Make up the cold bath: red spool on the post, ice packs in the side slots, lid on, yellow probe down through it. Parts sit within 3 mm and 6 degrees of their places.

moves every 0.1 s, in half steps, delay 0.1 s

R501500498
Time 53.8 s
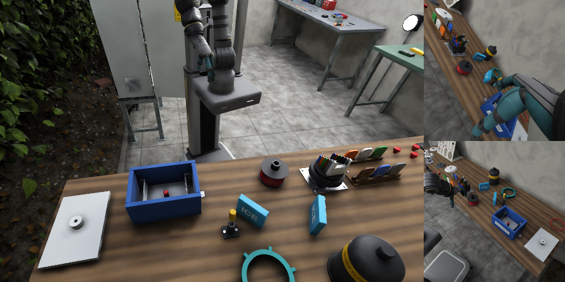C543 R497582423500600500544500410081t513490603i520589604m505590605e509538518

hold
Ri501500500
Rm501500500
Ri502500500m502500500
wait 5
B503497500
B510490500
B521480500
B532470500
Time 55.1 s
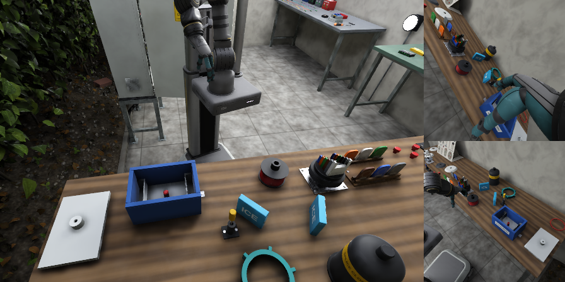C543 R496581419500600500544500410081t513490603i520589604m505590605e507538514

B541462500
B546456499
B548454499
B547455499
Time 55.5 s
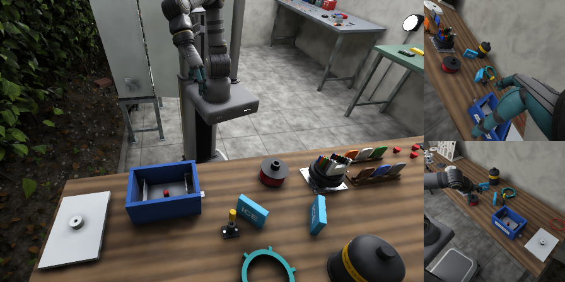C543 R487582392500600500544500410081t513490603i520589604m505590605e500538491

B544459500
B538464500
B530472500
B519482500
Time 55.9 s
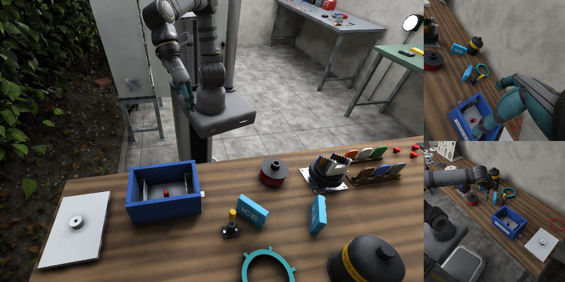C543 R481582373500600500544500410081t513490603i520589604m505590605e494538470

hold
hold
hold
hold
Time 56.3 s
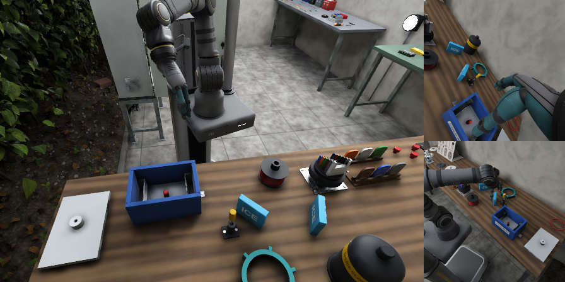C543 R481582373500600500544500410081t513490603i520589604m505590605e493538468

hold
R514508498t500503501i500494501m500497500
R535520502500496500500t500508501i500489501m500491500
R570540503500482500500t500511501i500486501m500488500
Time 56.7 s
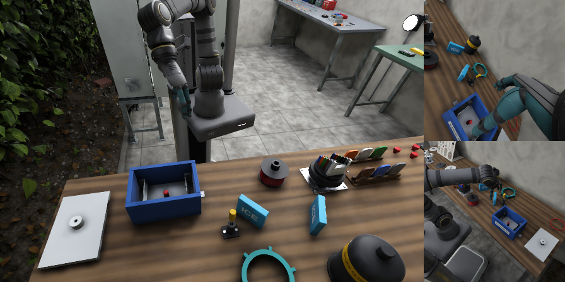C543 R483583372500600500544500410080t513492604i520583605m505586605e493538469

R600558505500466500500t500512500i500490500m500488500
R622570506500444500500t500506500i500496500m500495500
R628576507500426500500t500504500i500498500m500495500
R621572508500414500500t500504500i500498500m500498500
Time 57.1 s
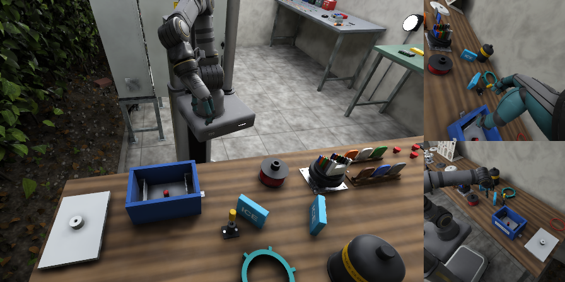C543 R504595374500600500572500430058t513503605i520574606m505575605e491538468

R615568507500408500500t500510500i500495500m500495500
R606562505501408498500t500502500i500499500m500499500
R602558505501408498500t500499500i500501500
R599558506501410498500
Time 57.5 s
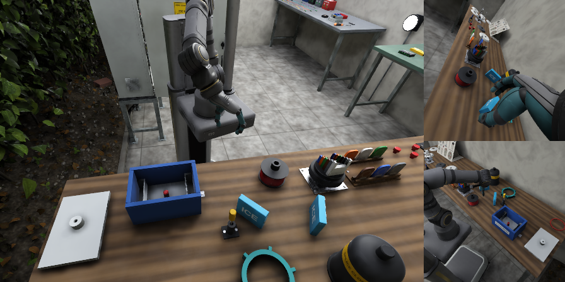C543 R520605375500600500596500470052t513508605i520572606m505573605e494536454

R599558506500410500500
R602560505500408500500
R606564505500408500500
R615572505501410498500
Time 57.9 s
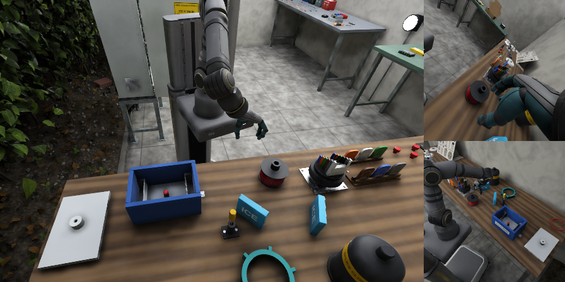C543 R537615376499600500597501524055t513506605i520573606m505573605e507538438

R623580507499418497500
R623588507499434497500
R614590509498452499500
R583578507500474500500
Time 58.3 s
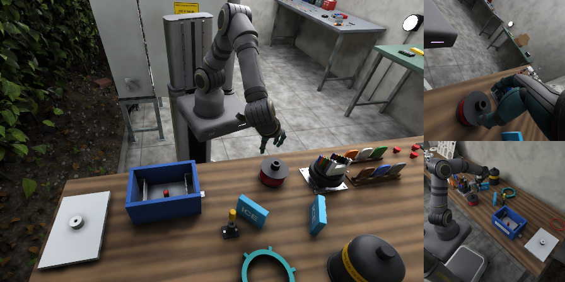C543 R560631377500600500577500564055t513506605i520573606m505573605e522546425

R552560503
R522534500
hold
R500502500
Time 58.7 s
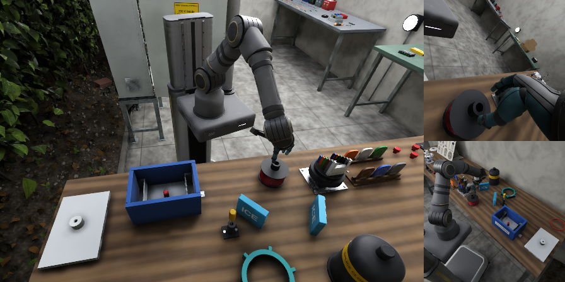C543 R565637378500600500576500565055t513506605i520573606m505573605e527550421

hold
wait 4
R499498497
hold
hold
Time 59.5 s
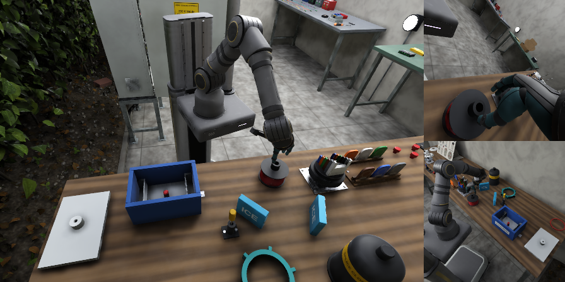C543 R565637378500600500576500565055t513506605i520573606m505573605e527549421

hold
R496510498t500502500i500498500m500497500
R495522497t500505500i500496500m500495500
R495544497i500496500m500495500
R496556498t500504500i500496500m500495500
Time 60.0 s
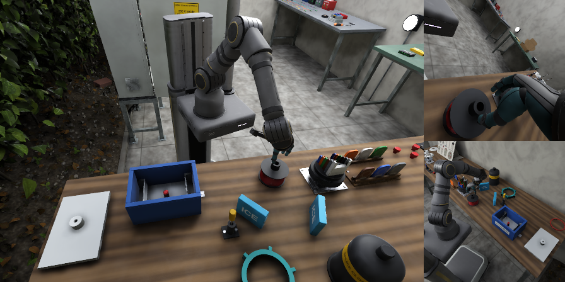C543 R564640377500600500576500565048t513509605i520570606m505569605e527551420

R498556499t500504500i500495500m500495500
R498544499t500504500i500495500m500495500
R498526499t500504500i500495500m500495500
Rt500504500i500495500m500495500
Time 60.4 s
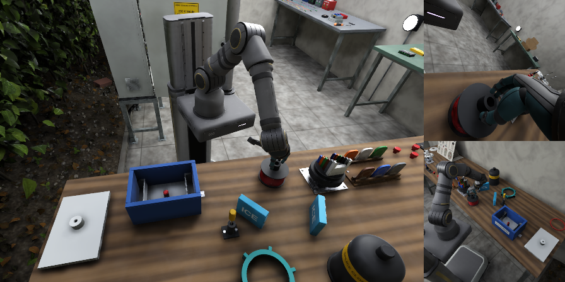C543 R564648377500600500576500565038t513513605i520564606m505564605e529554417

Rt500504500i500495500m500495500
Rt500504500i500494500m500495500
Rt500504500i500494500m500495500
Rt500505500i500496500m500495500
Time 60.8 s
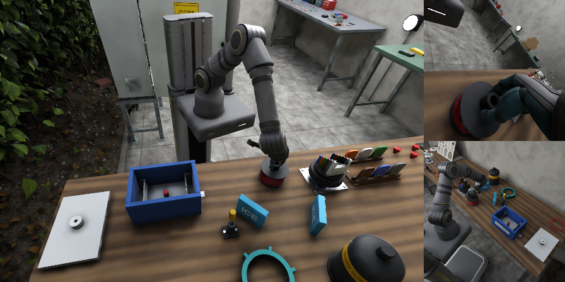C543 R564649377500600500576500565029t513517605i520559606m505558605e529554417

Rt499500500i500500499m500495500
Rt500504499i500496499m500498499
Rt501512497i499493498m500496498
Rt501514497m500496498
R500494500t501515497i499493499m500495498
R500486500i499492498m500494497
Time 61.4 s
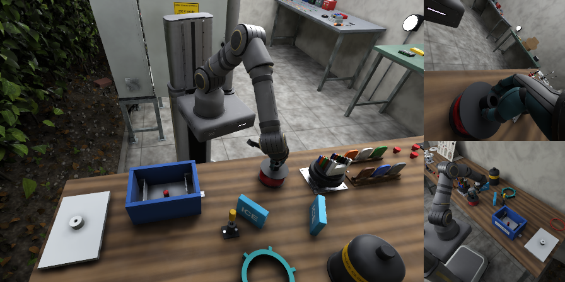C543 R564649377500600500576500565025t513519604i520557605m505556605e529554417

R498464499m500494498
R493436496t501515496i499491497m500493497
R473406491499506497500t502516496
R445386484499514497500t502519495i499490497m500492497e456454543
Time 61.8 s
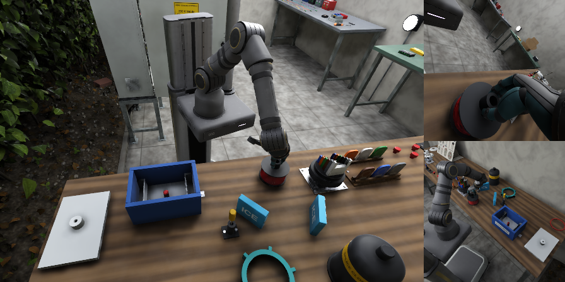C543 R563640377500600500576500565025t513519605i520557605m505556605e526550420

R409388476501528498500t502521494i499489497m499491497
R383404470502538501500
R365430463502548501500i498489497
R355448460502554501500
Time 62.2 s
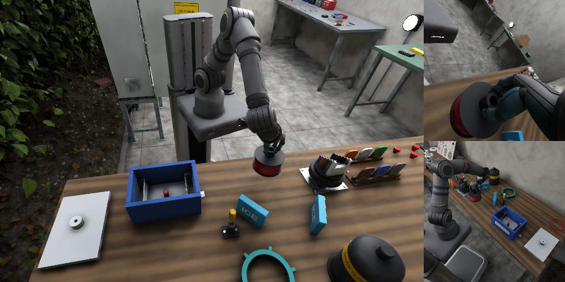C543 R549625373501600500585500552024t513519604i521557605m505555605e517543427

R349462457500560500500
R348470456500562500500
R348476456500564500500
R348480456502564501500
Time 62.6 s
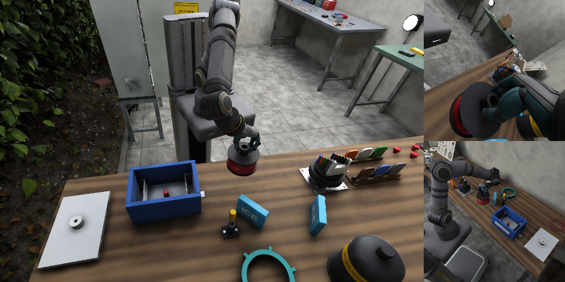C543 R520618365501600500599499515024t513519604i520557605m504555605e508541429

R348480456502560501500
R348480456501556503500e481514466
R348482456499548502500
R348486456499540502500
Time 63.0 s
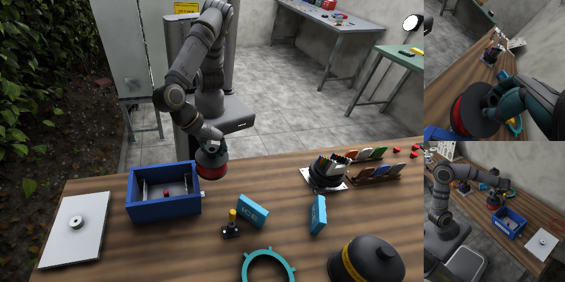C543 R494615358501600500598500481024t513519604i520557605m504555605e504543424

R354494457499528502500
R363504462499518502500
R399516470
R434522481
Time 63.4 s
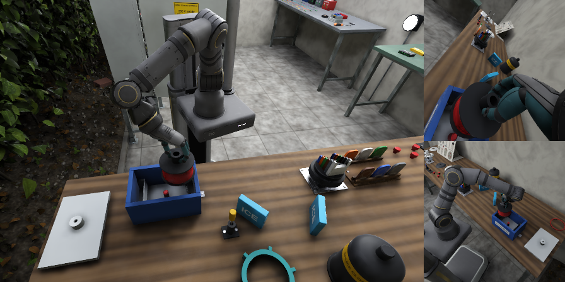C543 R473615352500600500595500468024t513519604i520557605m504555605e497550412

R469518491
R488508497500500500500
hold
R503498499
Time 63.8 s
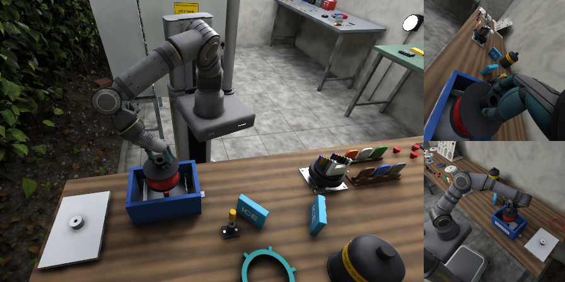C543 R467618351500600500595500468024t513519604i520557605m504555605e494553409

hold
hold
hold
hold
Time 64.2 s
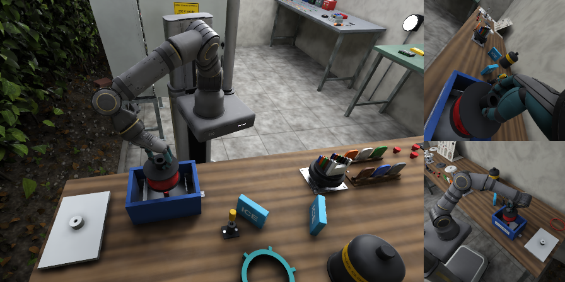C543 R467618350500600500595500468024t513519604i520557605m504555605e495552409

R502498501
hold
hold
hold
R500508500502500501500
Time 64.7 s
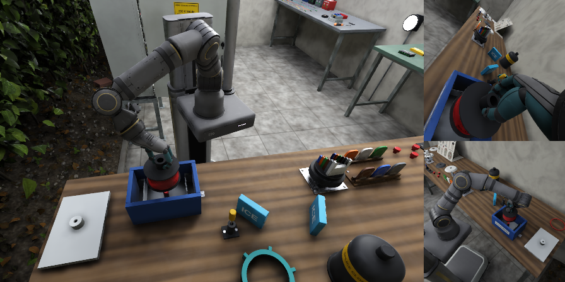C543 R467618351500600500595500468024t513519604i520557605m504555605e495552410

R498520499
R498544499504500502500
R498564499e501522476
R500578500
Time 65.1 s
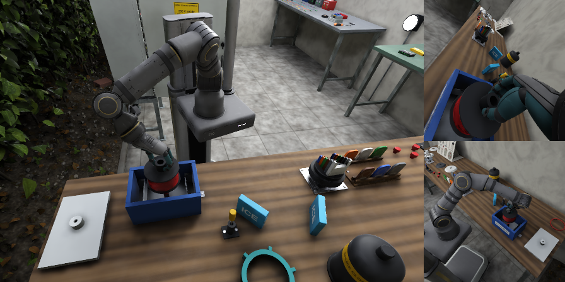C543 R467622351500600501595501468024t513519604i520557605m504555605e494554407

R500580500
R500570500
R500558500
R502550501
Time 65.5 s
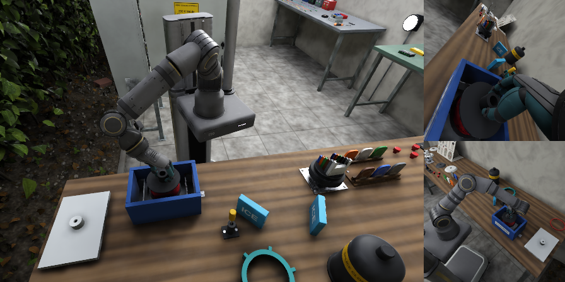C543 R467637351500600502595501468024t513519604i520557605m504555605e494559403

R500546500
R500540500
R500532500
R502518501
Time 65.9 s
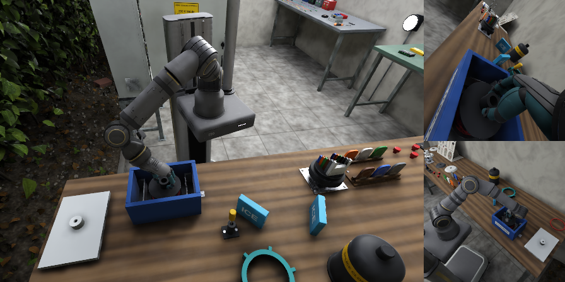C543 R467644351500600502595501468024t513519604i520557605m504555605e493561401

hold
hold
hold
Rt502516496i498492498m500493497
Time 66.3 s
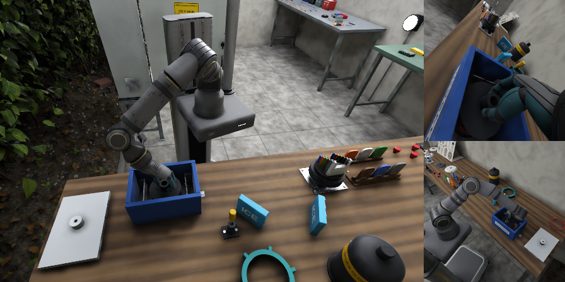C543 R467645351500600502595501468025t512519605i520557605m504555605e493562401

Rt501505499i499497499m500498499
Rt500499500i500501500m500501500
Rt500499500i501501500
R500492500t500499500i501502500m500502500
R500484500t500499500i500503500m500503500
R501460498t501496500i500506500m500508500
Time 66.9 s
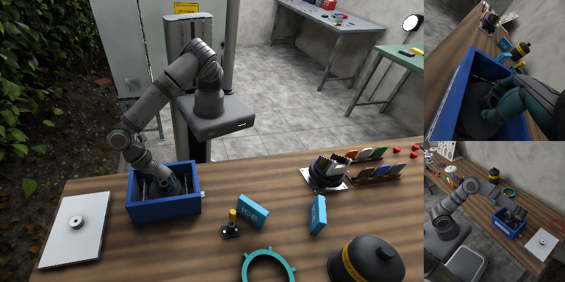C543 R467645351500600502595501468029t512516605i520558605m504557605e493561401

R503438499t501492500i500509500m500510500e512478517
R513426497t501494500m501508500
R529428496t500497500m501505500
R568444489
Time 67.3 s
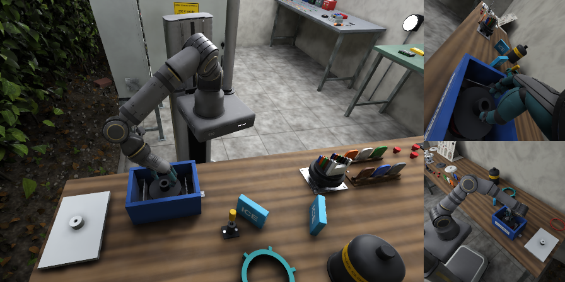C543 R468634350499600501595501468045t513510605i520567605m505567605e495557405

R608458484
R641476480
R654486477
R658496477e558478531
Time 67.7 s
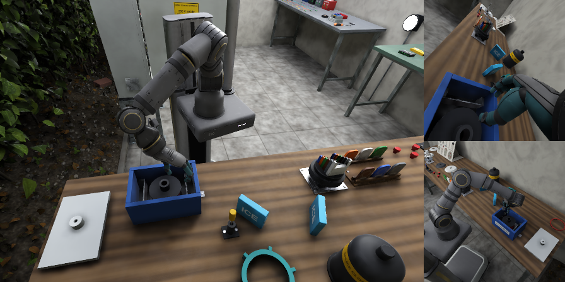C543 R489628347499600502595501468045t513510605i520568605m505568605e504551411

R658500477e557486526
R660502478498500499500e554492522
R658504477
R659506476
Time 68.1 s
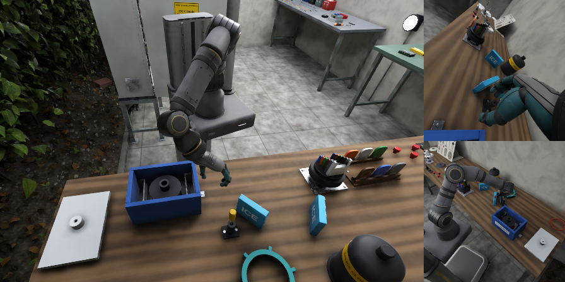C543 R512628344499600501595501468045t513510605i520568605m505568605e513549415

R657506475
R658506477
R658504477
R658504477496500498500
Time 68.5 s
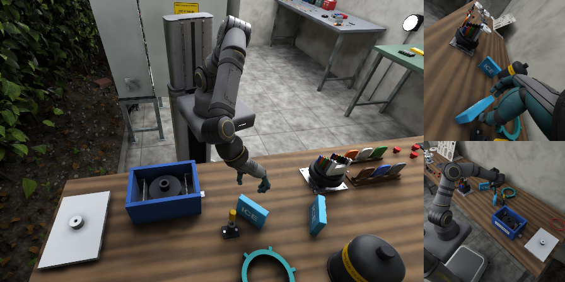C543 R539629340499600501595501468045t513510605i520568605m505568605e521551415

R658506477e558536491
R656510476e563546486
R655514476e564558483
R649520477
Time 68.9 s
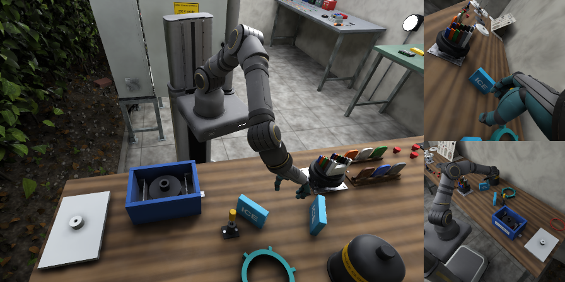C543 R566631336499600500595501468045t513510605i520568605m505568605e531558413

R637528480
R602532483
R563534489
R528524494
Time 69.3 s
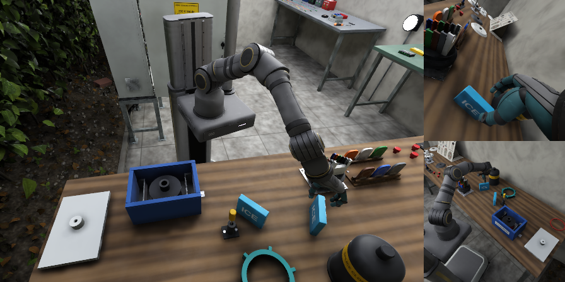C543 R588635332499600500595501468045t513510605i520568605m505568605e539569409

hold
hold
hold
hold
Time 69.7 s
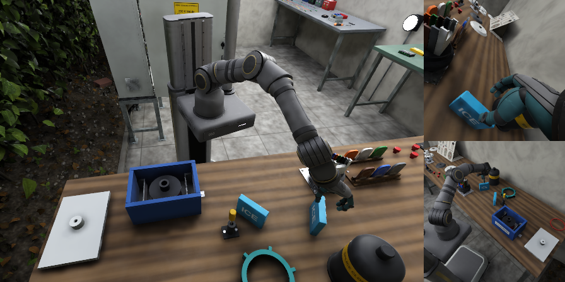C543 R590638332500600500595500468045t513510605i520568605m505568605e539571409

hold
hold
R496498498
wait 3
R496508500t500504500i500497500m500497500
R493518501t500506500i500495500m500495500
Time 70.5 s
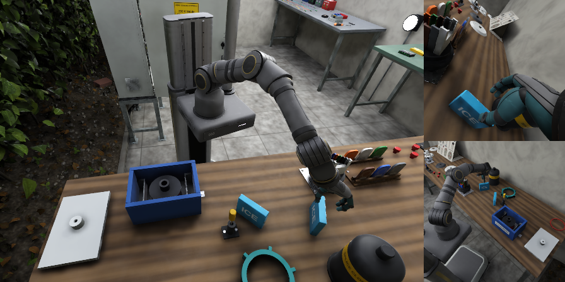C543 R590638332500600500595500468045t513510605i520568605m505568605e539571409

R493538501501502498500t500506500m500495500
R495548502t500505500i500495500m500495500
R497548501t500505500i500495500m500495500
R498538499t500505500i500495500m500495500
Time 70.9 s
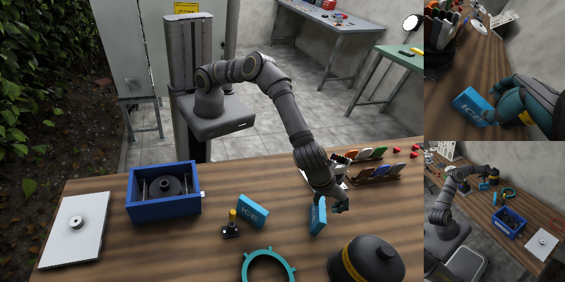C543 R589645332501600500594500467031t513517605i520561605m505561605e539572407

R498522499t500505500i500495500m500495500
Rt500505500i500495500m500495500
Rt500505500i500495500m500495500
Rt500505500i500495500m500495500
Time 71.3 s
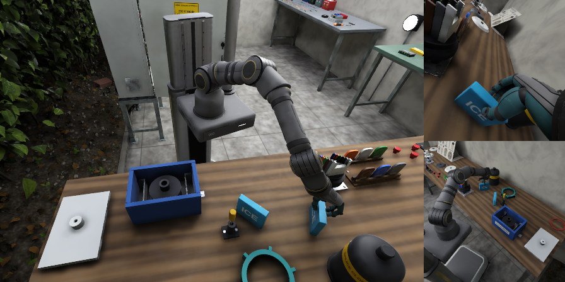C543 R589648332501600500594499467022t513522605i520556605m505556605e539573407

Rt500500499i500495500m500495500
Rt500506498i499498499m500498499
Rt501514496i499496498m500496497
Rt502522493i498494497m500494496
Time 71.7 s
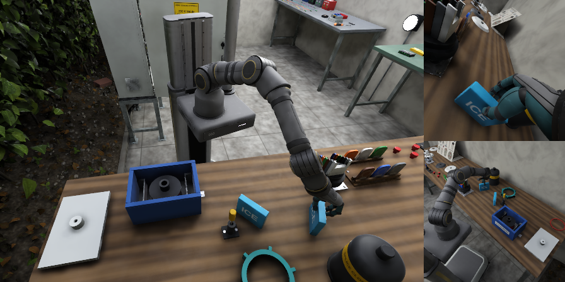C543 R589648332501600500594500467019t513522605i520553605m505554606e539573407

Ri498492497m500492496
hold
R500494500t502518494i499490497
R500484500
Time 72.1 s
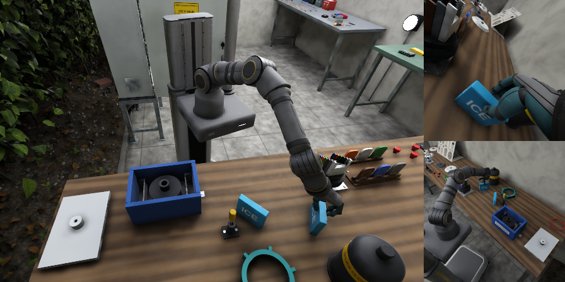C543 R589648332501600500594500467017t513525604i519554605m506554605e539573407

R497460501
R490432502500504500500
R466400506500520500500e492436543
R438384512500540500500
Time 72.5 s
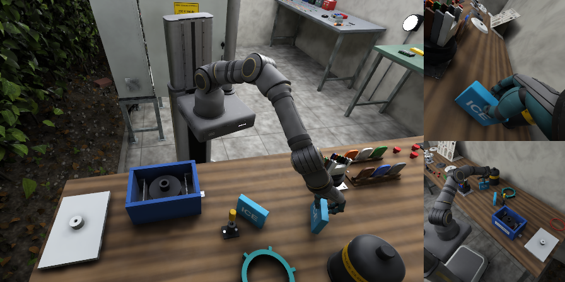C543 R588639332500600500593500464017t513525604i520554605m506554605e538568409

R408392519500564500500
R392414525500580500500
R387442525502588501500
R391458522502592501500
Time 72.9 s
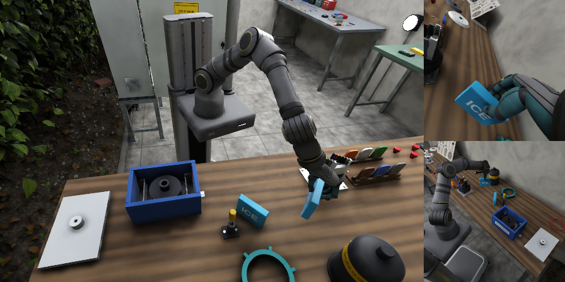C543 R574624335501600500576499435017t513525604i520554605m506554605e534552425

R397472519502592501500e507468581
R402480519499592502500e528490578
R406484519499592502500e551510574
R409486518499594502500
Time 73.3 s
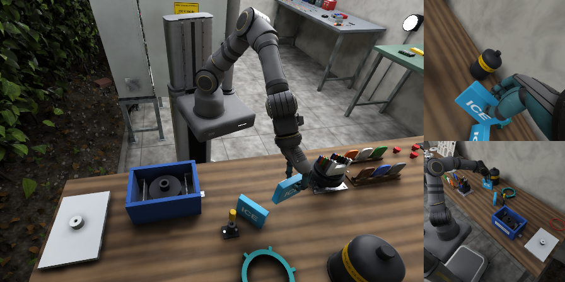C543 R557620339501600500532500405017t513525604i520554605m506554605e537548438

R412486517499594502500
R412486517499594502500
R412484517499592502500
R409486518499592502500
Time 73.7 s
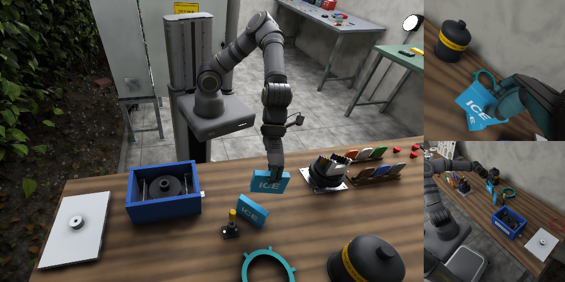C543 R540617343501600500472500404017t513525604i520554605m506554605e549556445

R407486517499592502500
R402488519501594503500e546574474
R396486520502594501500e535566459
R387488521502594501500
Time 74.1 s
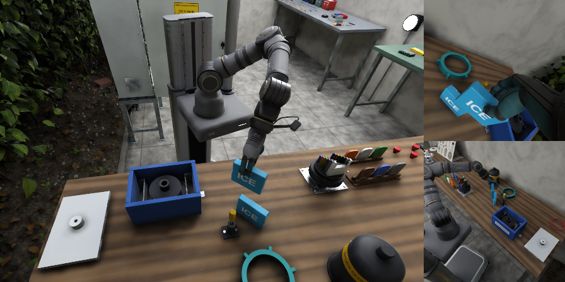C543 R526615346501600500431500427017t513525604i520554605m506554605e557568443

R375488523500590500500
R360490527501584503500
R352496530501564503500
R356504530502544501500
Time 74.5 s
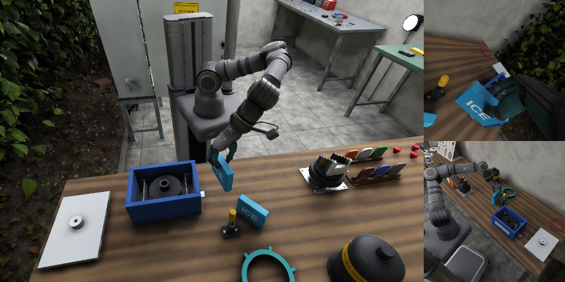C543 R502614351500600500403500475017t513525604i520554605m506554605e557573432

R388516523500522500500
R428522516
R465518507
R487510503
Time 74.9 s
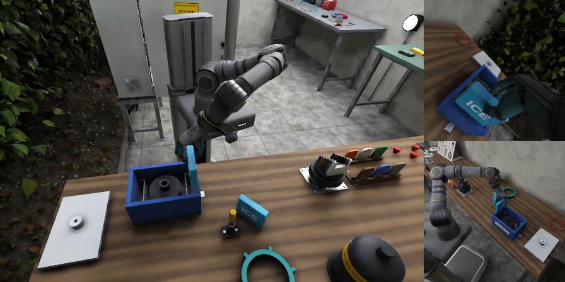C543 R487616354501600500401501485017t513525604i520554605m506554605e554572427

hold
hold
hold
hold
hold
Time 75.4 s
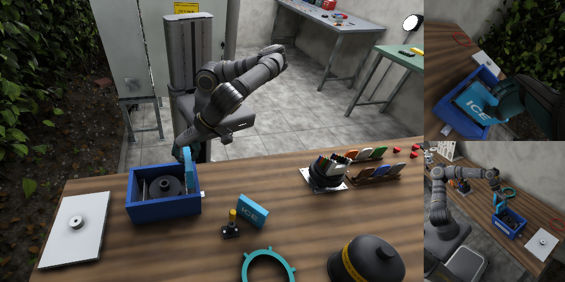C543 R486617354500600500401500485017t513525604i520554605m506554605e554572427

R501500498
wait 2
R497514505496500500500
R495530511490500502500
R497552514486500497500e516516521
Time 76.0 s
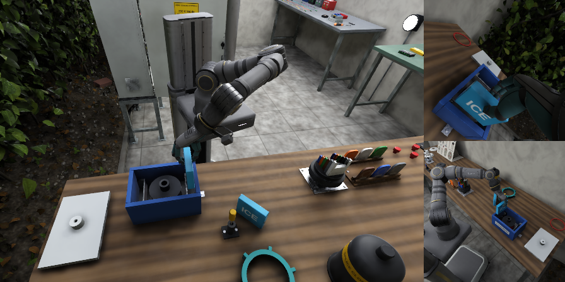C543 R486619355500600498401500485017t513525604i520554605m506554605e555572428

R498562513485500495500
R500562509489500495500
R500554504
R501540503
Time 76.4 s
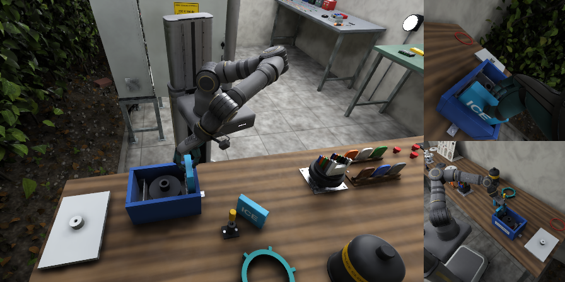C543 R486631356502600491401501485017t513525604i520554605m506554605e557575430

R502530501
R500520504
R498514508
R497512510
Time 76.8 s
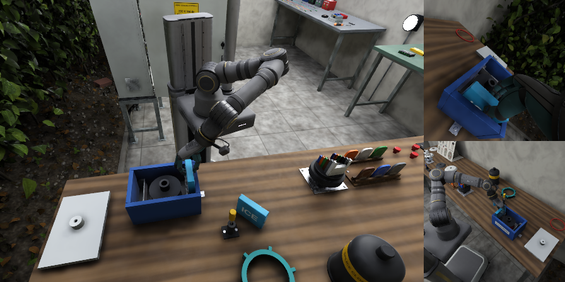C543 R486634357502600491401501485017t513525604i520554605m506554605e557576430

R499510506502500501500
R504508497505500503500
R505506489509500504500
R509504482513500506500
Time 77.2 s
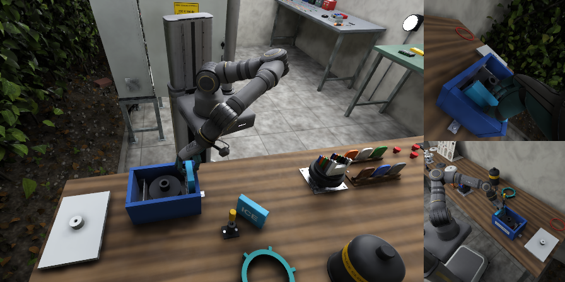C543 R486636357500600494401499485017t513525604i520554605m506554605e558577430

R511502481514500507500
R512500486
R509500491t503517494i499491497m498490496
R506500496503500499500
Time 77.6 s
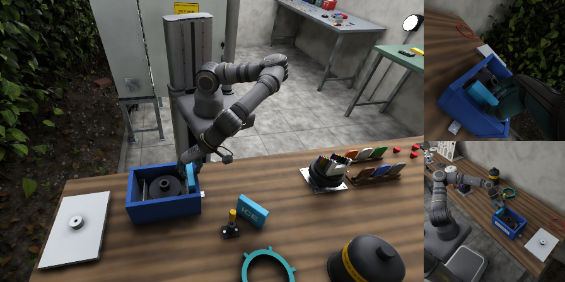C543 R487636355497600499401497485017t513526604i521555605m506556605e558580427

hold
hold
Rt502512497i498492498m500491497
R509500500t501504499i499497499m500497499
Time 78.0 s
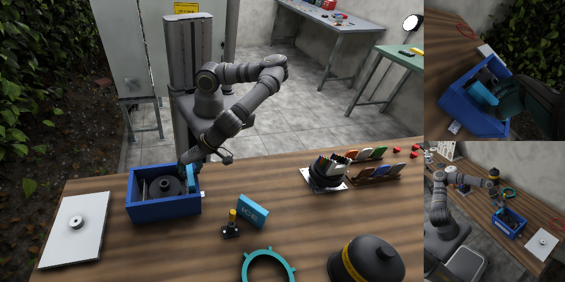C543 R487636355498600500401498485017t513526604i521555605m504556605e557580427

R512500499t500499500i500501500m500501500
R513500500t500499500m500501500
R515500501t500497500i501500500m500500499
R515500501t500496500i500500499m500499499
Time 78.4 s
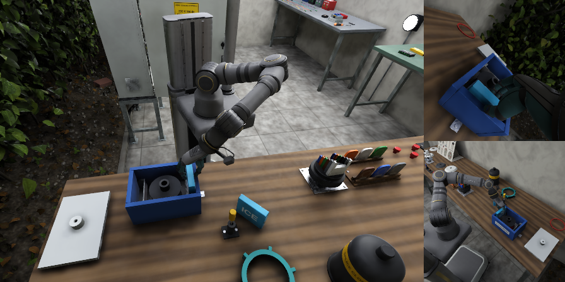C543 R489636355498600500401498485025t513525604i521562606m505562606e558580427

R515502501t500492500i500502499m500501499
R515506501t500492500i499501499m500501499
R511516501i498499499
R509526500m500497498
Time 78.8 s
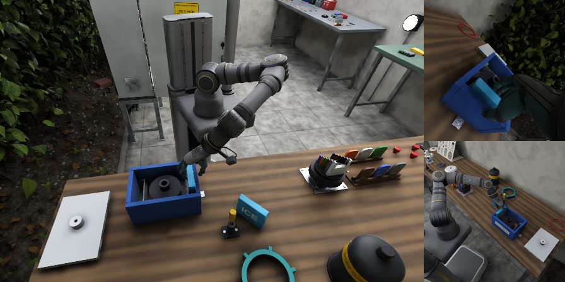C543 R490638356498600500401498485039t513517604i520568605m505569606e558580428

R504536500i499495499
R504540500i499494500m500494499
R504536500i499492500m500493499
R504528500i499492500m500492499
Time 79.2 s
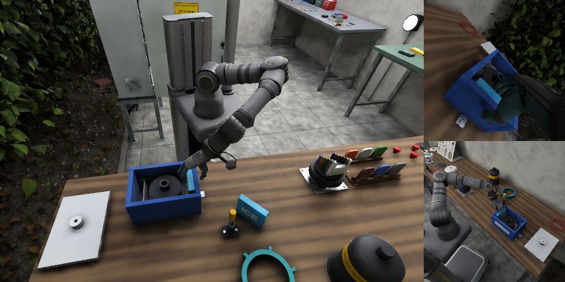C543 R490644355498600500401498485039t513516604i520568605m505568605e559582427

R504518500i499491500m500491499
Ri500490499m500491498
Rm500491499
Ri500490499m500490499
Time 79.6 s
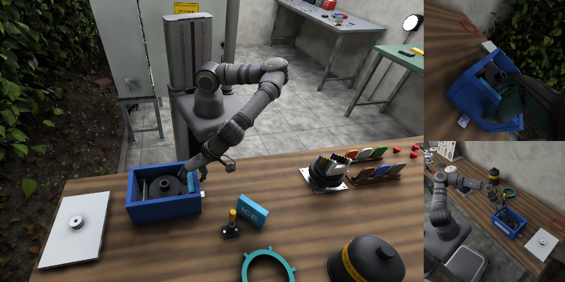C543 R490645356497600500401497485037t513516604i520566606m506566605e559583427

Ri499490499
Rt500495500i499495499m500495499
R503504499t500494500i499496499m499497499
R499502497i499497499
R496498498m499497499
R498490499i499498500m500498500
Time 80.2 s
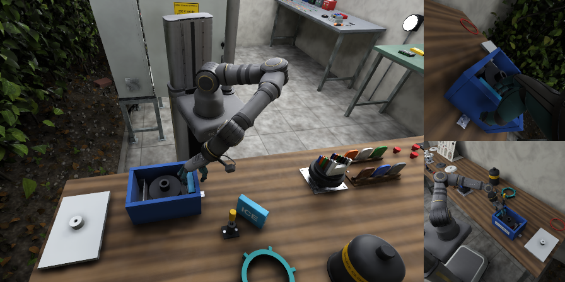C543 R490645355497600500401497485042t512511604i520566605m505566605e558583426

R500468500m500499500
R501444498i500499500e500486509
R509428495500498500500i500499500m501500500
R520426490500494500500i501501500m500501500
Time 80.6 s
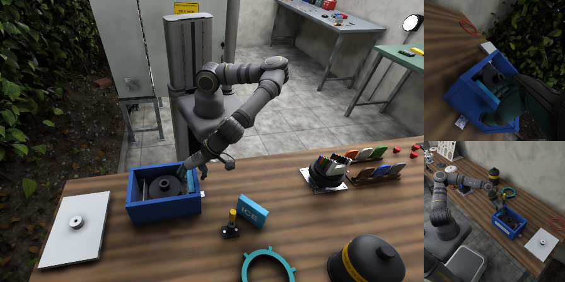C543 R490638355498600500401498485042t512511604i519565605m505566605e558581428

R553440475500480500500i501503500
R586458460500464500500m500502500
R615478447501444498500
R629494441501430498500
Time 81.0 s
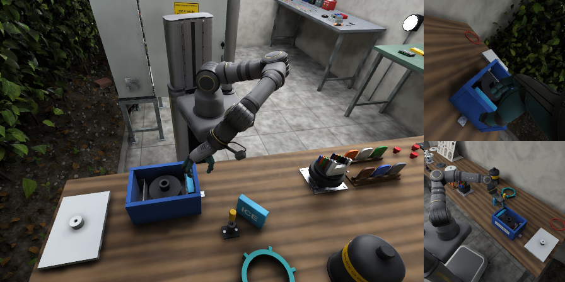C543 R499629351498600499404498472044t512510604i520567605m505567605e559577432

R635506439502422496500
R635516439502424496500
R630526444501438498500e498496499
R619534449499456497500e503516488
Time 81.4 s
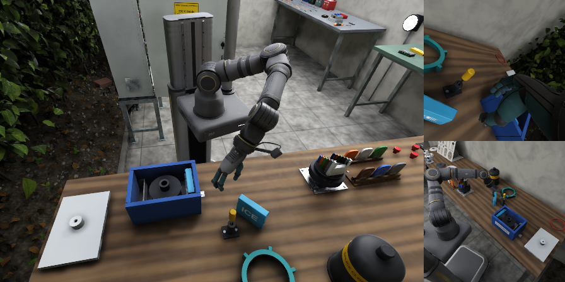C543 R525631339499600500428500431045t512510604i520568605m506568605e558573435

R587538463499474497500e509528487
R553538477e507526486
R523526489e504516491
hold
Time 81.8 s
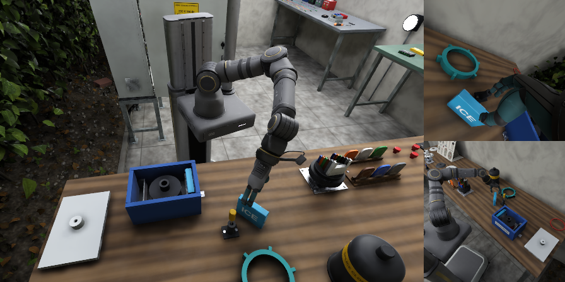C543 R536637335500600500436500423045t512510604i520568605m506568605e559577433

hold
hold
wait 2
R496508498t500503500i500497500m500498500
R494518499t500505500i500495500m500496500
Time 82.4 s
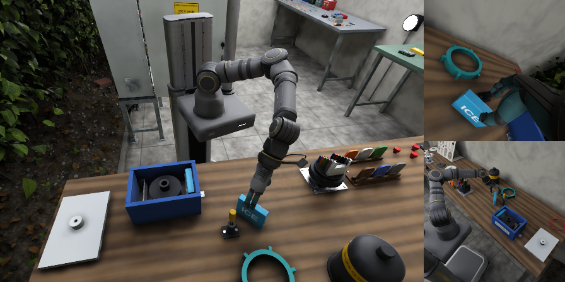C543 R537638334500600500436500423044t512511604i520567605m506568605e559577433

R494536499502502501500m500496500
R494548499t500505500i500495500m500496500
R496548498i500496500m500496500
R498538499t500503500i500496500m500496500
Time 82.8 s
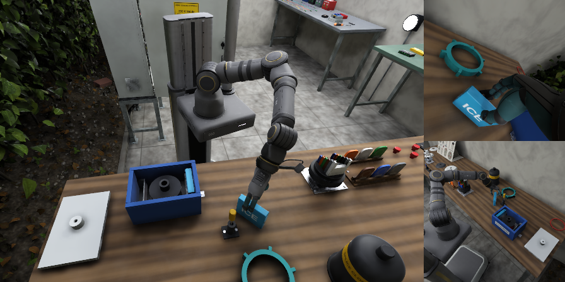C543 R536646334500600501435500424032t513517604i520561605m505562605e560580432

R498522499t500503500i500496500m500496500
Rt500503500i500496500m500496500
Rt500503500i500496500m500496500
Rt500503500i500496500m500496500
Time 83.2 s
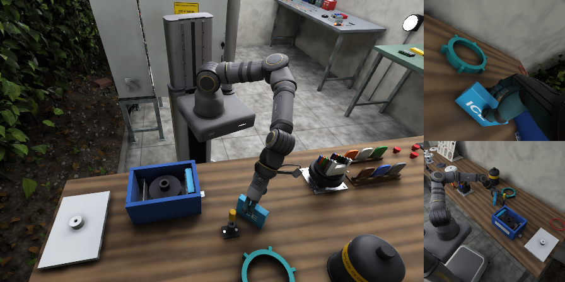C543 R536648334500600501435500424024t513520604i520556605m505557605e560581431

Rt500503500i500496500m500496500
Rt500503500i500496500m500496500
Rt500504500i500496500m500496500
Rt500499500i500501500m500496500
Rt500503500i499499500m500499500
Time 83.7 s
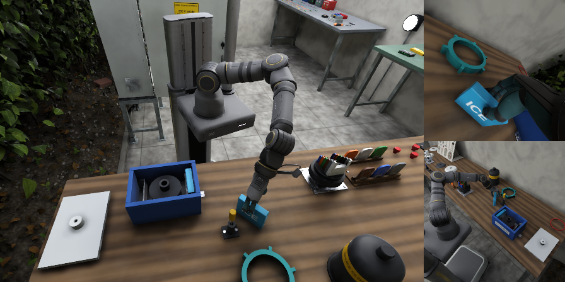C543 R536648334500600501435500424020t513521604i520553605m506553605e560581431

Rt501511497i499495498m500497498
R500494500t502518495i499491497m499494497
R498486499t502519494i499491497m499492496
R498464499i499490497
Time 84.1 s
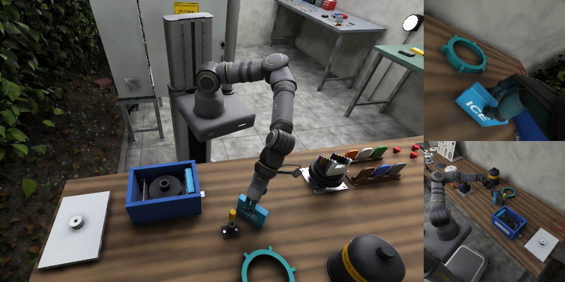C543 R536647334500600501435500424017t513523604i520552605m505553605e560581431

R496438500m500492497
R488400501499504502500i498490497
R474372503499510502500
R448360506500520500500e482458505
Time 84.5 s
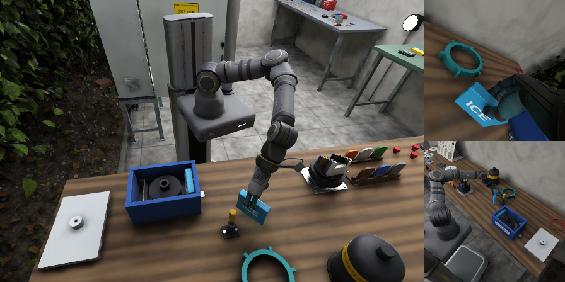C543 R535636334500600500435500424017t513523604i520552605m506553605e558575433

R422368509500526500500
R394390512500532500500
R372414515500538500500
R355444518500542500500
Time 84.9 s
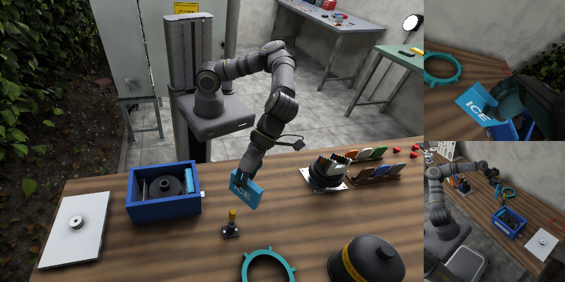C543 R519613337500600500422500437017t513523604i520552605m506553605e554569432

R346466518500544500500
R344486519500544500500e474498449
R341496520500544500500
R341502520500542500500
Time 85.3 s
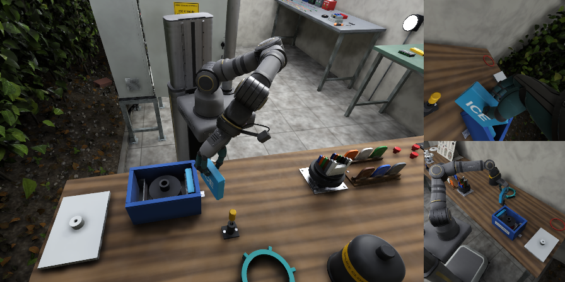C543 R493609340500600500409500460017t513523604i520552605m506553605e550567424

R341506520500540500500
R341508520500534500500
R343512521499528502500
R349518522499520502500e436502440
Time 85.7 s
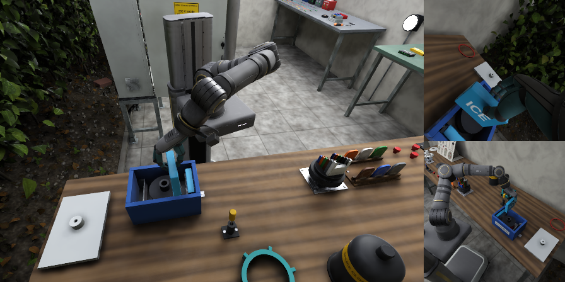C543 R466611344501600500402501480017t513523604i520552605m506553605e540566413

R363526520
R397530514
R434530508
R470522503
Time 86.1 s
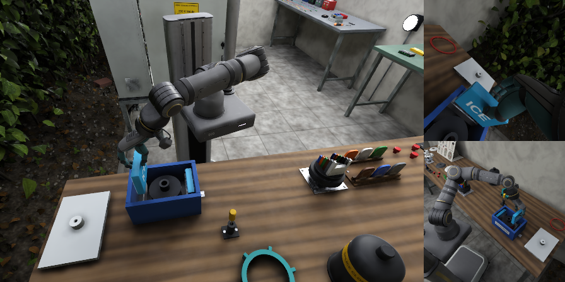C543 R448615346500600500401500485017t513523604i520552605m506553605e531567406

R490510502500502500500
R500502500
hold
hold
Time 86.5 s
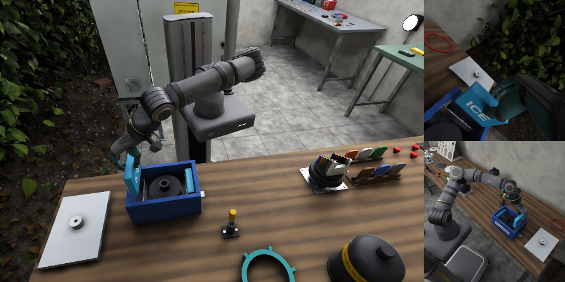C543 R446617347500600500401500486017t513523604i520552605m506553605e530567405

R501514503496496503500
R501530507491494505500
R501552512485494504500
R498562513482498505500
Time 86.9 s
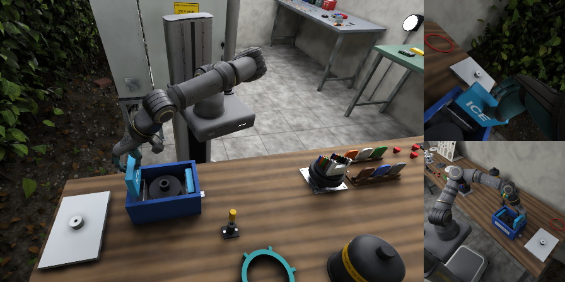C543 R446621348499600496401498483017t513523604i520552605m506553605e532567406

R496562507
R496556505493500501500
R497542501
R497528501
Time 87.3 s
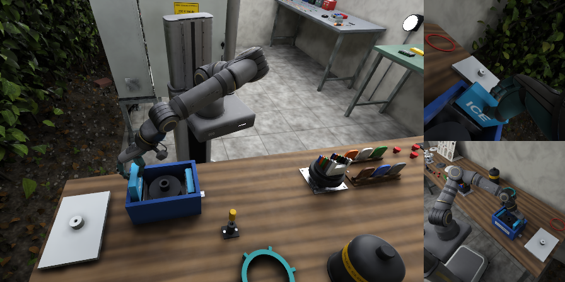C543 R445632348498599490402496483017t513523604i520552605m506553605e532568406

R498518504
R498512508
R497512510502500501500
R499510506503500499500t501518495
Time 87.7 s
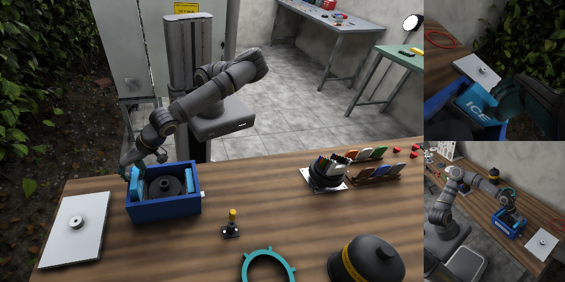C543 R445635350498599490402496483017t513523604i520552605m506553605e532568406

R497510496507500499500
R497508487510500498500
R496504480513500500500
R495502478516500499500
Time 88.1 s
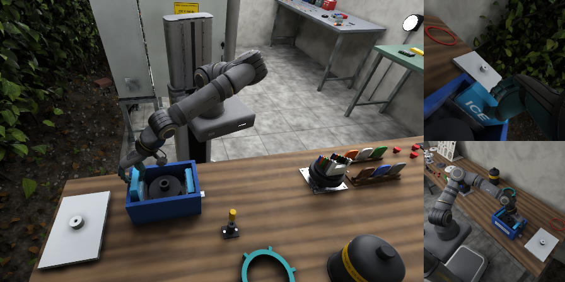C543 R444636348498600496402498483017t513523604i520552605m506552605e531570403

hold
R495500491
hold
hold
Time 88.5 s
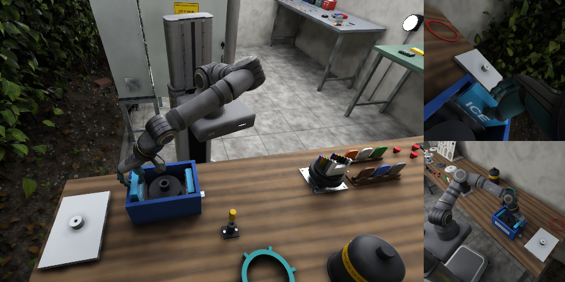C543 R444636347499600500402499483017t512522605i520551605m505552605e530572401

Rt501515496i499494498m499495498
R492500498t500505499i500498499m500498499
R490498497t500499500i500501500m500501500
R487498498t500499500i500502500m500502500
R487498498t500500499i500503500m500503500
R487500498t500501499i500503500m500503500
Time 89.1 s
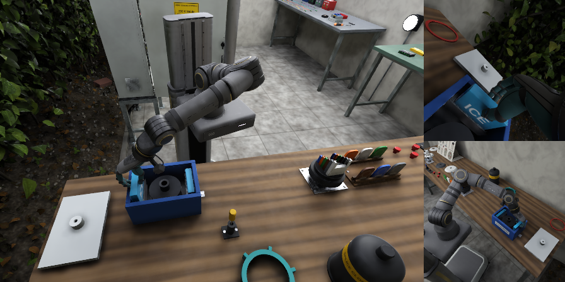C543 R443636346499600500402499483025t512515605i520553605m505553605e529572401

R487502498t501500499i500507500m500507500
R489504499t501499499i500509500m500508500
R492514498t501502499
R495524497m500504501
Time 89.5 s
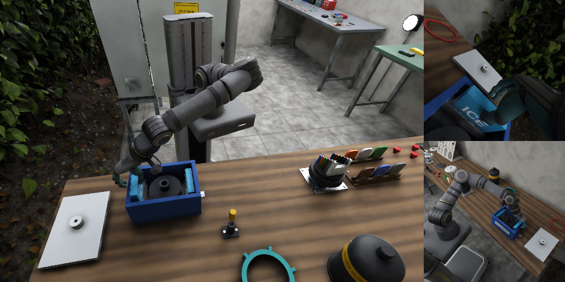C543 R442637346499600500402499483037t512510604i520560605m505560605e528573400

R496534498t501506500
R498536499t501508500e501522489
R497534501t501509500e503522490
R497526501t501510500e502518492
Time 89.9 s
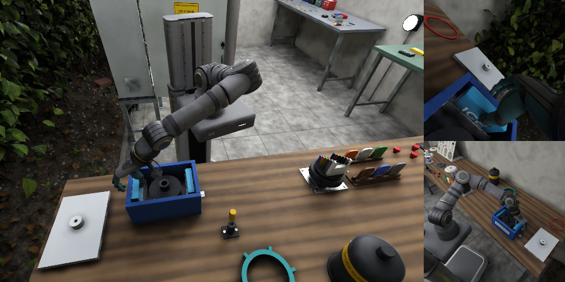C543 R442642346499600500402499483040t513509604i520562605m505563606e528576398

R496516500t500510500e498508495
Rt501511499e496502498
Rt500512499
hold
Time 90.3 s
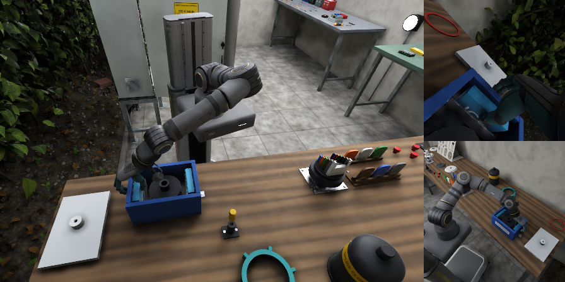C543 R442645346499600500402499483039t513511605i520562605m505563606e528576398

R496502500t501513499
Rt501508499i500505501m500505500
R502502501t501502500i500511501m500511500
R505500503t500499500i500511500m500511500
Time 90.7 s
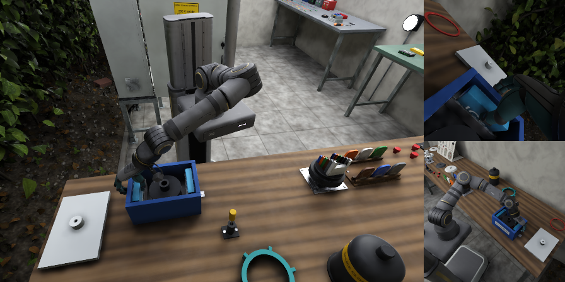C543 R442645346499600500402499483044t513511605i520567606m505567606e528576398

R505496503t500497500
R504486502t500496500
R503464499t500495500
R501442498t500496500
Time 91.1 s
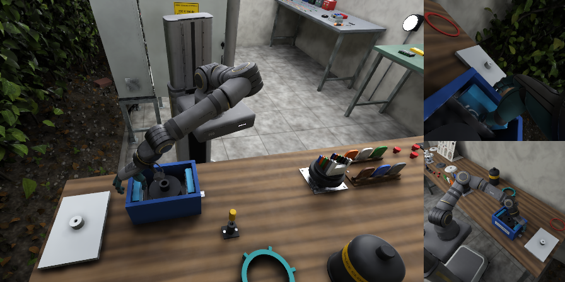C543 R443643346499600500402499483054t513507605i520574605m505574606e529576399

R492428494500498500500t500497500
R477428489502494501500
R445448471502476501500
R414474453501456498500t500499500
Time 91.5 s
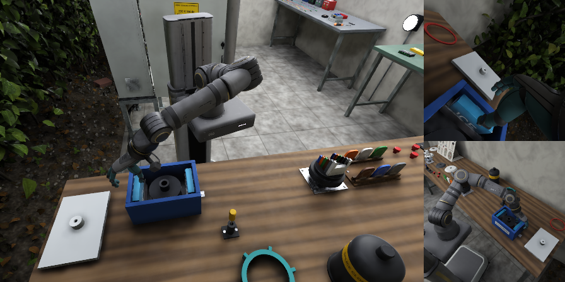C543 R440632344499600500402499479057t513505605i520574605m505574606e526571400

R392500443501436498500
R385514439499424497500
R383524438498418499500e326488495
R383532438498418499500e320522499
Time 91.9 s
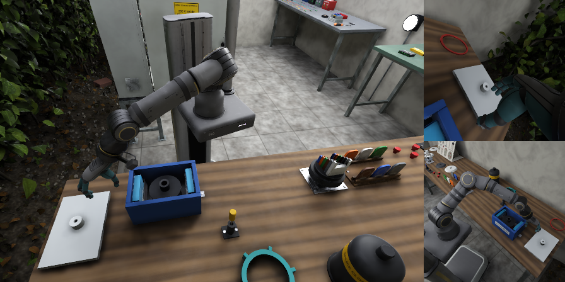C543 R421633335500600502418501442057t513504605i520574605m505574606e501565398

R389550441497430501500e333560496
R400566449496446500500e355590496
R429566463496468500500e399586497
R459558480
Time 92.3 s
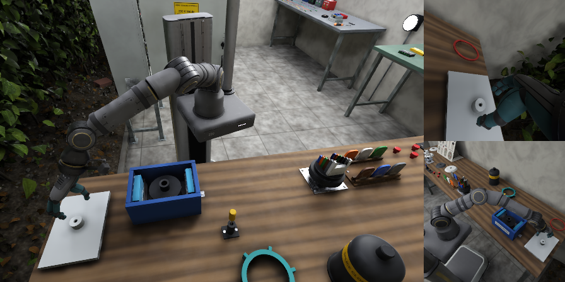C543 R404642326500600501443501418057t513504605i520574605m505574606e476577397

R485536490
R497518496
hold
hold
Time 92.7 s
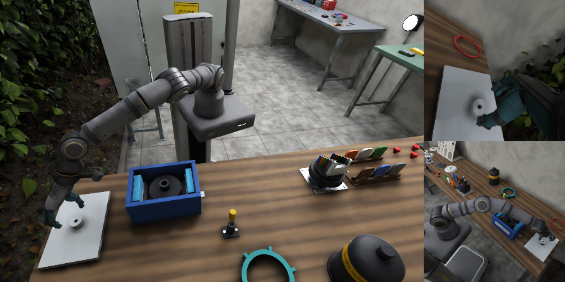C543 R402647325500600500444500417057t513504605i520574605m505574606e472582397

hold
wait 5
R503508499t500504500i500494500m500495500
R503522499
R503542499m500495500
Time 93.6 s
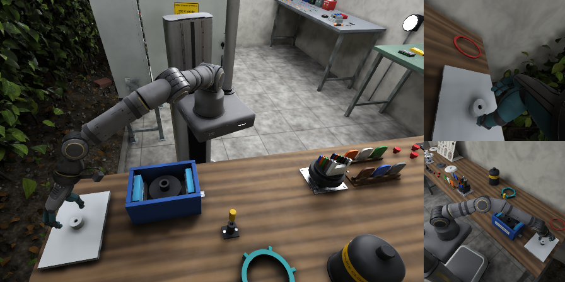C543 R402649325500600500444500417050t513507605i520569605m505570606e473582397

R503554499501500498500t500504500i500495500m500495500
R501554498i500495500m500495500
R501542498t500504500i500495500m500495500
R500524500t500504500i500495500m500494500
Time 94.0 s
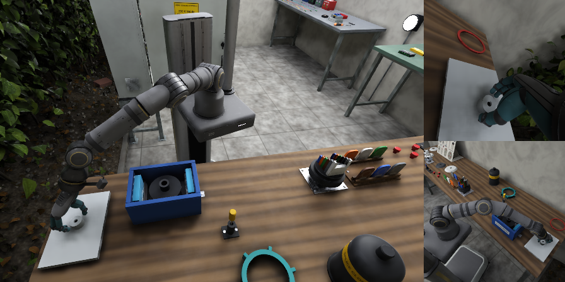C543 R402657325501600500445501417041t513511605i520564605m505565606e471586396

Rt500504500i500495500m500494500
Rt500504500i500495500m500494500
Rt500505500i500496500m500494500
Rt500505500i500496500m500494500
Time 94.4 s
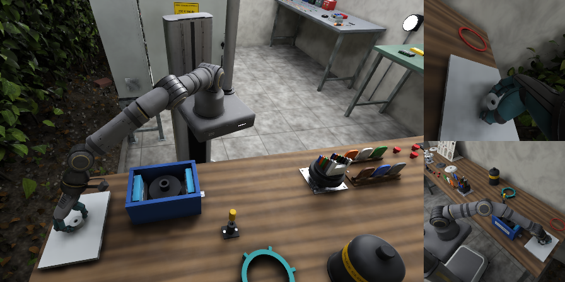C543 R402658325501600500444500417030t513515605i520558605m505558606e471587396

Rt500505499i500496500m500496499
Rt500500499i500495500m500500499
Rt500508498i500498499m500495498
Rt501516497i499495498m500492497
Rt501515498i499497499m500493498
R503494499i499496499
R503484499i499495499m500493498
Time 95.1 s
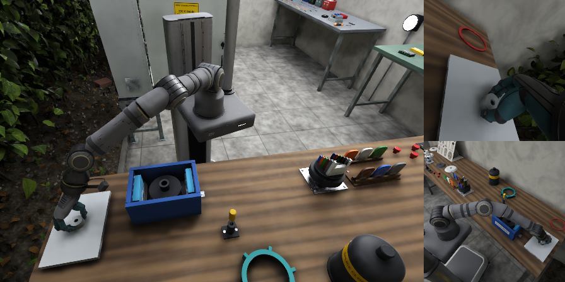C543 R402658325501600500444500417027t513517605i520557605m505557606e471587396

R503460499
R502432501500496500500t500513497
R509394504499480502500
R522368509500462500500t500514497i499493498m499492497
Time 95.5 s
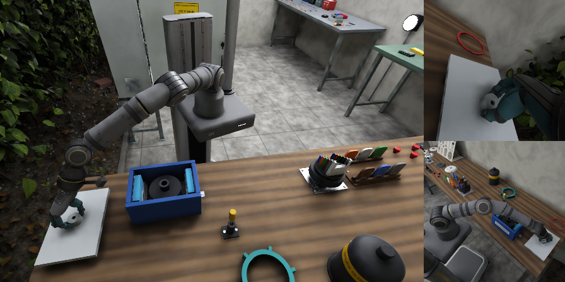C543 R403646325500600500449500414027t513517605i520557605m506557606e472582397

R543360517500440500500t501516496m499491496
R563370526500424500500t501518496i499492498m499490496
R585400535500412500500t501519495i499491498m500490496
R599430540500408500500e513436537
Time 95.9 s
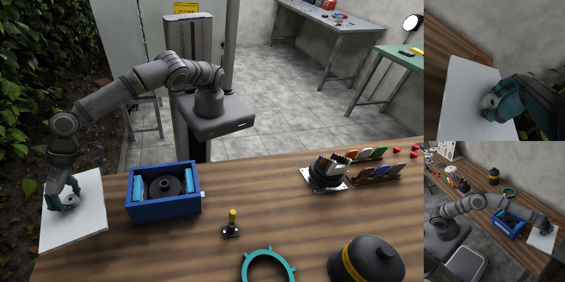C543 R411627329500600500483500401026t513518605i520557605m505556605e472568405

R607460541500408500500
R611480541501408498500
R616492546501408498500
R621496548501408498500
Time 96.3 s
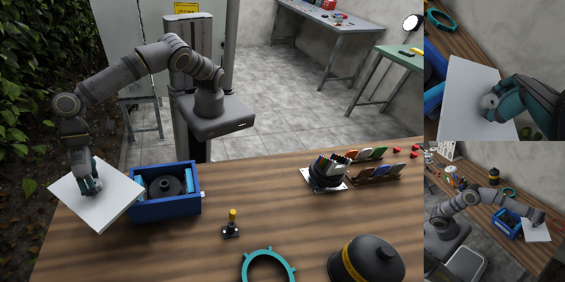C543 R429622335499600500536500407026t513518604i520557605m505557605e475559409

R632500554501410498500
R640502555501416498500
R644510557501434498500
R638516554501456498500
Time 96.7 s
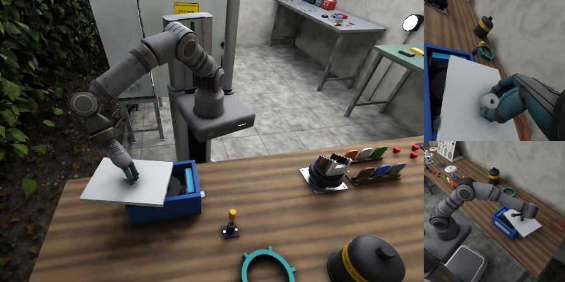C543 R452623344500600499575500434026t513518604i520557605m505557605e481552414

R607526541502478501500
R571530528502490501500
R534524512
hold
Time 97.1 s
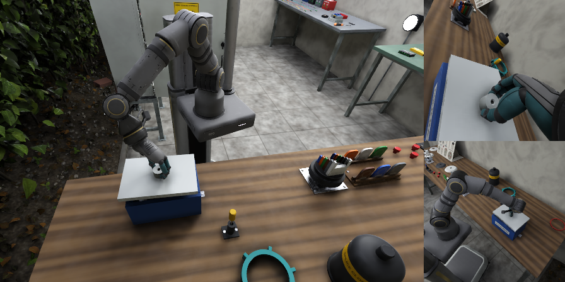C543 R466627350499600500581500442026t513518604i520557605m505557605e487547419

R504502502501500498500
hold
R500498500
hold
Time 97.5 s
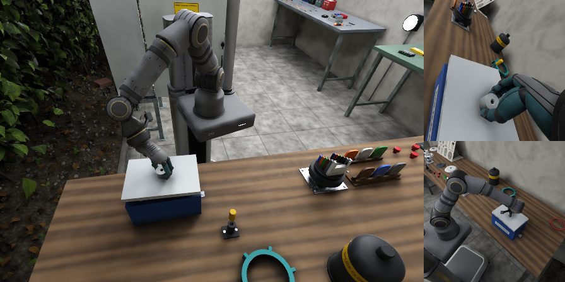C543 R467628350500600500581500442026t513518604i520557605m505557605e486547419

hold
hold
R503504504500496500500
R504508506500492500500
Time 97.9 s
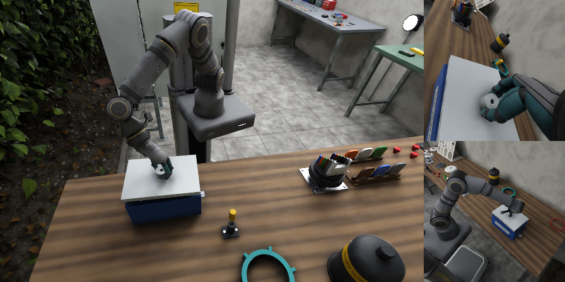C543 R467628350500600500582500442026t513518604i520557605m505557605e486547419

R503512508
R502514505
R502514501502498501500
R503514499
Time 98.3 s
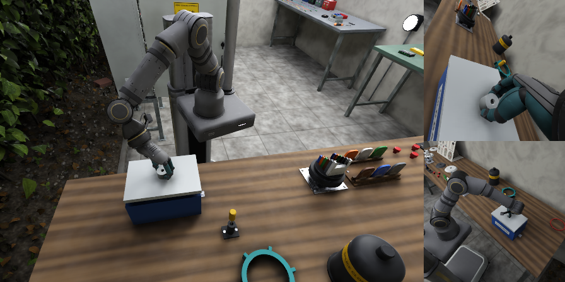C543 R467631352500600500584500445026t513518604i520557605m505557605e486548418

R499510497
R497508496
R496508494
R496506489
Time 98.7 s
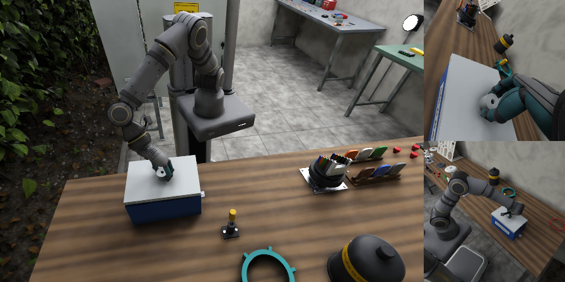C543 R466632351500600501584501445026t513518604i520557605m505556605e486548417

R495504488
R495506488
R498504495
R500502500t499519495i499491497m500491497
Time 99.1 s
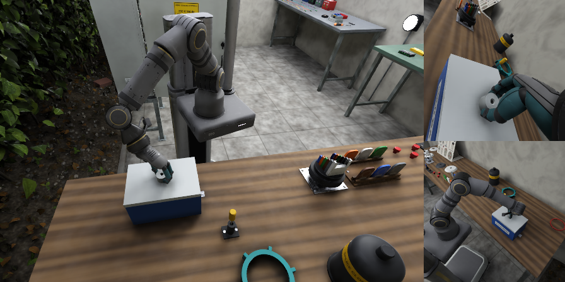C543 R466632350500600501584501445026t514518604i520557605m505556605e485550416

R501504503
hold
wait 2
R500500500500500500500t500509498i499495499m500495499
Rt501500500i500499500m500499500
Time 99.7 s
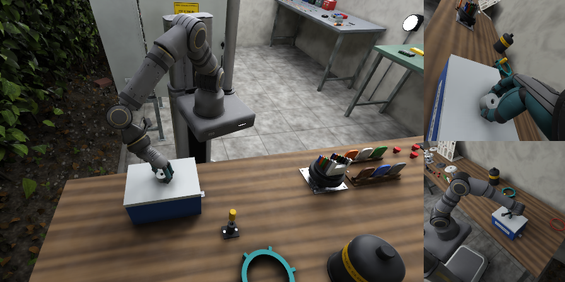C543 R466633350500600500584500445029t513516605i521558605m505558606e485549416

Rt500499500i500501500m500501500
R500500500t500499500i500502500m500502500
R500496500t500499500i500502500m500502500
R500488500t500498500i500503500m500503500
R501468498t499493500i500508500m500510499
R506448496t499495500m500508499
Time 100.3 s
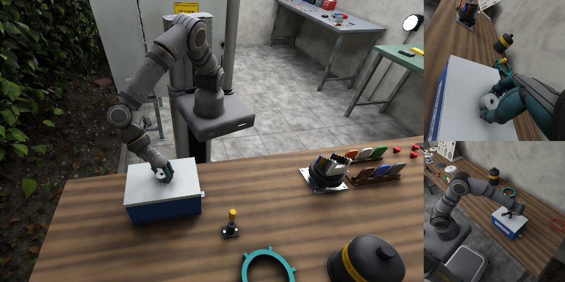C543 R466630350500600501584501445039t513512605i521563605m505564605e485549417

R525438486500498500500t500498500
R551440469500496500500m500501500
R585454450500490500500t500501500
R610468434500484500500
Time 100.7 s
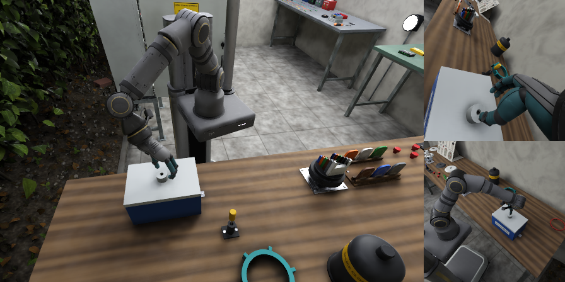C543 R473621346500600500585501447043t513511604i521567605m505567605e489547419

R627482427500478500500
R634492423498474499500
R634500423498474499500e537536447
R632506422498476499500
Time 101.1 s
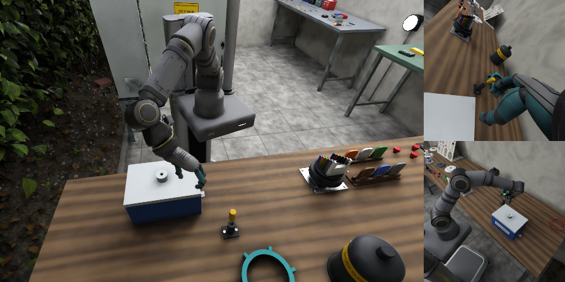C543 R494619333499600500591501459043t513512605i521567605m505567605e494550412

R626516426498482499500
R613524433498488499500
R584532452
R553532470
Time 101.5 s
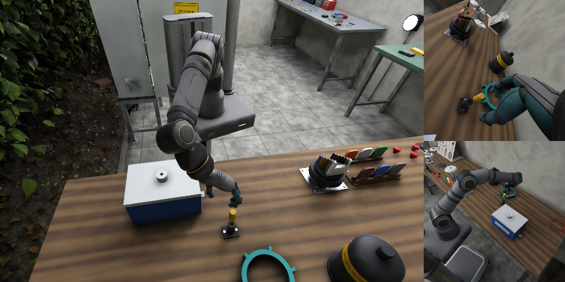C543 R515623321500600500595500468043t513512605i521567605m505567605e500559403

R524524487
hold
hold
hold
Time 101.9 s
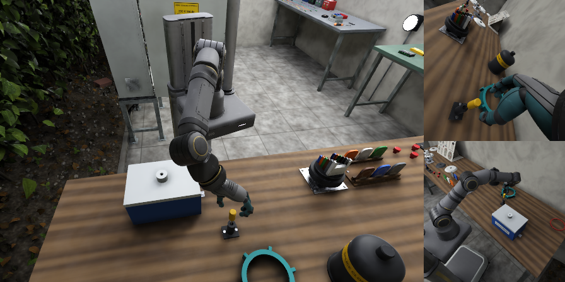C543 R517625320500600500595500467043t513512605i521567605m505567605e500561401

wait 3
R498500499
hold
hold
R498498499
hold
hold
R503506504t500503500i499497500m500498500
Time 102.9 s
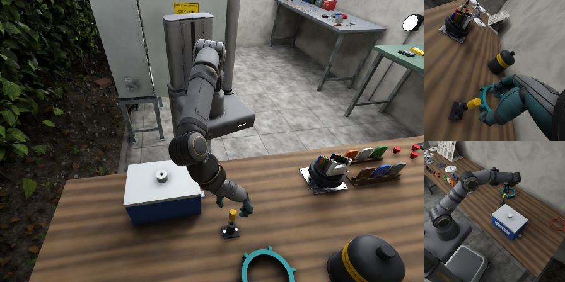C543 R517625320500600500595500467043t513512605i521567605m505567605e500561401

R507514508t500505500i499495500m500495500
R511528510502500501500t500505500
R511540510t500505500i500495500m500495500
R507550508t500504500i500496500m500495500
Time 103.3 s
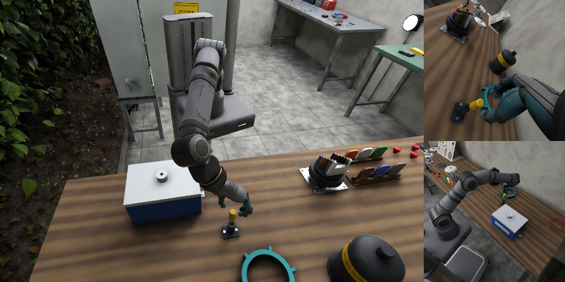C543 R518629321500600500595500467033t513516605i520562605m505562605e501560401

R505554504t500504500i500496500m500495500
R501546503t500504500i500496500m500495500
R500534500t500504500i500496500m500495500
R500518500t500505500i500496500m500495500
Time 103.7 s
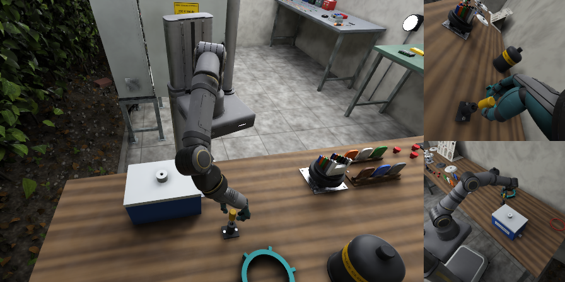C543 R519637322500600500595501467023t513521605i520557605m505556605e501562400

Rt500505500i500496500m500495500
Rt500505500i500495500m500495500
Rt500505500i500495500m500495500
Rt499500500i500497500m500495500
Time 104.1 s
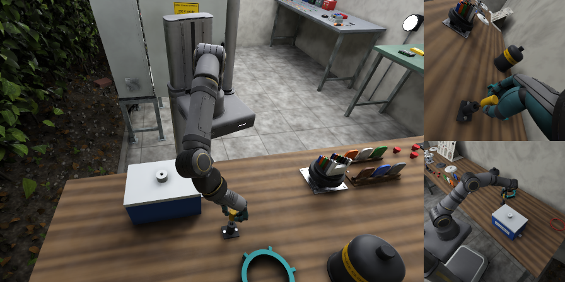C543 R519638322500600500595501467014t513525605i520552606m505550606e501563400

Rt500503499i500499500m500499500
Rt500509497i499497498m500498498
Rt501515495i499495498m500497497
Rt501511497i499496499
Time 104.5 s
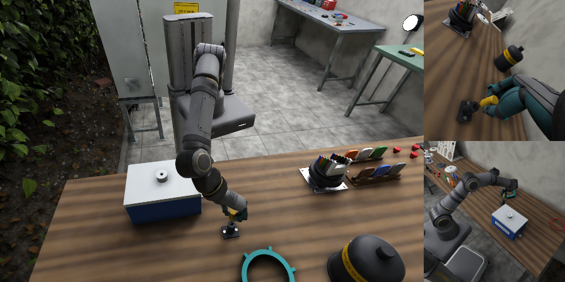C543 R519638322500600500595501467012t513526604i520552605m505550605e501563400

Ri499495499
R500494500
R500486500i499494498
R500462500
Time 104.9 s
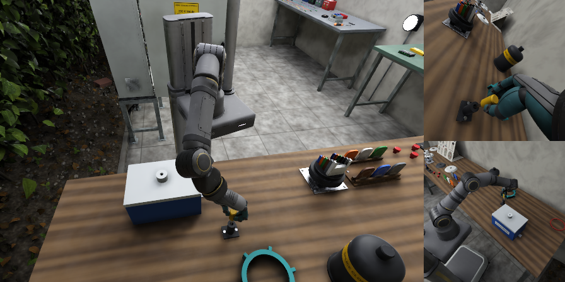C543 R519637322500600500595501467012t513527604i520552605m505550605e501562400

R498436499t501510497m500495498
R495400502
R487374509t501511497i499494498
R462368528
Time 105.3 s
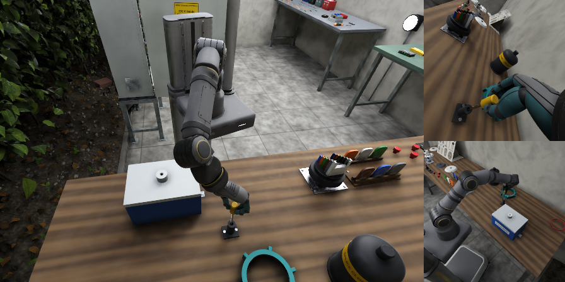C543 R518624322500600500595500467012t513527604i520552605m506550605e501558403

R434378548
R407400568t502513496i499493498m499494498
R390420580
R380438586
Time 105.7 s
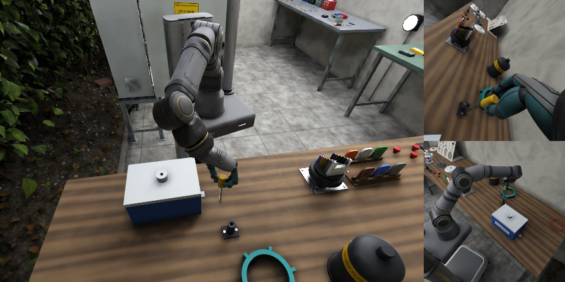C543 R505605332500600500594500467011t513527604i520552605m505550605e497549413

R376450589m500495498
R379464588
R386478582501498498500
R414498562
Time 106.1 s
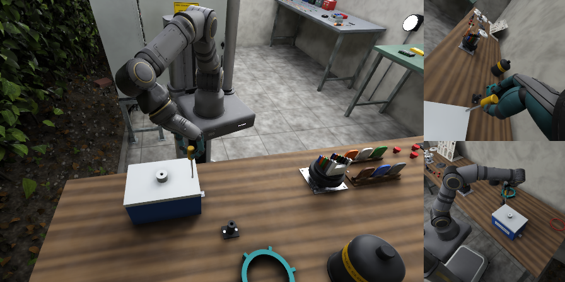C543 R483597348500600499595500468011t513527604i520552605m505549605e492544423

R443514539
R473518518502500501500
hold
hold
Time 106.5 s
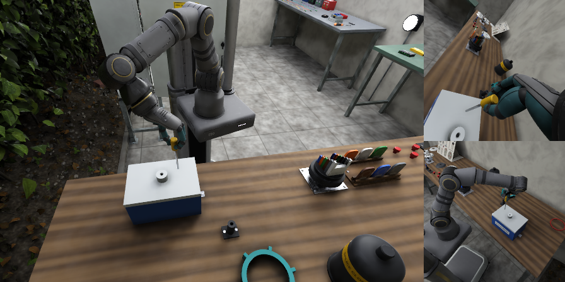C543 R477600352500600500595500468011t513527604i520552605m505549605e491543424

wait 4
R503500499
hold
hold
R501500498
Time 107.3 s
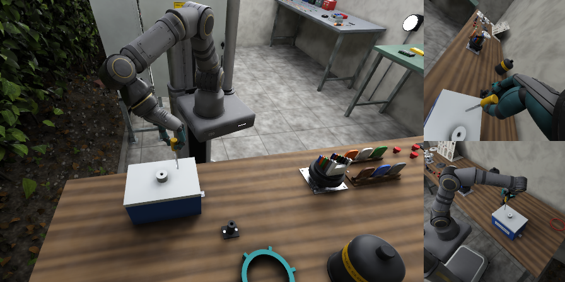C543 R478600352500600500595500468011t513527604i520552605m505549605e491543424

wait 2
R490500497
R480500495
R461502492497500501500
R449504491496500503500
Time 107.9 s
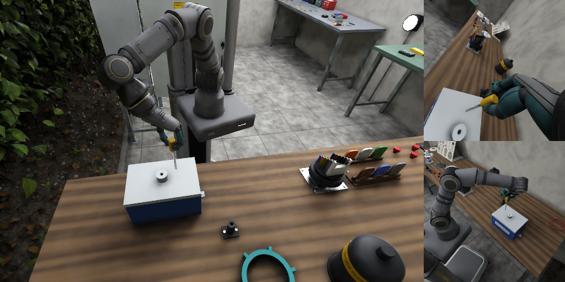C543 R475600351500600500595500468011t513527604i520552605m505549605e490544423

R445506489
R451510491
R470516494
R484520497t500512496
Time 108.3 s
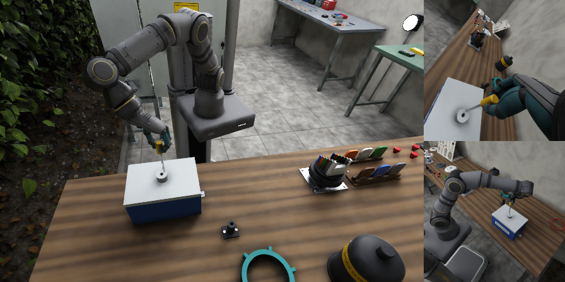C543 R466602350499600499595501468011t513527604i520552605m505549605e486547420

R496522498
R500520500
hold
R501506498
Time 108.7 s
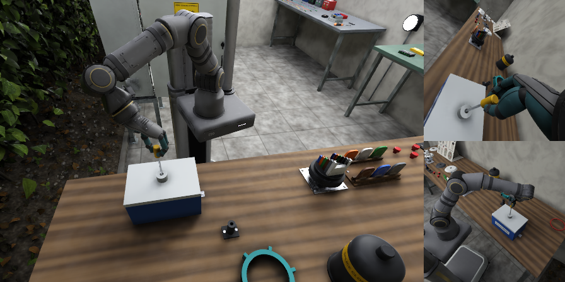C543 R466605350499600499595501468011t513527604i520552605m505550605e486547419

hold
hold
hold
R500508500
R500518500e505502494
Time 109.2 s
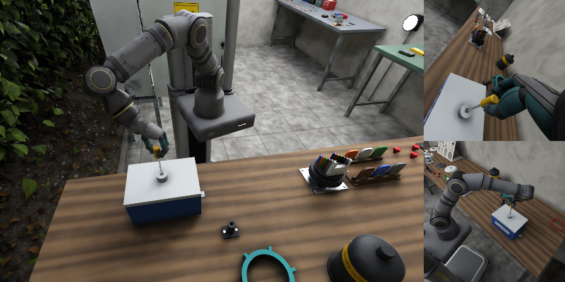C543 R466606350499600498595501468011t513527604i520552605m505550605e486547419

R500538500
R500554500
R500566500
R500568500
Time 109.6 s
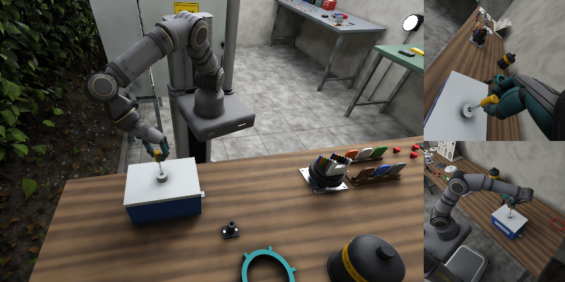C543 R466612350499600499595501468011t513527604i520552605m505550605e486549417

R503564499
R501554498
R500540500
R500528500
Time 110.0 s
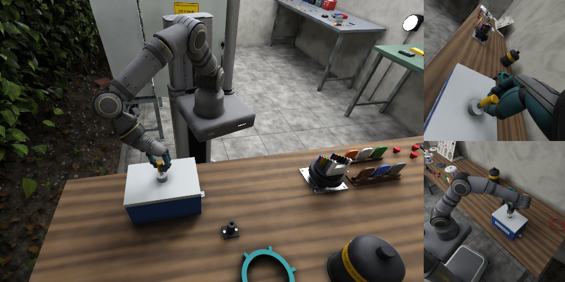C543 R466623350499600499595501468011t513527604i520552605m505550605e485550415

hold
hold
hold
Rt501509497i499494498m500496498
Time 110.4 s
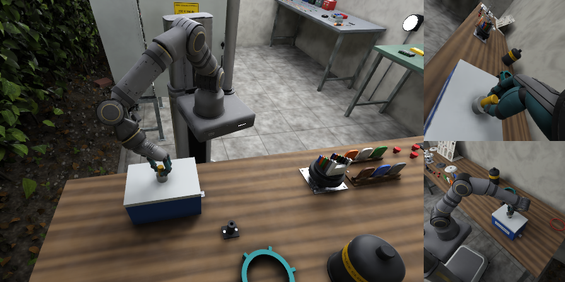C543 R466625350499600499595501468011t513527604i520552605m505550605e485551414

Rt500503499i500498499m500499499
R500498500t500499500i500501500m500501500
R500496500t500499500i500502500
R500494500t500498500i500502500m500502500
R501486498t500498500i500503500m500503500
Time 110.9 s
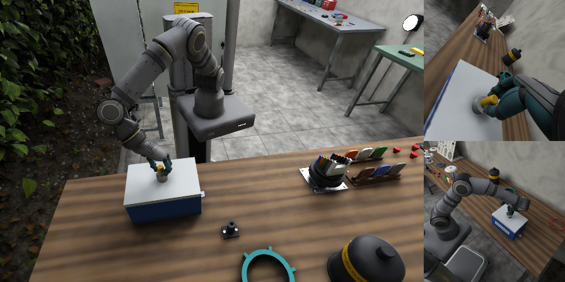C543 R466625350499600499595501468015t513525604i520554605m505551605e485551414

R501470498t500495500i500505500m500508500
R502448501t500490500i500510500m500512500
R502422505t500485500i500515500m500516500
R505404516t500486500i500513500m500514500
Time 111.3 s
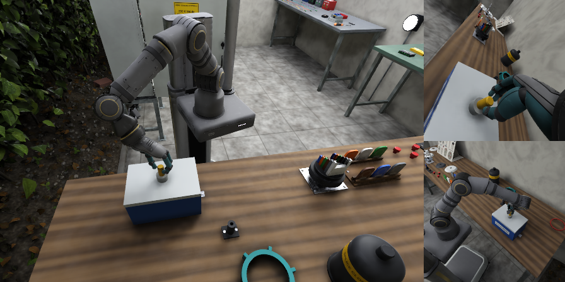C543 R466618350499600498595501468035t513516604i520564605m506563605e485549416

R509398536
R516408559
R519430579
R520452586
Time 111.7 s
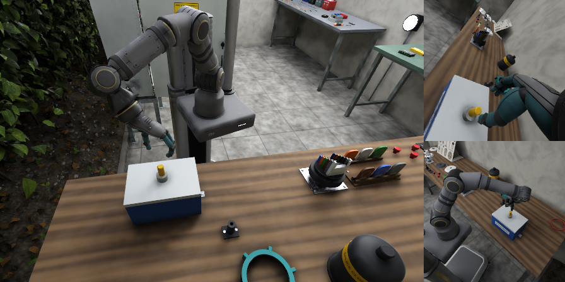C543 R467603357499600498595501468052t512507604i520572605m506572605e489542426

R518472573
R512484553
R506492528
hold
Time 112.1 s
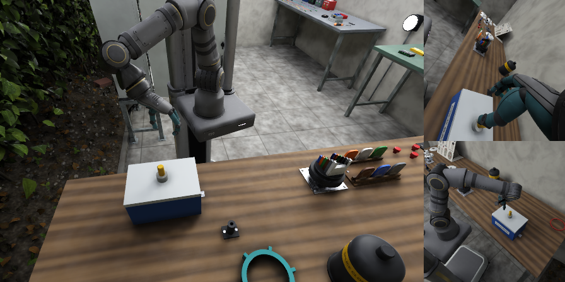C543 R470598368499600498595501468053t512507604i520572605m506572605e492538436

R502500501
hold
hold
hold
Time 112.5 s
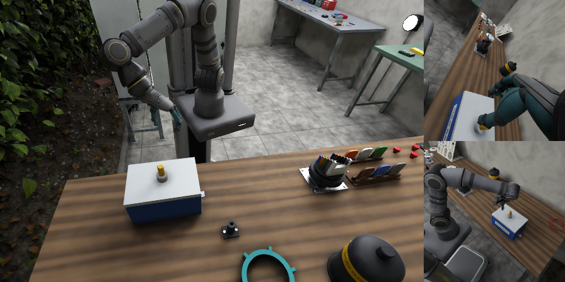C543 R470598369499600498595501468053t512507604i520572605m506572605e493538436

hold
hold
hold
hold
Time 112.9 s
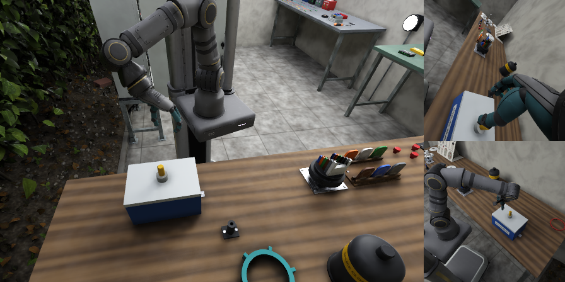C543 R471598369499600499595501468053t512507604i520572605m506572605e493538436

hold
hold
hold
hold
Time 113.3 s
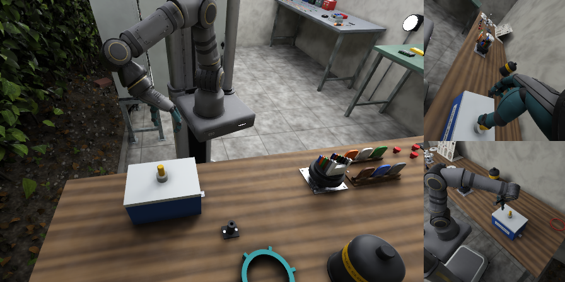C543 R471598369499600499595501468053t512507604i520572605m506572605e493538436

done
